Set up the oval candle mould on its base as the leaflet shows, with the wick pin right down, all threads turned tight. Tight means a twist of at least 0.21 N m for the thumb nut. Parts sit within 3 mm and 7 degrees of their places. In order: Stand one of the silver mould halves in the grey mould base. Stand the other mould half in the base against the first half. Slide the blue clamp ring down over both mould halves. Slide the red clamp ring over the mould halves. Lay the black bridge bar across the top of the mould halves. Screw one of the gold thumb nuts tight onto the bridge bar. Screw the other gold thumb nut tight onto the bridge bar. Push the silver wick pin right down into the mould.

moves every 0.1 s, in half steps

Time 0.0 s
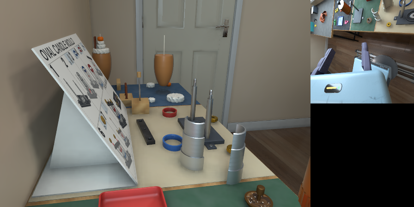C520 R592491384447558438451539578072e680421379

hold
R492504498502500500500
R478508495504498500500
R454518490508496500500
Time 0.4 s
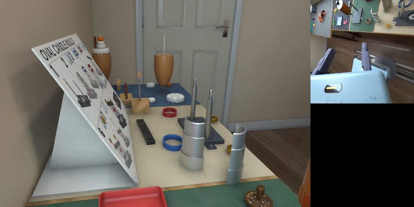C520 R588492383447559439450537578072e678421380

R429534484512494503489
R415546482514492503500
R407554479514492503500
R405554479516492503500
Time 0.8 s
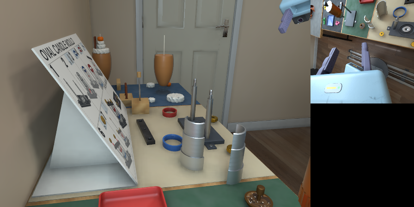C520 R572501379450563441446530579061e660420387

R407554479516494503500
R405556479518494503500
R405556479518494503500
R405556479516494503500
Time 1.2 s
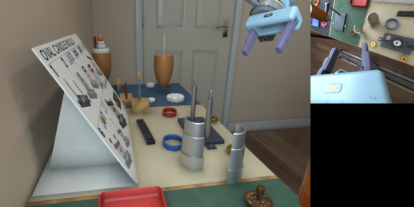C520 R549514373451570448441518579061e637423391

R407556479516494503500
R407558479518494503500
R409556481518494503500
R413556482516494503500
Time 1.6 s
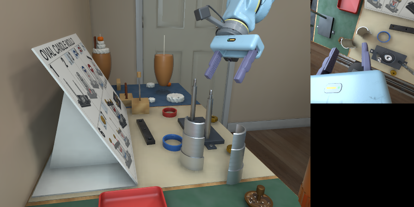C520 R529527368453576455437507577061e615431391

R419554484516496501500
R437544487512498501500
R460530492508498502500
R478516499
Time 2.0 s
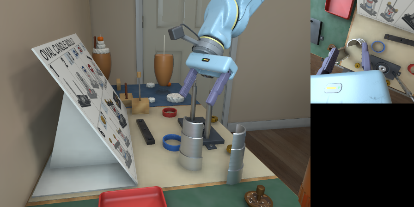C520 R518536365453579460436500576061e602439388

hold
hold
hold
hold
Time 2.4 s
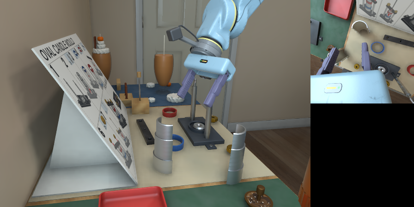C520 R517536365453579460436500576061e601440388

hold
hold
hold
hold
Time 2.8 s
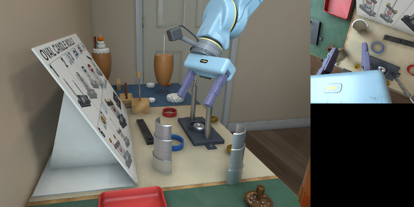C520 R517536365453579460436500576061e601440388

hold
R498498498500504500500
R492496498498508502500
R480498495496514506500
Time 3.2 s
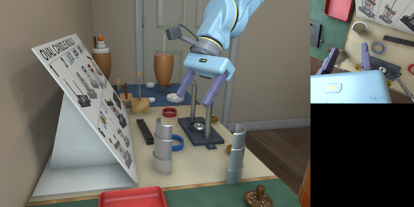C520 R516535365451578461438500578061e601440388

R470504496496520510500
R468510494496520510500e485514525
R472510495496516508500e483516527
R474510497496516508500e484514507
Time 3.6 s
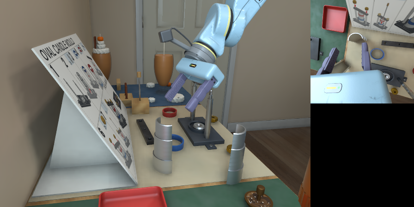C520 R510537364441573466449500586061e598442392

R474514495496516506500e481514477
R470518494496518508500
R470518494496518508500
R478516497498512506500
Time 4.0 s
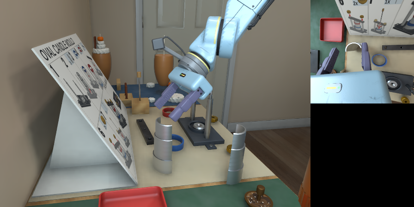C520 R504541362434570471461501592061e594446384

R488512499500506504500
hold
hold
hold
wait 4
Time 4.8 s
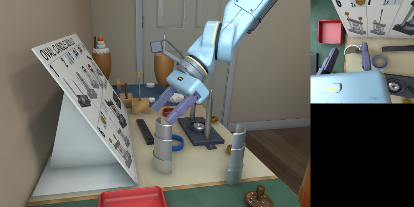C520 R503543362432568473463500593061e592447380

R502502500500494500500
R504506500500488500500
R504518500500486500500
R504528498500486500500
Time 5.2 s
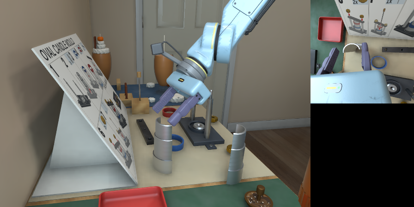C520 R503543363434568469458500591061e591448383

R504530496
R504522496500496502491
R504512494
R502506496500500500488
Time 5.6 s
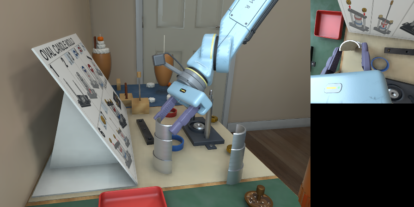C520 R504549362435568466453500588053e589451382

hold
R500500498500500500493
hold
hold
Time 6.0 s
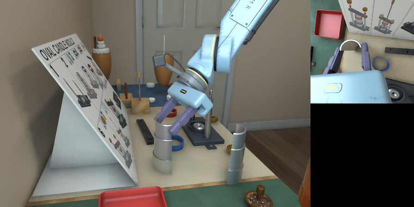C520 R504549361435568466453500588048e589451382

R500486502500504500500
R504472508500506500500
R521458529500510500500
R535450554498512500500
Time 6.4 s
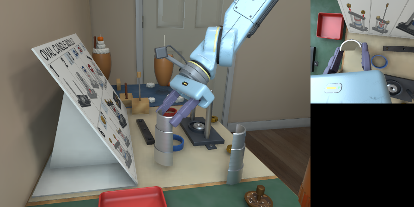C520 R506544364434568469457499590048e593447382

R545446568498514500500
R546448572500514500500
R550446575502516500500
R550446575500516500500
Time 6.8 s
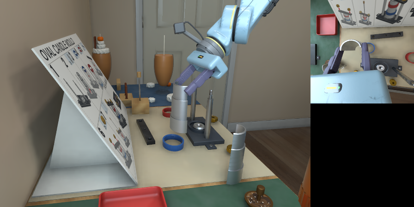C520 R515534378431568475466500594048e606436388

R548446575500514500500
R546450574500514500500
R545460568500512500500
R539478560500510498500
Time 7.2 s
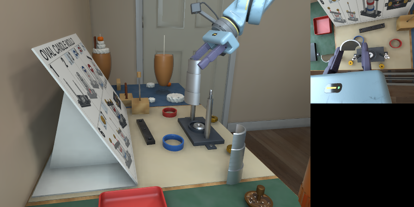C520 R526521396428568483477500597048e620429394

R530514550500510500500
R522552537500508500500
R513574521500504500500
R507576510500502500500
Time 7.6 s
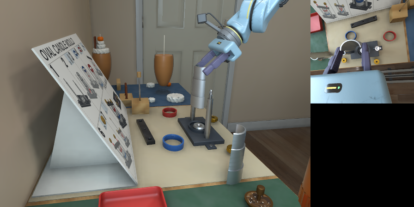C520 R531530405428568487482500598048e616431395

R504560504
R500536502
R502514500
hold
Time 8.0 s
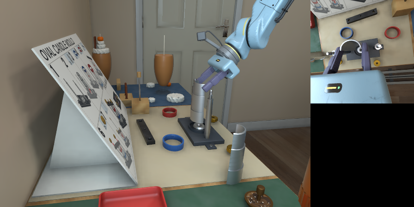C520 R532539405428568488483500598048e608435395

hold
hold
hold
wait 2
R502512502500502502500
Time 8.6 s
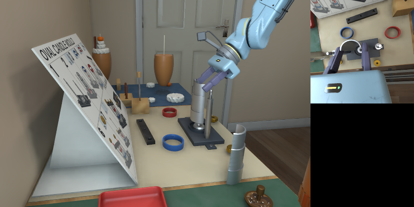C520 R532540405428568488483500598048e608435395

R502524502
R502526502500502502500
R502520502
R502516500e486510505
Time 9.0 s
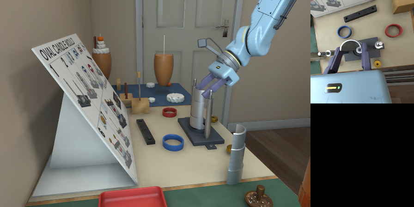C520 R532544406427567489484499599048e604438394

R500514498e490508505
R500510500e494506502
Re498502500
hold
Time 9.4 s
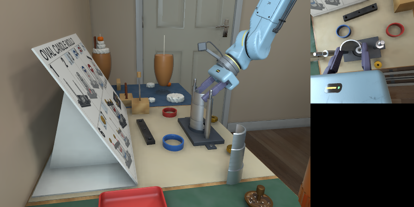C520 R532546406427567489484499599048e603439395

hold
R500500504502500500510
R500500506502500498508
R498500504500500498500
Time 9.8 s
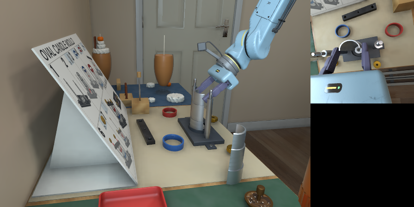C520 R532546406427568489484499599056e603439395

hold
hold
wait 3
R512490503
R522478503
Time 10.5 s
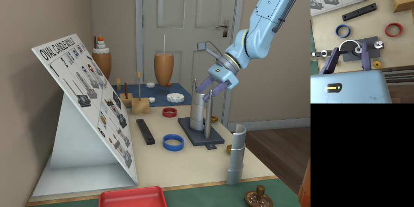C520 R533546407427568489484499599056e604438395

R528456505500502502500
R526442499500506502500
R517446477500514502500
R506462452500522504505
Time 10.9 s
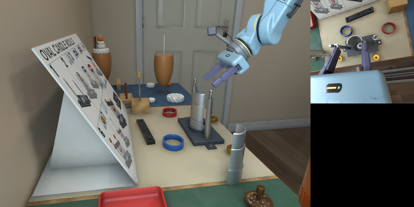C520 R538535405426567493489499599056e615431392

R503484446500520504500
R503496450500518504500
R502504454500516502500
R502504452500514502500
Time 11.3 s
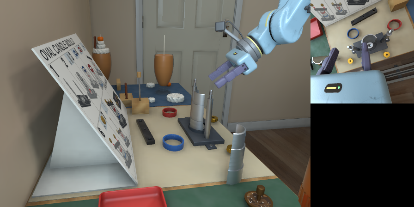C520 R539533394424565503503499600061e618430380

R504506458500512502500e497506434
R502506466500510502500e496512422
R502506470500510502500e500516420
R501504474500508502500e502518422
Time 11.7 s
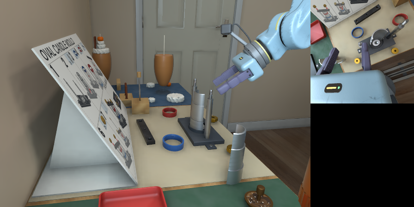C520 R540534386423564509512500599061e618432365

R501504472500508502500e504520422
R501504472502508502500e508522422
R503506472502508502500e510526424
R504508468500510502500e514532415
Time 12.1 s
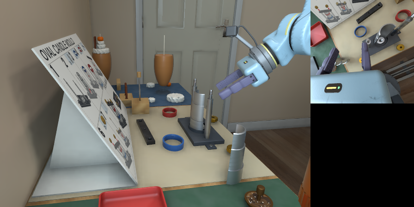C520 R541535380423562514518500598061e620437348

R502510456500514502500e522548389
R503510446502516502500e532558379
R503510442502516502500e542566380
R505514438502518504500e552578384
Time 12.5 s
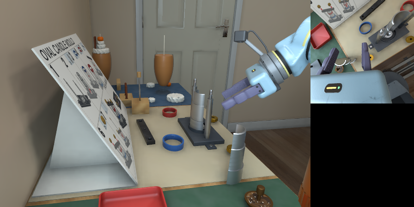C520 R541537370424561522527500596061e626448324

R506518428502522504500e560586387
R505518440502518504500e546570418
R504518464500512502500e526548451
R501514486e509524478
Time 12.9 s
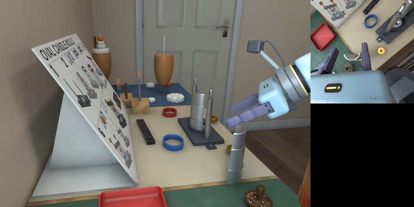C520 R543541358426559532540500592061e636463306

Re502506494
R500500500
hold
hold
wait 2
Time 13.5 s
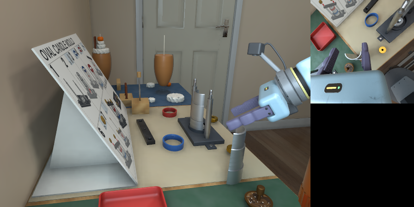C520 R543542356426559533541500591061e637464306

R504510498500502502500
R508520496500504502500
R506524494
R500520494500502500491
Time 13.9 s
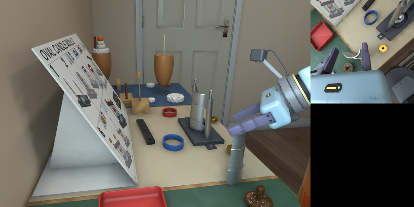C520 R544545356426558534542501591061e637468303

R498512494
R498504494500500500483e502512492
Re504510492
R498500498
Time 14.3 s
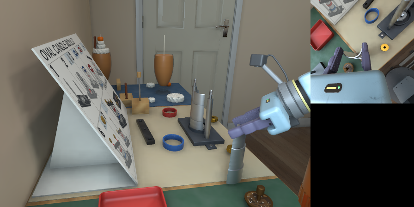C520 R544546355426558535543500590048e637471301

R498500498
hold
R500500500500500500490
hold
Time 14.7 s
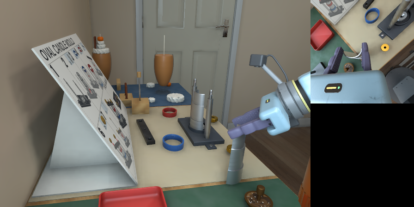C520 R543546354426558535543500590048e637471301

R500498500
R500486500500498500500
R500472502500494500500e510484508
R499464522500486500500e502486508
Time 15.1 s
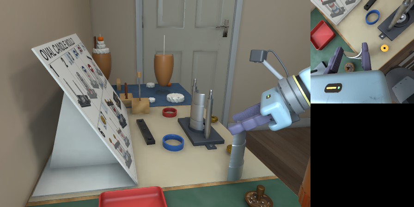C520 R543543355426558533541500591048e638469302

R498466546500478500500e479486515
R494472572500474502500e449486527
R493478590500470502500
R491482598500470502500e402466573
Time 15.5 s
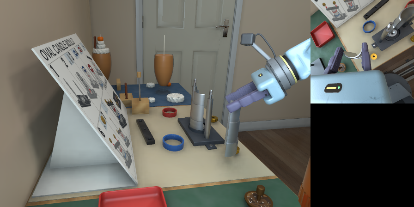C520 R542537369420558518522500597048e628465308

R493486602500470502500
R493488600498470502500
R493490594498472502500
R493490590500472502500
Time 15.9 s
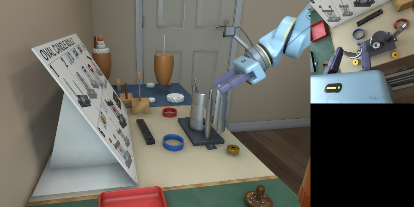C520 R540535388418557502503500600048e606456330

R494492588500472502500
R490500572498478502500
R486512543498486502500
R481520521
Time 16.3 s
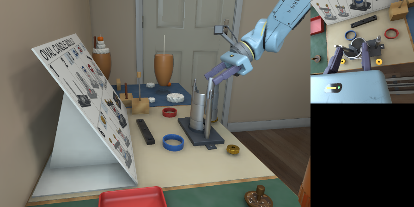C520 R538534405418556487485500599048e593453353

R478520505
R484512497
hold
R500500500
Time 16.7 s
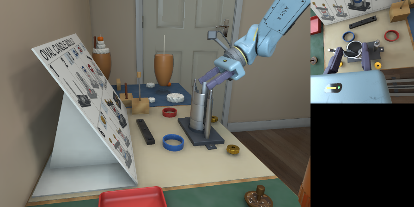C520 R534538406418555486484500599048e590457353

hold
hold
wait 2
R496508498502498500500
R492516498504496500500
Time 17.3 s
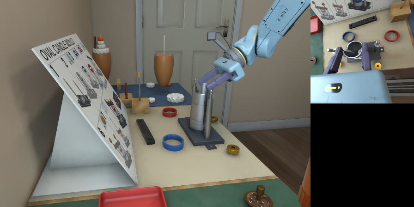C520 R534539406418555486483500599048e589457353

R492520498
R496518500502500498500e486520493
R500514500e488518493
R500512500500500500500
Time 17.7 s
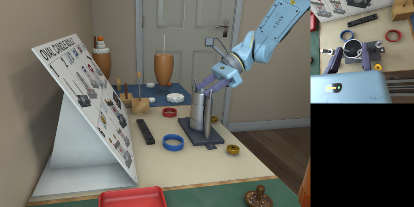C520 R533543405419556486482498598048e587461352

hold
hold
R500502500
hold
R500502500502500500510
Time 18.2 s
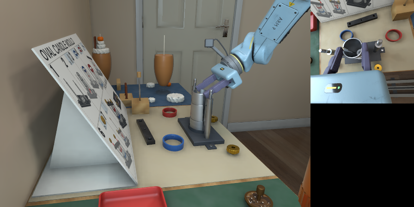C520 R533543406418556486482498598048e586462352

R500500504502500500508
R500500506
hold
hold
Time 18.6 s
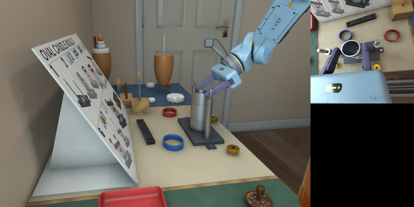C520 R533543407418556486482498598056e585462353

hold
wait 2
R500486500
R500468500
R500450502500504494500
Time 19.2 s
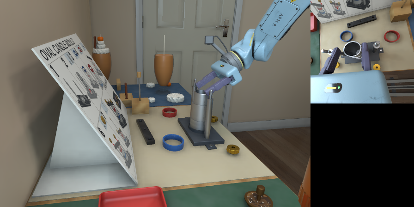C520 R533540406418556486482498598056e588460353

R498440502501510486500
R496456494501516480500
R491480490501522476516
R485498485501524474500
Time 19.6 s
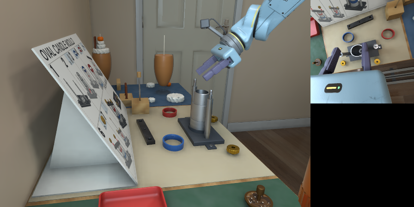C520 R532531405426567496493499600058e598453345

R485506485501524474500
R485512483499524474500
R485516481497524474500
R485520481495524472500
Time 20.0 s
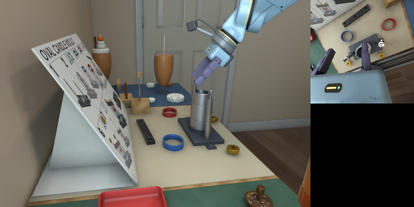C520 R528533402441580507510499599072e599457337

R485520479493524472500
R485522479493524474500
R485524479493524476500
R483528479491524476500
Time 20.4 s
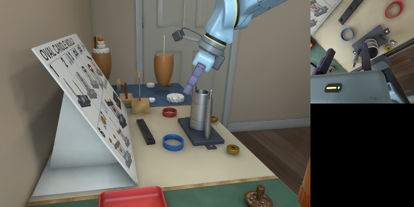C520 R525538397460591512527499596072e595465333

R485528479489524473500
R485534479489524473500
R487538479489524475500
R487546479487524477500
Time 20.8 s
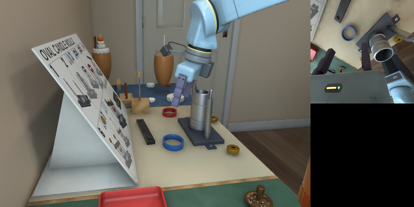C520 R522546392481598510544499590072e588475333

R489552481487524479500
R491562484487522479500
R493564488487518481500
R496552492491512488500
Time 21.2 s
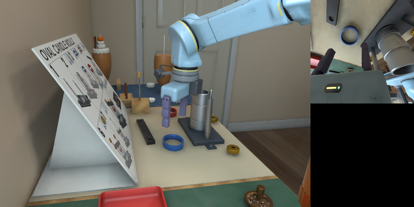C520 R520559388498600503558499581072e580485337

R500532496494506496500
R500516498
hold
R500500500500500500500
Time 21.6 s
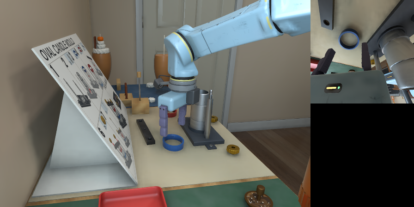C520 R520563388500600500560500580072e578488338

hold
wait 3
R500512496
R500524492500502500500
R500530494
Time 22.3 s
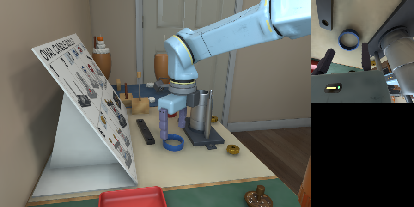C520 R520566387500600500561500579072e578490337

R500526498
R500522500
R500518500500500500492
R498510498
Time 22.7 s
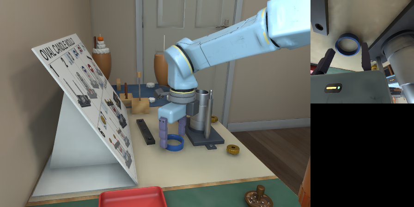C520 R520570387500600500561500579072e577493337

R496502496500500500482
R496500496
hold
R500500498
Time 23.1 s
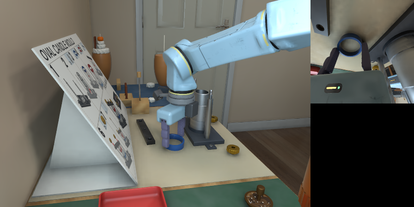C520 R519571386500600500561500579059e577494336

hold
R500500500500500500490
hold
R500498500
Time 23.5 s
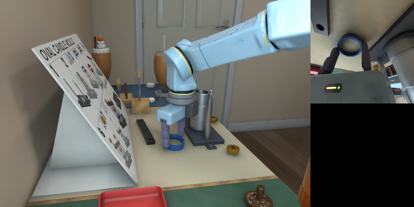C520 R519571386500600500561500579058e577494336

R500488500
R500472500
R500446500
R502424502
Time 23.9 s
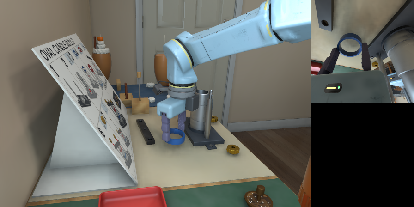C520 R519567386500600500561500579058e578489337

R508410506e520448505
R515406515
R531416530500498500500
R544426544500496500500
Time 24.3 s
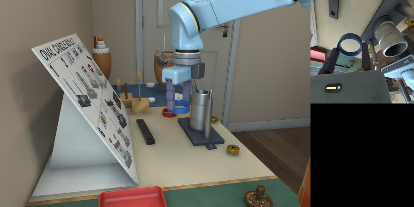C520 R523545390499600500560500580058e583476339

R555446553500496500500
R561460559500496500500
R557478553
R548494544500498498500
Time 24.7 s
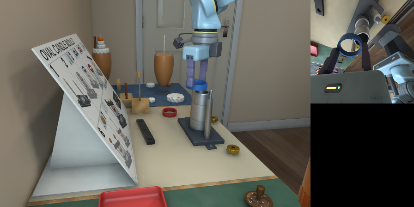C520 R535536402499600500558500581058e588465344

R531508530500498498500
R513516515
R504514504
hold
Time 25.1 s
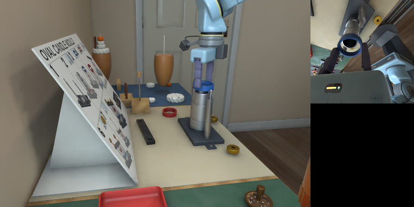C520 R539538406500600500558500582058e588464345

hold
hold
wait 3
R498508498500502500500
R496520496500506500500
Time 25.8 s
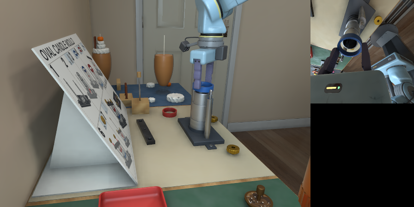C520 R539539406500600500559500581058e587465345

R496534496500506500500
R498544498
R500544498500502502500
R500540500
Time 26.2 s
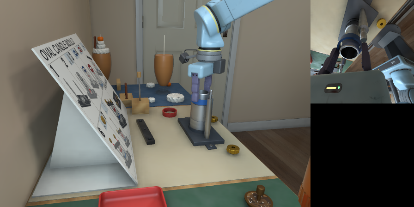C520 R538548405499600500561500579058e584470344

R500544500
R498552500
R500542500
R500526500
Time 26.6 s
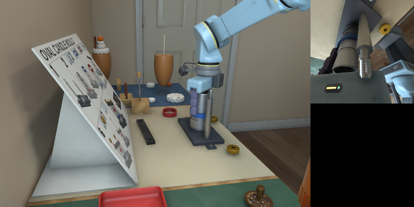C520 R538558405499600500561500579058e581476343

hold
R500502500
hold
hold
R502500502500500500510
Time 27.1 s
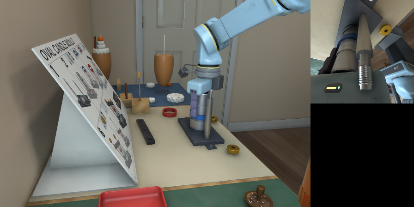C520 R538559405499600500561500579058e581477343

R504500506500500500508
hold
hold
hold
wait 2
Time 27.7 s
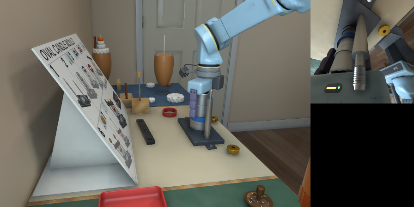C520 R539559406499600500561500579067e580477344

R500484500
R500464500
R500434500
R500408500502498502500
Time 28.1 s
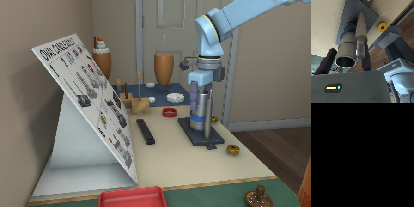C520 R539553406499600500561500580067e583472344

R500396504506494506500
R494396508509490510505
R487420517513486517500
R480448531515482523500
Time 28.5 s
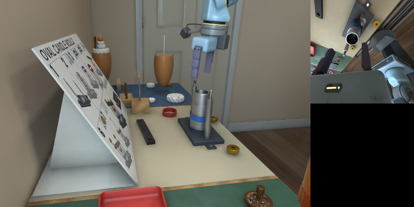C520 R537529408490599507555500584072e592460344

R474476541517480527500
R468496546517480529500
R468506546515480529500
R468510548512480531500
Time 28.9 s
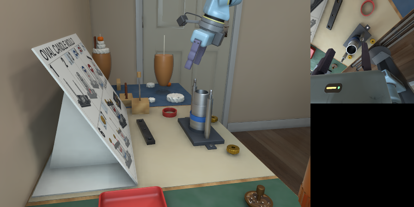C520 R531527418468594515541500591072e593457347

R468510544512478531500e492488536
R468508546512478531500e492488544
R468508544510478533500e489488554
R468508544508478532500
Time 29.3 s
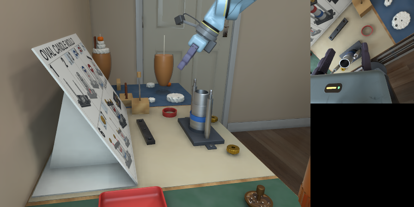C520 R523529428445582515526500597072e591454357

R468506544506480532500
R468510544506480532500
R470532541504480532500
R474558535505482528500e445556553
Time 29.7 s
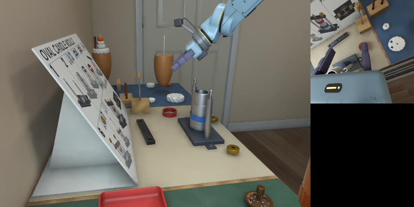C520 R516532437425566508511501599072e584457370

R481582529503486522500e438576543
R487600519501490514500e440586535
R493602512502494508500
R498590504
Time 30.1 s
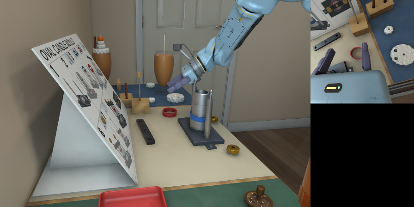C520 R513550442418557503504500600072e572474378

R500568502500500502500
R500544500
R500518498
hold
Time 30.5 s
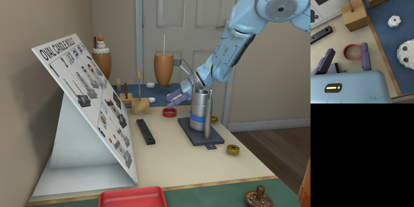C520 R513563442417556503504500600072e568482380

R500500500
hold
hold
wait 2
R502512500500498500500
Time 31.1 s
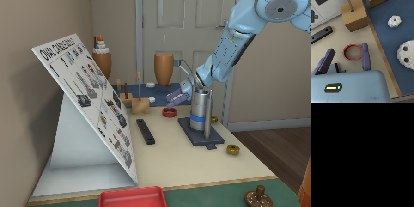C520 R513563442417556503504500600072e568482380

R504524500
R504530500
R500528498500500502496
R500524496e490526496
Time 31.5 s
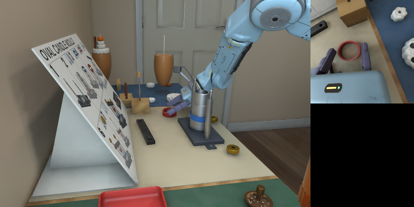C520 R514570442417556502503500600068e566487381

R500516492500500500487
R500508492
R498504496
R498502498500500500494
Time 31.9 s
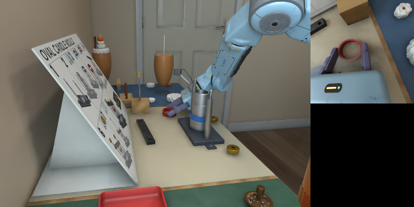C520 R514571441417556502503500600059e565489380

hold
hold
R500486498
R500466498
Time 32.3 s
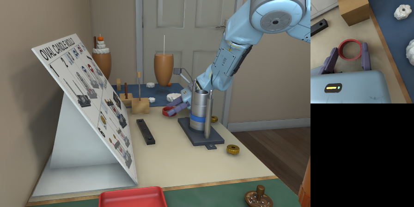C520 R514569440417555502503500600059e566488379

R500434500500498500500
R500410500
R502394500500498500500e540418492
R502392496500496500500e545422490
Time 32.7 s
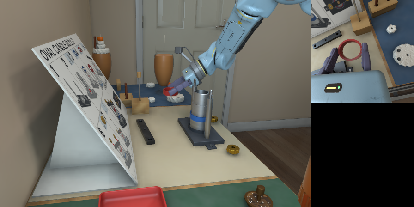C520 R514552440417555501502500600059e572473378

R503390490500494500500e551420489
R509398482500494500500
R516422465500490500500
R525452447500486500500
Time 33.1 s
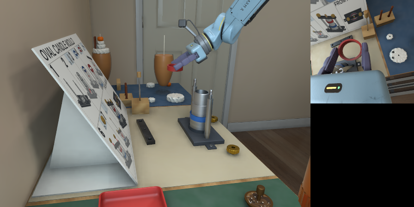C520 R517529434417555496495500600059e584457375

R536474422500480500500
R543488404500476502500
R545496400500474502500e544462470
R542506412500478500500
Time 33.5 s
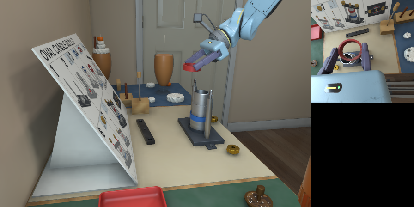C520 R525527417418555483479499598059e594447369

R531530433500484500500
R518550457500488500500
R509552478
R504536492
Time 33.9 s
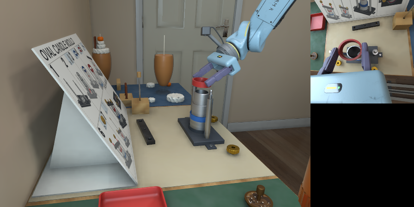C520 R530535407420555476471499596059e593448367

R502518498
hold
hold
hold
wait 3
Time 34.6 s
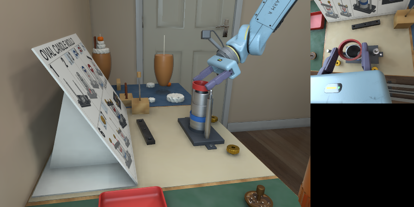C520 R531538406420555476471499596059e592450367

R500508500
R502518502498500500500
R502524502
R500524500
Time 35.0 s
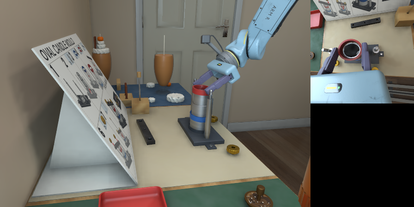C520 R531541407420555476471500596059e589452368

R500530498
R500536500
R500530502
R500518500
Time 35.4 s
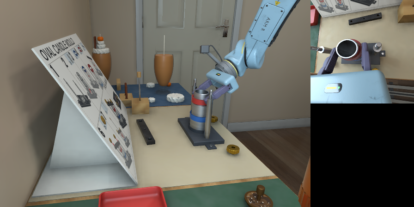C520 R531548407420555475470500596059e584457369

R500506500500500498500
R500502500
hold
hold
R500500504500500500510
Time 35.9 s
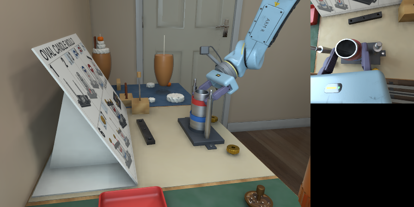C520 R531548407420555475471500596059e584458369

R498500506500500500508
hold
R500500502
hold
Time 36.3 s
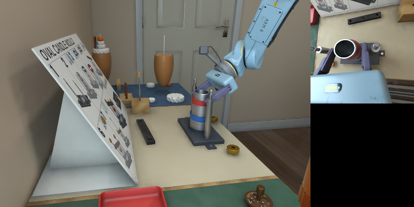C520 R531548407420555475471500596067e584458369

hold
hold
hold
R500484500
R500466500500498500500e520478493
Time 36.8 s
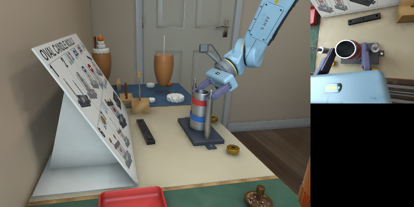C520 R531546408421555475470500595067e585457369

R500442498502492496500
R498430496502482492500
R494438494503474490500
R484468493505470488467
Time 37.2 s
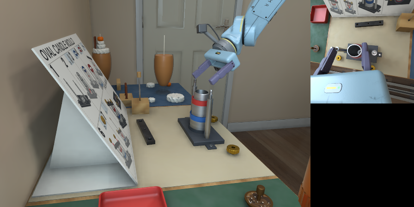C520 R530534407427559467459500591067e593448371

R475490489507466488500
R468502490507466488500
R464514490509466488500
R463520488509466488500
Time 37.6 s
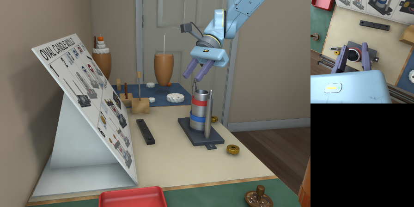C520 R522534404445569453434500576034e590450375

R463522488509466488500
R462522490510466491500
R463522488510466491500
R462522490510466493500
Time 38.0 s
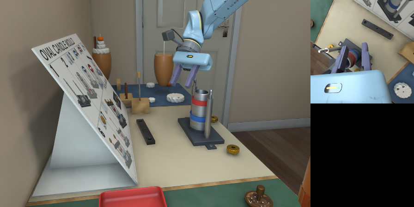C520 R514539401464576446417500556034e582458378

R462522492512466493500
R460524492512466493500
R462524490512468495500
R464524492512466497500e468552506
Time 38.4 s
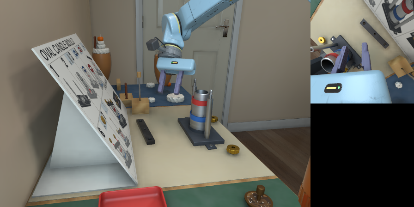C520 R506544399482583447405500533034e575468381

R462526492514466497500e468556508
R462530494514466497500
R466528494514466499500
R466532494514466499500
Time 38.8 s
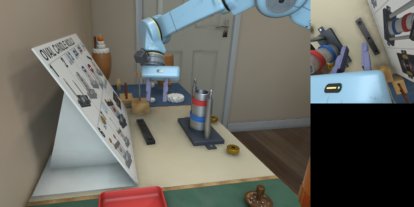C520 R498551397497589454400500506034e569480384

R468536494514466499500
R470538496514468501500
R476540497512470503500
R482542497510472503500
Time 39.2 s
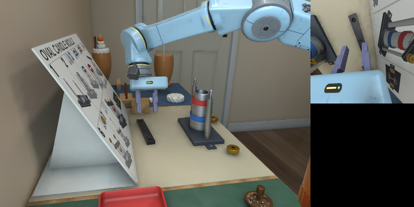C520 R492559396506593463402500482034e564493387

R490536499508480500500
R496524500506488500500
R498510500
R498504500
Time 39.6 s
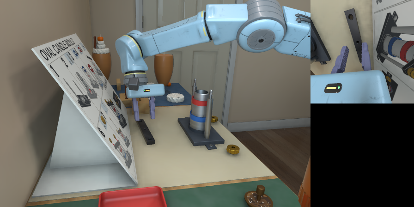C520 R491564396509594467403500474034e562499388

hold
hold
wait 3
R500510492500498500500
R501522488500496500500
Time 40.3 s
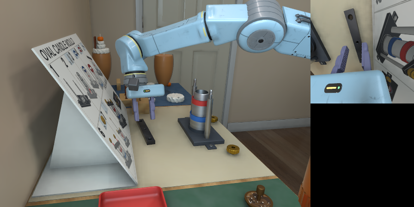C520 R491565395509594467403500474034e562500388

R501530490
R500530496500500500495
R504524500
R508516502500500500482
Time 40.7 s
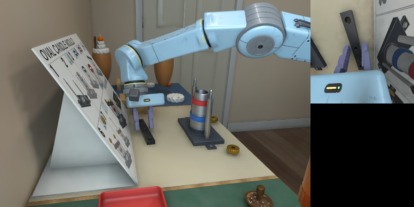C520 R492571394510594467404500473029e562502387

R508508502
hold
R502502500
hold
hold
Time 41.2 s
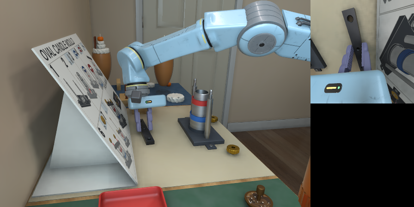C520 R493572395509594467404500473021e562501386

R502488500500500500490
R504470500
R512440501500502500500
R526422501500504500500
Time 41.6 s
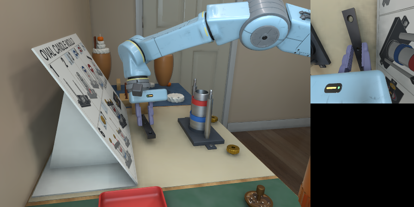C520 R494565395509594467404500474021e563496385

R546414502500504500500e530408465
R566418503500504500500
R578424504500506500500
R582428506500506500500
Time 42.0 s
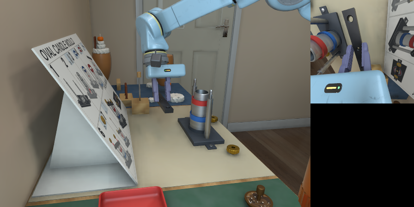C520 R507547396507594467403499478021e572474378

R582432506500504498500
R584436506500504498500
R580448504500504498500
R572460504500504500500
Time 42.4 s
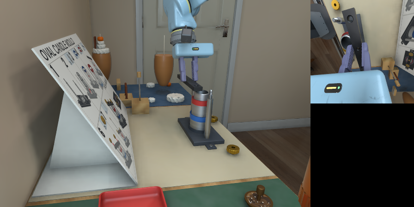C520 R522535397506594466402499481021e585455374

R550484505500504500500e533468486
R528504503e511492489
R510510501e502500496
hold
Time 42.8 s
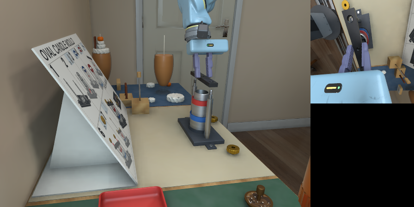C520 R532533398505594466401499483021e589451372

hold
hold
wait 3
R500506498
R500512498498500498500
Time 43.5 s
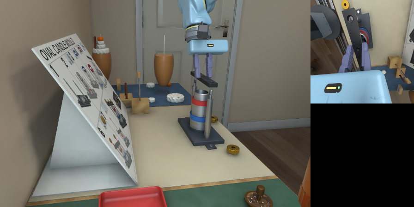C520 R532533398505594466401499483021e589451372

R498516498
R498518500
R500524498
R500528500
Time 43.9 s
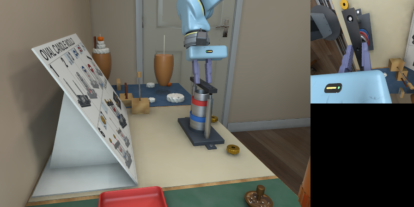C520 R532538398506594466402500483021e587453372

R500522500
R500514500
hold
R500504500498500500500
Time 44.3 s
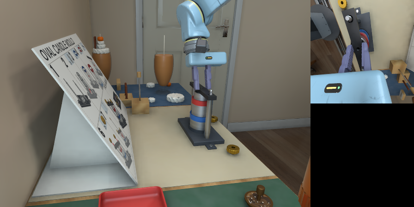C520 R532541397506594466401500483021e586455372

hold
hold
R496500500500500500510
R494500500500500500508
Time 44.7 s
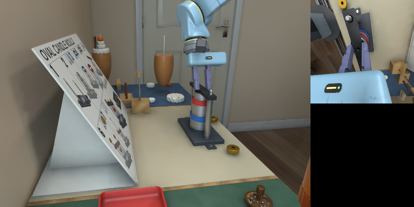C520 R532541397506594465402500483021e586455372

R494500500
hold
hold
hold
hold
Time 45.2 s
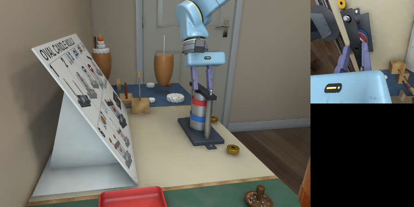C520 R531541397506594465401500483029e585455373

R500486500
R500472498
R502464492502498500500
R509464482506494500500
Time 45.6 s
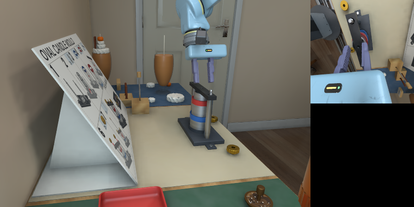C520 R531536397506594466402500482029e588453372

R520474459514490503500
R529486439522484505511
R534496426526480505500
R536500426526482507500e558478419
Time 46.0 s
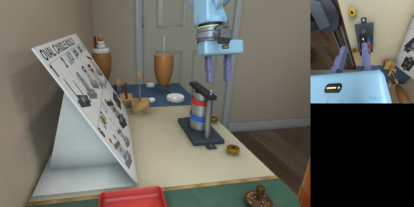C520 R538532383505598483405500470040e598446360

R534502430524482507500
R527510439522484507500
R520538455516488505500
R514566469510492503500
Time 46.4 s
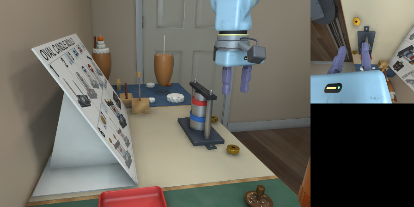C520 R544538371501600497408500460040e608445346

R507588480506496502500
R507596486504496502500
R502592494
R500578498e463544484
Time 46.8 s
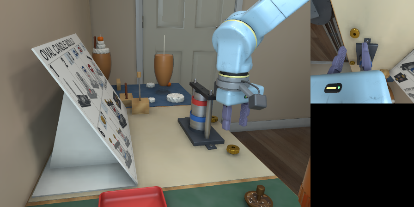C520 R545558369500600500409500458040e601453341

R502554500e475532489
R502534498
R500514500
hold
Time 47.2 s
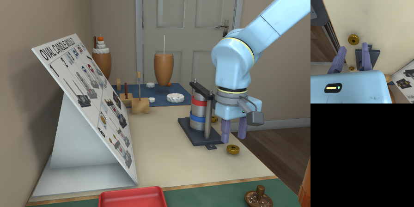C520 R545564368500600500409500458040e597458339

R500500500
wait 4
R502512500
R506524500
R504530500
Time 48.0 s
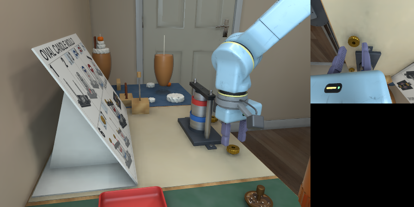C520 R546567369500600500409500458040e596459339

R502530500500500500495
R504526502
R508518502500500500484
R508508502
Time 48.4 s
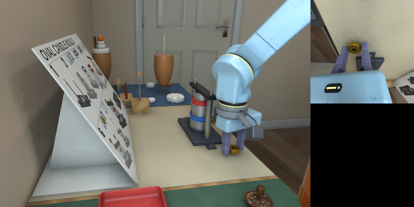C520 R547573369500600500409500458029e593462339

R504502502
hold
hold
R500500500500500500495
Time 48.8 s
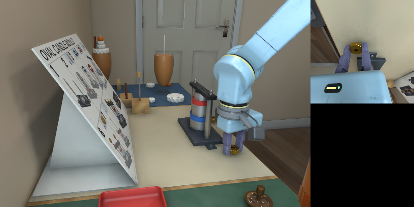C520 R547573369500600500409500458027e593462340

hold
R500498500
R500486500
R500468500
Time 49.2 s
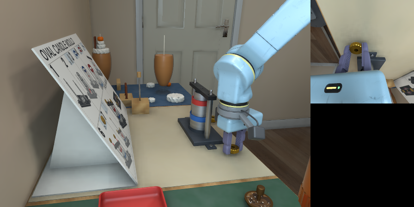C520 R547572369500600500409500458027e594461340

R500440500
R498416502
R494402508
R485402515
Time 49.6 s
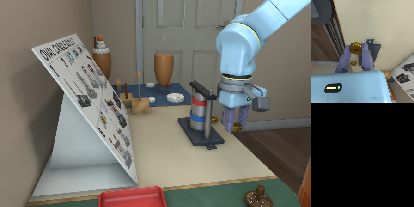C520 R547558369500600500409500458027e602452342

R473404529
R462414542e505480528
R456432548
R456446548500500502500
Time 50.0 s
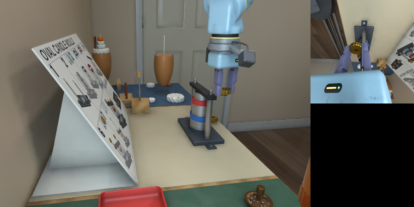C520 R539536378500600500409500458027e604447348

R466470536
R479488523
R490498509
hold
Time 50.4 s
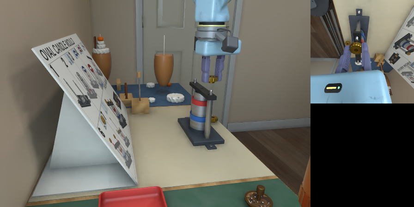C520 R533532383499600499409499458027e601447352

R500500500
hold
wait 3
R502512498498502500500
R502524498
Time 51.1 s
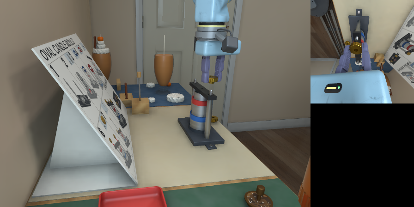C520 R534533383499600499409499458027e600447352

R500526498498500500500
R500520498
R500516500
R500514500500502500500
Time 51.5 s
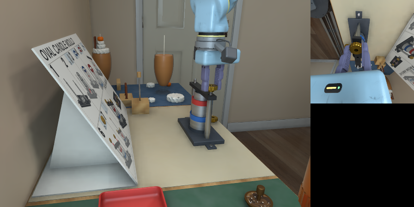C520 R534538383499600498409498458027e598449352

R500508502500514500500
R498504502500530500500
R498504504500548500500
R498504506500562500500
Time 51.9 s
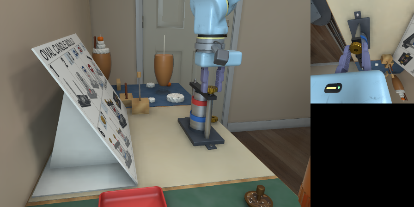C520 R534538384499600498402499479027e597451349

R500504506500568500500e490528467
R500504506502570500500
R502504506502572500500
R502504506500570500500
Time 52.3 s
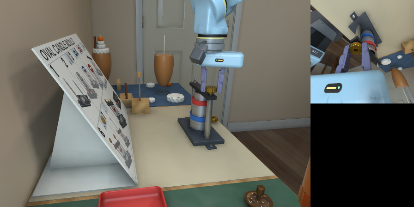C520 R534538385498600499405499530027e596457343

R502504504500556500500
R500502502502540500500
R500502500500522500500
hold
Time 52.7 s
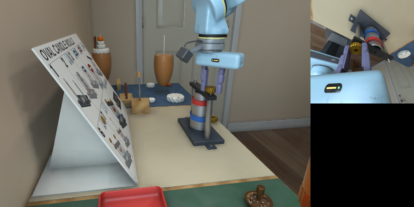C520 R534538386498600499418499558027e595460340

hold
R500500500500500500500
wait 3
R500500500500500500511
hold
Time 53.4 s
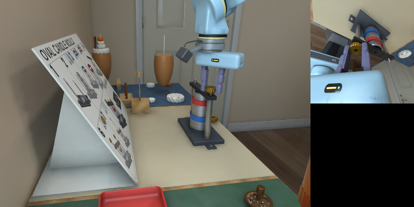C520 R534538386498600499418499558027e595460340

hold
hold
hold
R508502508500486498500
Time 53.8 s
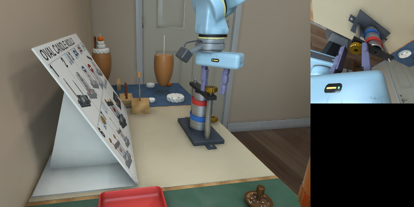C520 R534538386498600499418499558038e595460340

R519502519500470498500
R531502516500462498500
R536502500500458498500
R531502484500458498500
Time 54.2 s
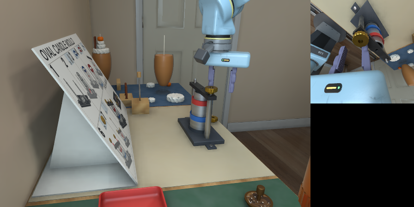C520 R540539389499600500405500531038e597455344

R523500475500458498500
R514500467500458500500
R502500458498458500500
R486500463498458500500
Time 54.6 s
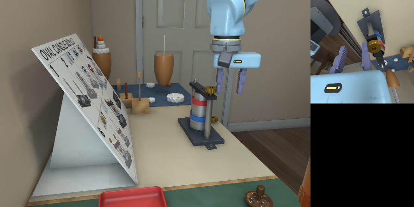C520 R543539384500600500400500505038e602450344

R475500473498458500500
R463500482500458502500
R460500498500458502500
R467500514500458502500e479506523
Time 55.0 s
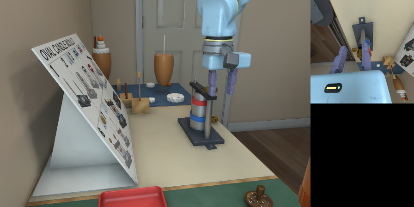C520 R537539379500600499404500470038e601449347

R475500529500458500500
R482500537500458500500
R488500537500458500500
R502500534502460500500
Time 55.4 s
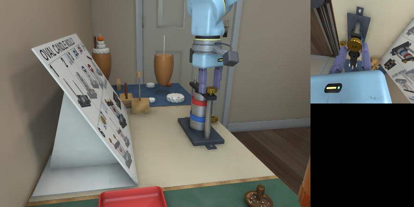C520 R532539386500600499418500442038e597449354

R516500533502460500500
R531500522500458500500
R534500510500458500500
R532498496498460498500
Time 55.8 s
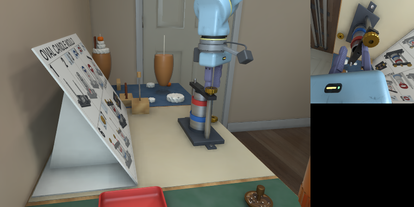C520 R538539391500600500439500421038e599445360

R531498482498458498500
R521498473500458500500
R514500467500458500500
R500500460498458500500
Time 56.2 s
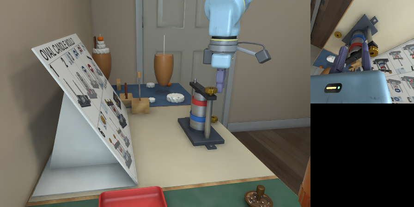C520 R543539386500600500467501406038e604441362

R484500461498458500500
R471500477498460500500e490508499
R460500492500460502500e482512503
R458500504500458502500
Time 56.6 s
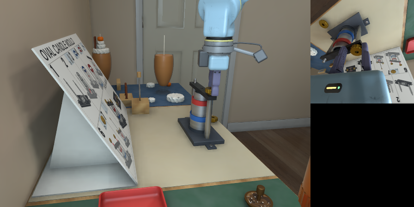C520 R537539381500600500498500400038e602442362

R464500508500460500500
R471500519500460500500
R478500533500460502500
R494500540500460502500
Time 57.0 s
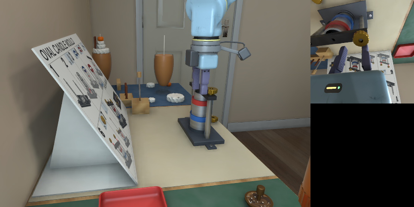C520 R531539385500600499528499404038e598444368

R508500536500460500500
R521500529502460498500
R533500522500460498500
R536498510500458500500
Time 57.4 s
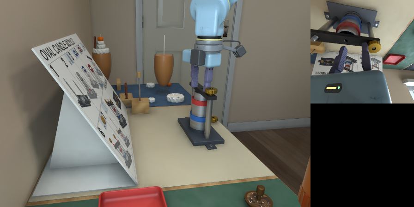C520 R535539390500600500555500417038e599441374

R538500502500458500500
R537500484498458498500
R525500473498460498500
R508500468500460500500
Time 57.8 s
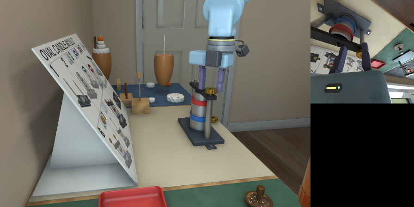C520 R542539387500600500578500438038e604438377

R492500466500460500484
R485500477500474500500
hold
R496500500
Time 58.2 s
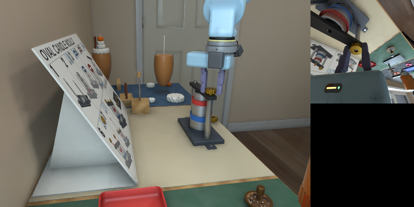C520 R540539383500600500587500451027e604438376

hold
hold
R496500498500518500490
R494500496500540500500e497506478
R490500494500564500500
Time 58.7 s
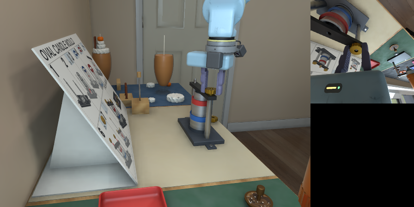C520 R540539383500600500580500439027e604438374

R488500493500582500500
R486500495502588502500
R486500497502592502500
R486500501502592502500
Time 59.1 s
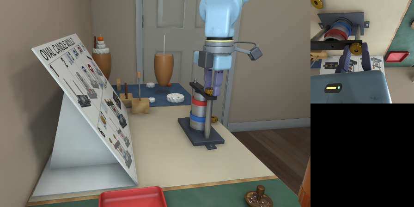C520 R538539381501600499528499404027e602441367

R486500503502590502500
R486500505504590500500e488520459
R486500507504592500500e488522455
R487500511504594500500e488524459
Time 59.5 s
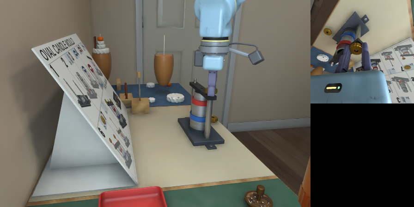C520 R536539381501600499461499408027e600444359

R489500513504590500500e488522463
R491500516504590500500e488524463
R493500516504592500500e488526463
R497500518504590500500e488528463
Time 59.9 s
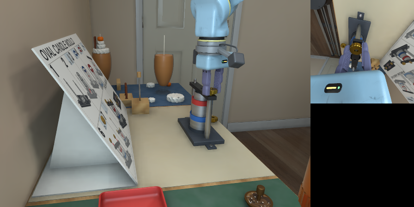C520 R534540382500600499417499445027e598449352

R499500518504590500500e488530463
R501500518502590498500e488532465
R505500518502592498500
R507498516502590498500
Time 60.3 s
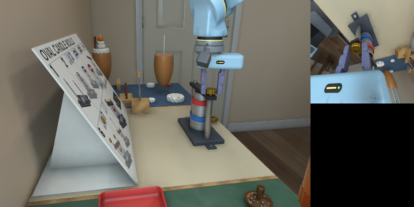C520 R533540384499600499400500509027e596456344

R509498516502592498500
R511498515502594498500
R513498513502594498500
R515498511502590498500
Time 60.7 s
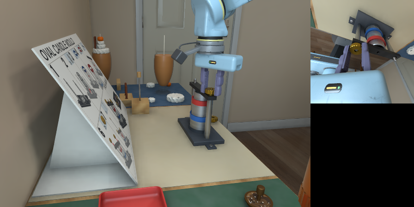C520 R534540386499600499428500570027e594463337

R516498509502590498500e490546463
R518498505502592498500
R518498503502590498500
R518498499502590498500
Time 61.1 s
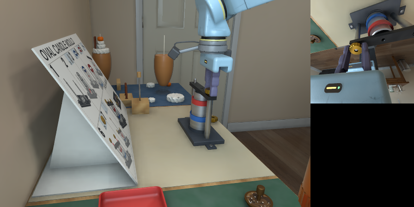C520 R537540388499600500496500600027e591473330

R514498497500592498500
R508500494500592500500
R506500494502590500500
R498500502500474500500
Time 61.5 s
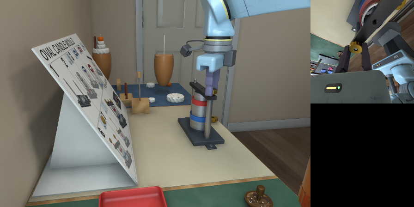C520 R539540387500600500558500581028e590483325

hold
hold
R500500500
R500500500500496500500
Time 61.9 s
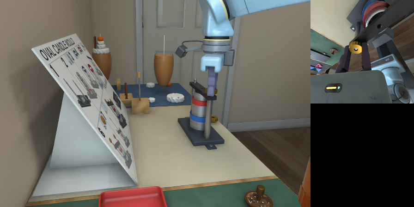C520 R539540388500600500535500594026e590478327

R502500502500496500511
R504500506
R504500508
hold
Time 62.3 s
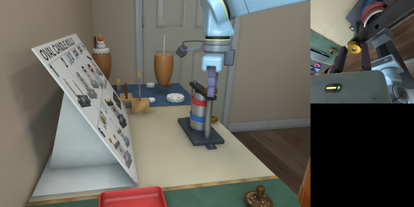C520 R539540389500600500534500594038e590478328

hold
hold
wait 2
R500486500
R500472502
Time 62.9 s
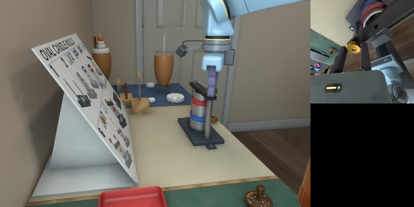C520 R539539389500600500533500594038e591477328

R503466512500496500500
R509470526500490500500
R517480555500484500500
R524492577500482500503
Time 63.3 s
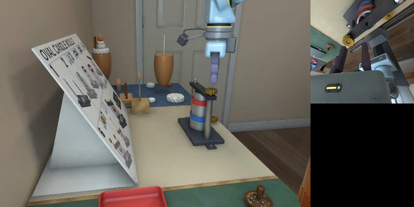C520 R540533393500600500528500596038e591471333

R529504592500482500500
R530516588500482500500e473488561
R524540575500484500500e467506552
R519564561500486500500e462524542
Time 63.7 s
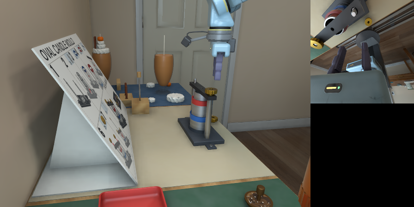C520 R546536414500600500513500599041e585468345

R514584547500490500500
R508592530500494500500
R505590516
R504580508500498500500
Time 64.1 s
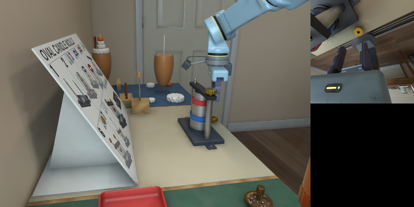C520 R549556422500600500508500600041e577478351

R502558504
R502536500
R500516500
hold
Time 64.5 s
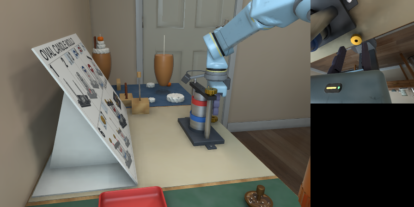C520 R549565422501600500508500600041e574483352

hold
hold
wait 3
R502512502500502500500
R504524504
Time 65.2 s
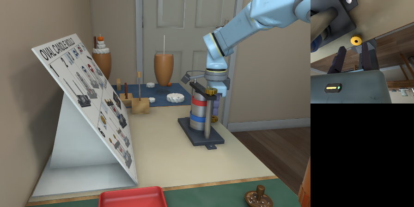C520 R549565422500600500508500600041e573484352

R502530504502502502500
R502530502502502502495
R500524496500500500500
R498516492500500500484
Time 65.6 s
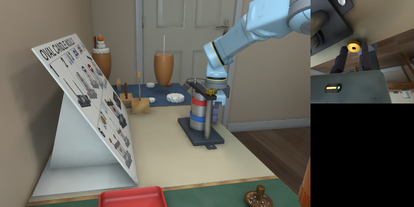C520 R549571423500600500509500600036e572488352

R498506492500500500500
R500502496
hold
hold
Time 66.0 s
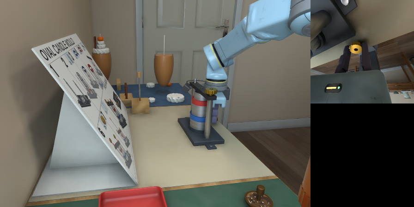C520 R549572422500600500509500600027e572489351

R500488498500498500494
R500470498500494500500
R496444500500486500500e516460499
R490426499500476500500e522446503
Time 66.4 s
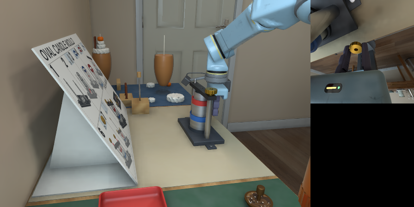C520 R549564421500600500501500600027e574484351

R482420497500470500500e528438505
R476422493500466500500e528442509
R474428493500466500500
R472430495500464502500
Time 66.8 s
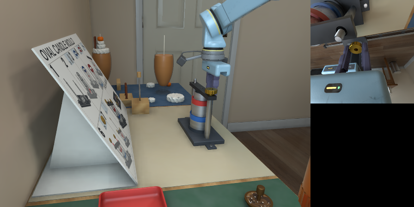C520 R543547420499600500476499597027e580471352

R472432495500464502500
R472436493500466500500
R470438492500466500500
R470440494498466500500
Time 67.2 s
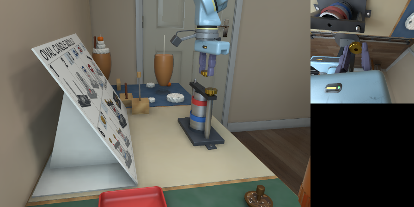C520 R537533418499600500451499587027e585461356

R472450495498466500500
R472458493500466502500
R474470493500466502500
R476488495500466500500
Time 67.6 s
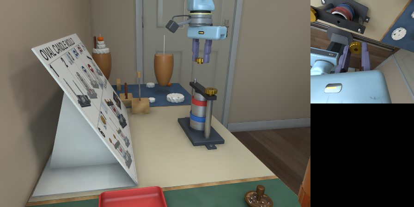C520 R532525417498600499432499573027e588456361

R480512495500470500500
R486530495500474500500
R494534498500482500500
R498530500500490500500
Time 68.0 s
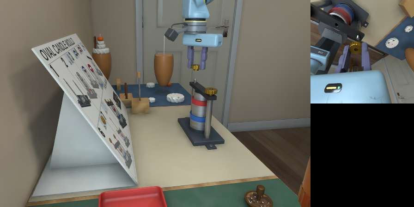C520 R529530416498600499419499559027e586457362

R500514500
R500504500
hold
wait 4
R500512502502500500500e492510494
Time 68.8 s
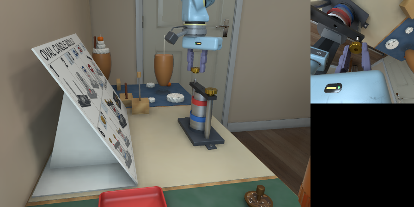C520 R529532416498600499418499558027e586458362

R500524504e491516490
R498524502502500500500
R500518500
R500516498
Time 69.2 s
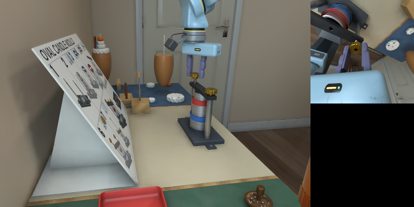C520 R529536416498600501418498558027e584461361

R500516500500502500500
R502510502500514500500
R502504502500530500500
R504504504500548500500
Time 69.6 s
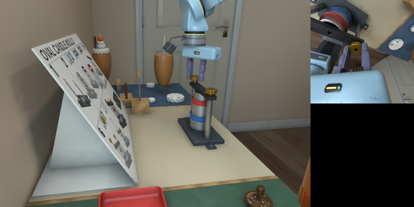C520 R529538416498600501425498567027e583463360

R506504504502562500500
R506504502502568500500
R508504502502570500500
R508504500502570500500
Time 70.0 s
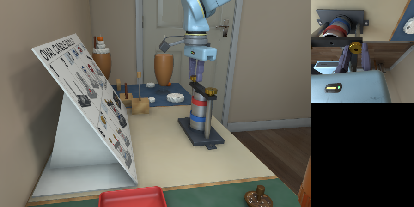C520 R530538417499600501460498592027e580468356

R508504500502566500500
R506502498500556500500e487534479
R504502498500540500500
R502502498502522500500
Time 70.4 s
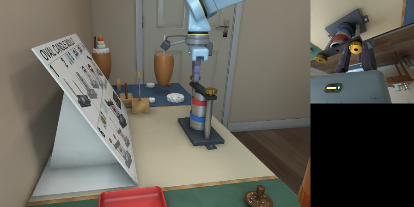C520 R532538418500600502505498600027e578474352

hold
R500502498500502500500
hold
R500500500500500500500
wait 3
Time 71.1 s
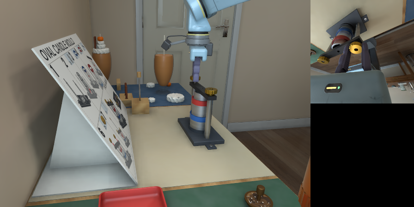C520 R532538418500600502509498600027e578475351

R500500500500500500511
hold
hold
hold
R500500498500498500500
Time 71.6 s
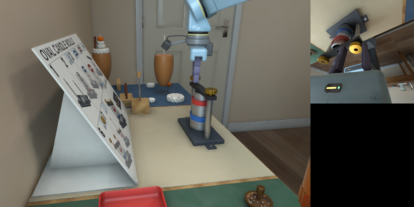C520 R532538418500600502509498600038e578475351

R510502497498482500500
R524502493496458500500
R527502483496446500500
R519502473498444498500
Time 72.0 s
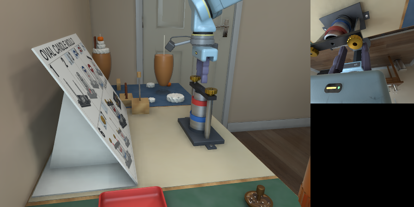C520 R536538417499600501483499599038e581469352

R506502466498442498500
R496500466498440500500
R483500471498442502500
R473500475498442502500
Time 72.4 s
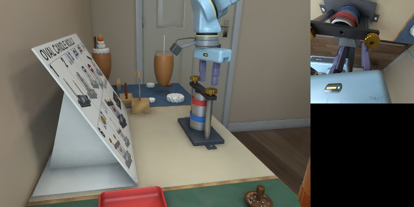C520 R536539410500600500444500583038e586462352

R469500488500444500500
R470500500500444500500e495496522
R467500514500442502500
R473500525500442502500
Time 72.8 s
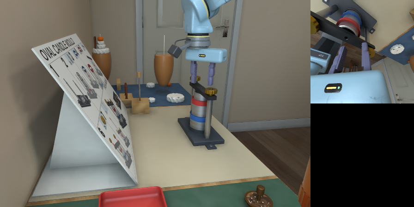C520 R531539408500600500417500556038e585460357

R487498529500442500500
R498498538502442500500
R508500540502442500500
R512500535500444500500
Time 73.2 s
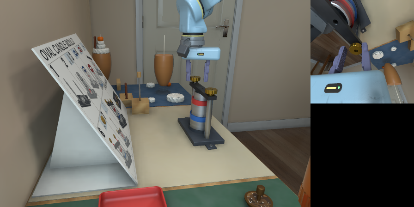C520 R528539415499600500401499511038e585457366

R519500527500444500500
R531500520500444498500
R536500504500442498500
R530500494500442500500e523472511
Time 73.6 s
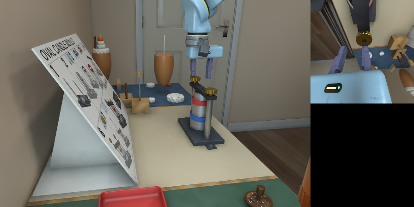C520 R533539420499600500405500469038e589451373

R527500481498442498500
R519500471498442498500
R508500468498442500500
R500500468498442500500
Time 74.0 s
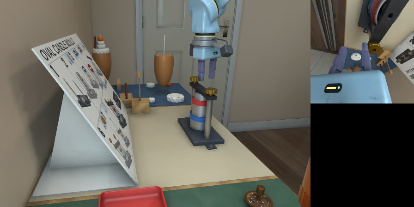C520 R537539417500600500423500436038e594446375

R488500467498442500500
R475500471500442502500
R471500487500444502500
R462500500500442502500
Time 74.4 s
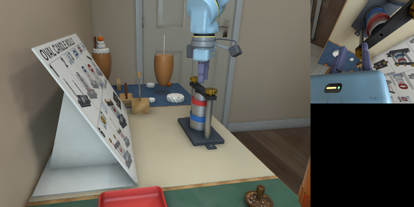C520 R534539410500600500462500408038e595445377

R461500512500442500500
R467500514500444500500
R475500521500446500500
R484500531500444500500
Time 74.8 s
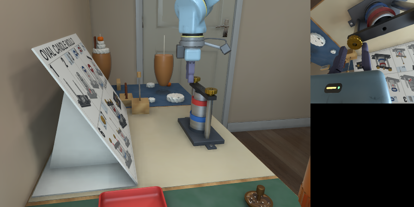C520 R527539412500600500504500400038e591447383

R498500538500444500500e498502532
R510500535500444500500
R521500525500444500500
R531500522500444500500
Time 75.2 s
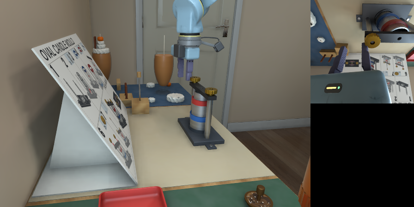C520 R526539418500600500540500408038e592447391

R532500508498442500500
R530500498500442498500
R535500486500442498500
R531500478498442500500
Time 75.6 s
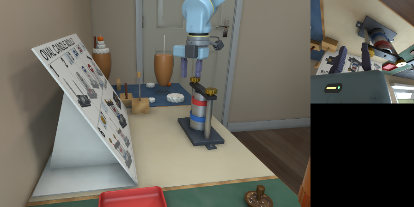C520 R534539419500600501578500438038e597443395

R515500473498444500500
R498500468500446500483
R491502476500464498500
R494500492
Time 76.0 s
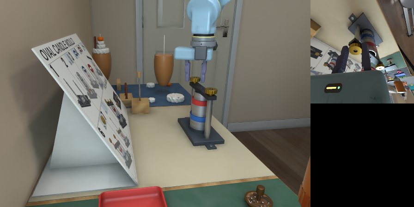C520 R535539413500600501596500471029e600441395

R498500500498498500500
hold
R500500500
hold
R500500500500502500490
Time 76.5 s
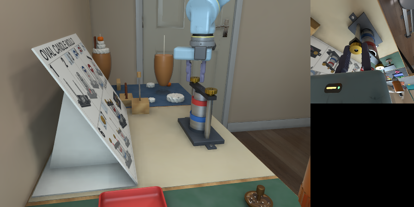C520 R535539413500600500596500472027e599441396

R500500498500516500500
R498500496500536500500
R496500494502560500500
R494500492502580500500e488506463
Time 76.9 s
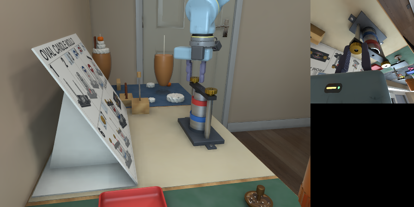C520 R534539412500600500585500447027e599442393

R492500494502590500500e486508461
R490500494502592500500e486510463
R490500497502592500500e486512465
R490500499502592500500
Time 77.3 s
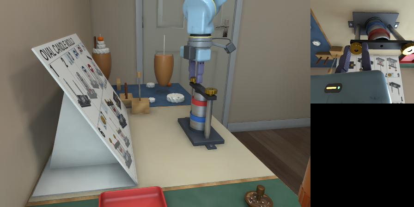C520 R533539411501600499532499405027e596444385

R490500501502592500500
R490500503502592500500
R490500505504590500500
R490500507504592500500
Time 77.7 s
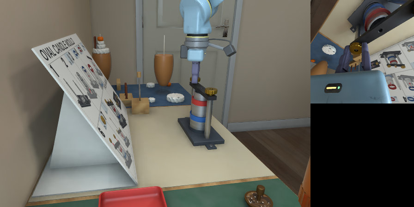C520 R530539411500600499464499407027e592447379

R492500510502592500500
R494500510502590498500e480526465
R495500512502592498500
R497500514502592498500
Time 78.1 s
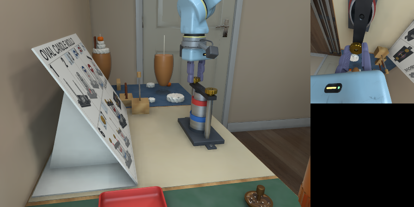C520 R529539412500600499412499452027e589452372

R499500514502590498500
R501500514502592498500
R503500514502592498500
R505500512502592498500
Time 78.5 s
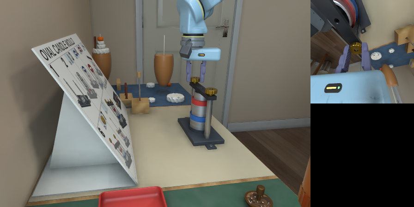C520 R528540414499600499402499519027e585457366

R507500512502592498500e480536467
R509500510502590498500e480538467
R512500509502590498500e484538469
R512498509502592498500e483538471
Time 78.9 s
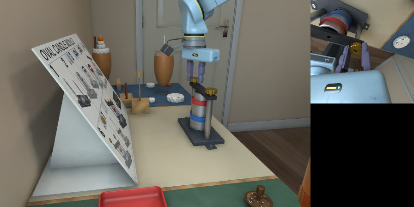C520 R529540417499600500437500578027e581465359

R514498505500592498500
R514498503500592500500
R514498501502592500500
R514498499502592498500
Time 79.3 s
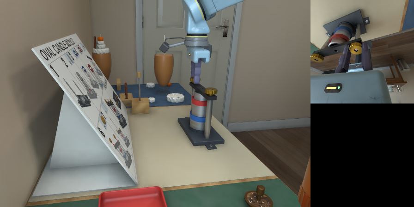C520 R531540417499600500493500600027e578473353

R512498497500592498500
R512498495500590498500
R510498493500592500500
R508498490502592500500e487556475
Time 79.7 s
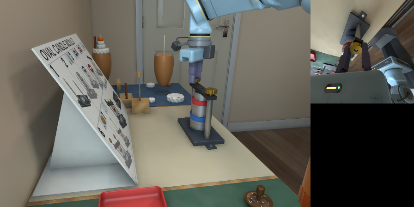C520 R534540417500600500565500576027e575483348

R500500500500496500500e500498502
hold
hold
hold
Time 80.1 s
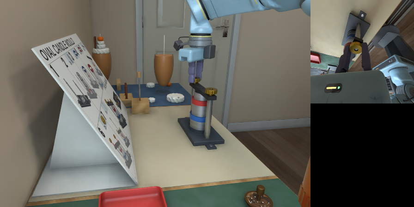C520 R534539417499600500565500576027e575483348

hold
R502500498500512500500
R502500498500524500500
R502500498500518500500
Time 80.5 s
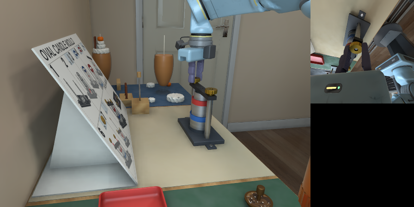C520 R534539416499600500571500570027e575484347

hold
R500500500500502500500
hold
R500500502500502500500
R500500500500508500500
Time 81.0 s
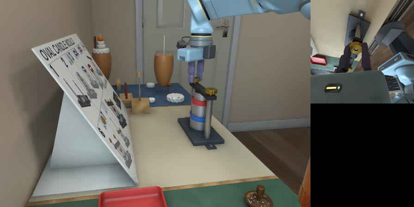C520 R534539416499600500573500569026e575485347

R500500500500516500500
R502500498500524500500
R502500498500530500500
R502500498500532500500
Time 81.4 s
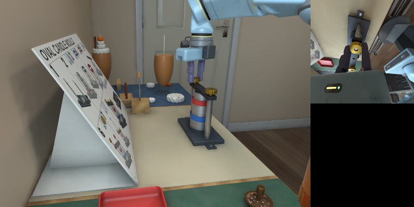C520 R534539416499600500582500557027e574487346

R502500498500534500500
R502500496500534500500
R502500496500534500500
R500500496500534500500
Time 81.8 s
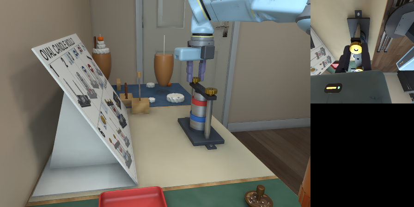C520 R535539415499600500593501536027e574490345

R500500496500534498500
R500500496500534498500
R500500496500532500500
R500500496502520500500
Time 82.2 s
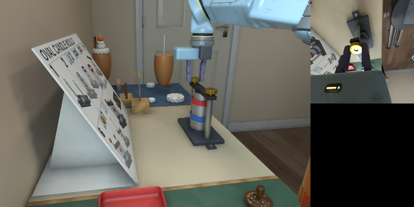C520 R535539415500600500599500514027e573494344

hold
R500500500500500500500
hold
R500500500500498500511
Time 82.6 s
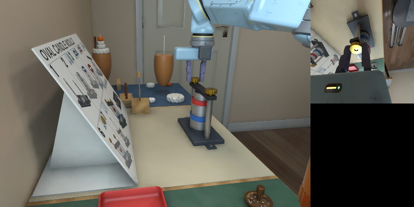C520 R535539415500600501600500508027e573495343

R504500500
R510500501
hold
R502500500
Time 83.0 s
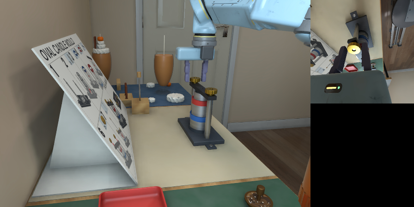C520 R536539415500600501600500509038e573495343

hold
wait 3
R500484500
R500468502502498500500
R498468504508488500500
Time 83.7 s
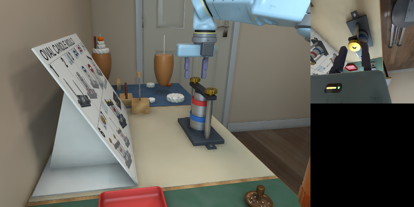C520 R536536415500600501600500510038e574493343

R494476506514478501500
R487486513518472503500
R481494521520468505500
R477498523520468507500
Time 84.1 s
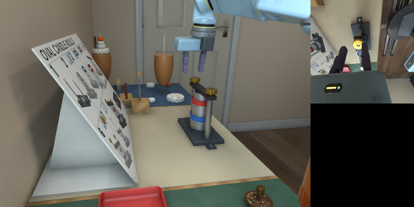C520 R534533418496599513596500529038e575493341

R475498525522468507500
R473498527522468509500
R471500525519470511494
R471500525517470511500
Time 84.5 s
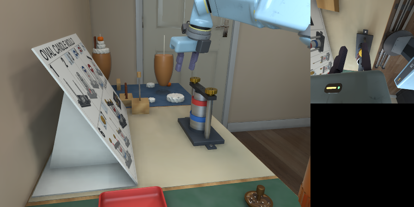C520 R528532422486596525587500549038e574497340

R471500527517468511500e494522502
R471500527517468513500
R469500524517468515500
R469498524515468517500
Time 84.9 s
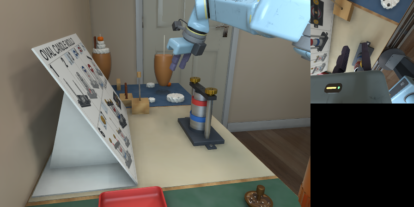C520 R521532428468589533571500570032e573501341

R469500524515468517500
R467500524513468517500
R467500522511468519500
R467498524511468521500e489504523
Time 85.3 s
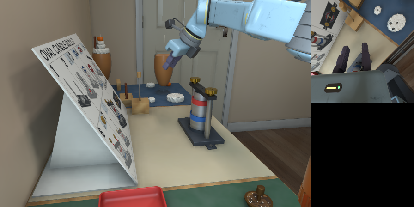C520 R513532433449580531552500585032e571501344

R469498522511470521500e487506527
R467500522509468520500e486502531
R469500522509468520500
R467500520507468520500
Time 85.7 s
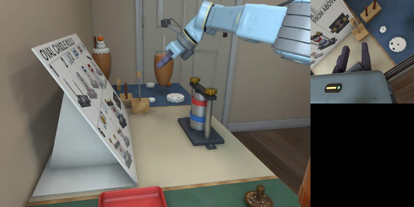C520 R506532438431569522531500595032e568501351

R467500518505468522500
R471502519503470520500
R475504517503474518500e485508549
R483504513501480514500
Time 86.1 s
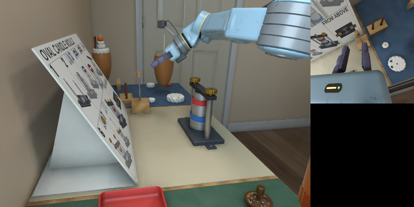C520 R500532442418557507509500600032e565501362

R490506507502488508500
hold
hold
hold
hold
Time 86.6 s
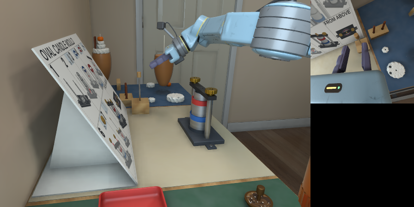C520 R498533443416554503504500600032e564502365

hold
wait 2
R484510499498500502500
R466522500498500504500
R456530502
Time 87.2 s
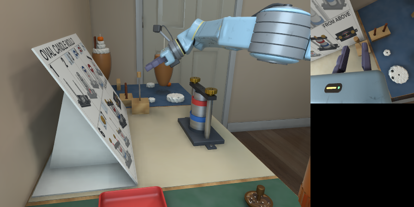C520 R493536443415553503504501600032e563504366

R456528500e491534516
R464522494
R478514491500500500485
R490504492
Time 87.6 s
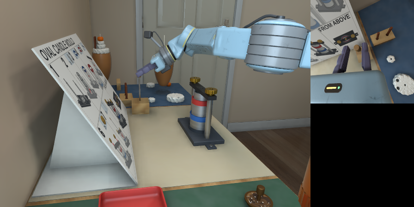C520 R487540442415553502504501600027e562509367

R496502494500500500478
R500500496
hold
hold
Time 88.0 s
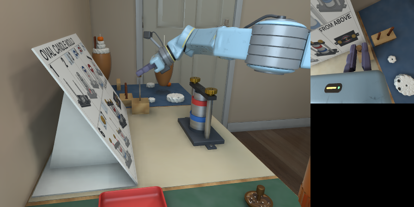C520 R487540441415553502504501600013e562509366

R500486500500500500494
R500468500
R500450498500494500500e504470506
R502440494500488500500e503466514
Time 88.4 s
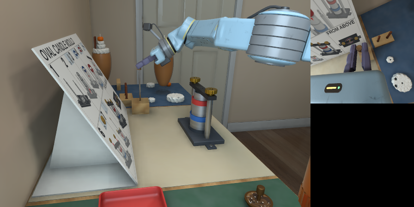C520 R487532441415553500501501600012e563505367

R515446483500480502500
R532458468500472502500
R546464452500466500500
R559460441500462500500e521434487
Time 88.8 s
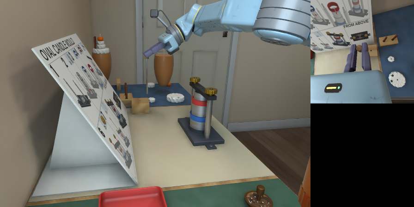C520 R493523435416552485482500598012e565494367

R567458433498462502500e527428483
R568458431498464502500
R569458433500464500500
R567460435500462500500
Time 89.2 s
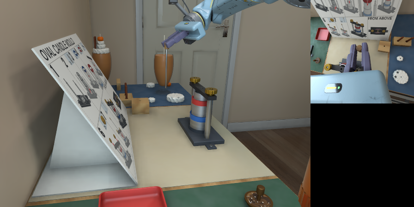C520 R510513419424551461454499589012e573477364

R567462435498462500500
R567464435498462500500
R561472439500462500500
R559476443500462500500e553434515
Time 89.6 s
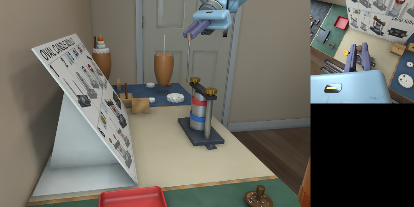C520 R524506406437550441431499572012e586456366

R550488454500466500500e541452516
R540500464500470500500
R525506477500478498500
R511510489500486498500
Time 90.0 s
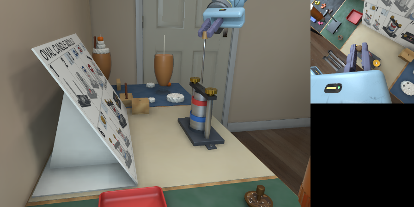C520 R532505399450551430419500558012e593448369

hold
hold
R502500500
hold
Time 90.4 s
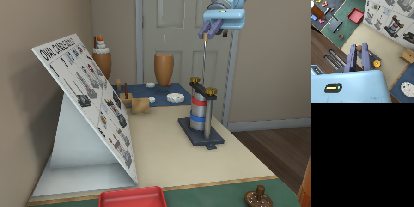C520 R532506399451551429418500557012e592448370

hold
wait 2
R500504500
R500508500
R500510500
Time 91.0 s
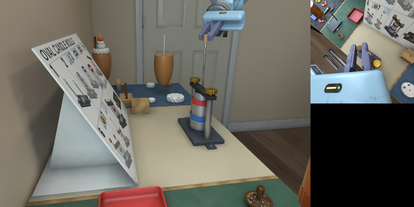C520 R532507399451551429418500557012e592449370

R500512500
R500512500
R500512500
R500508500
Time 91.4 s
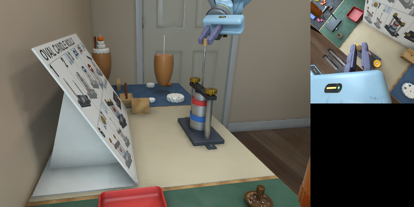C520 R532510399451551429418499557012e591450370

R500504500498500500500
hold
hold
hold
R500514500
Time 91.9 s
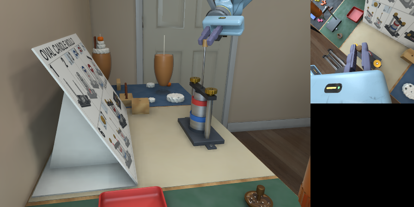C520 R532510399451550429418500557012e591450371

R500534500
R500558500
R498578500e460542504
R498586500e456550506
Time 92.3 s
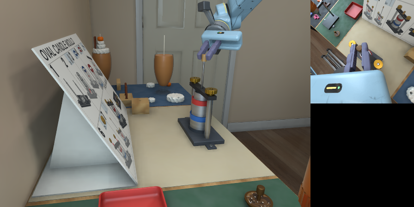C520 R532519399451550429418500557012e585456372

R498580500e462546508
R500560500e474536507
R500540500
R500526502
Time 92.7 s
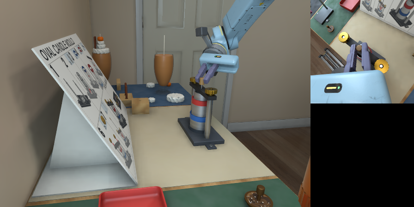C520 R532536399451550429418500557012e579464373

R500518502
hold
hold
R494502506502500500516
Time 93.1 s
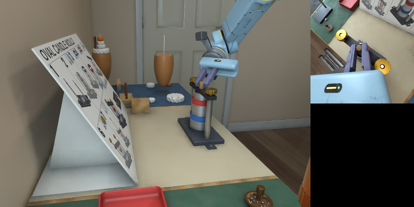C520 R532538399451550429418500557012e578465374

R490500509
R495494512
R507486514
R517476525
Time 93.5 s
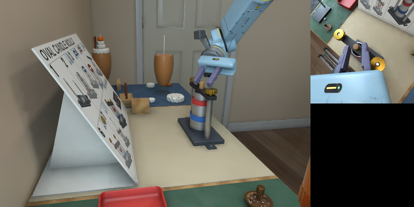C520 R531537401451550429418500557028e578465376

R524464535
R532448542
R532440542
R528444537
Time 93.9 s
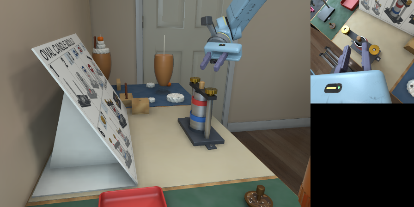C520 R537526410451550429418499557028e584456383

R520454531e523472521
R513468519e513484511
R507480510
R504492504
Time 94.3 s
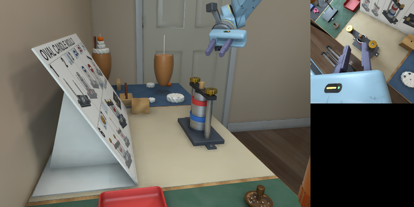C520 R541519415451551429418499557028e588451386

hold
hold
hold
hold
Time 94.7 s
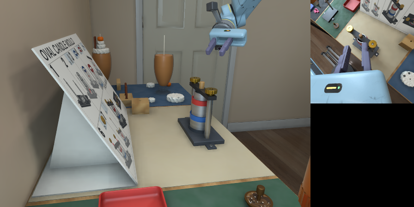C520 R541519416451550429418499557028e588451386

hold
hold
hold
hold
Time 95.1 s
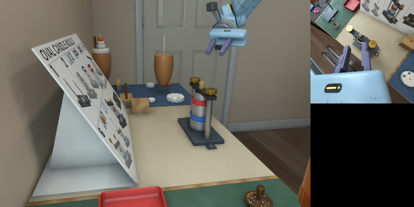C520 R541519415451550429418499557028e588451386

done
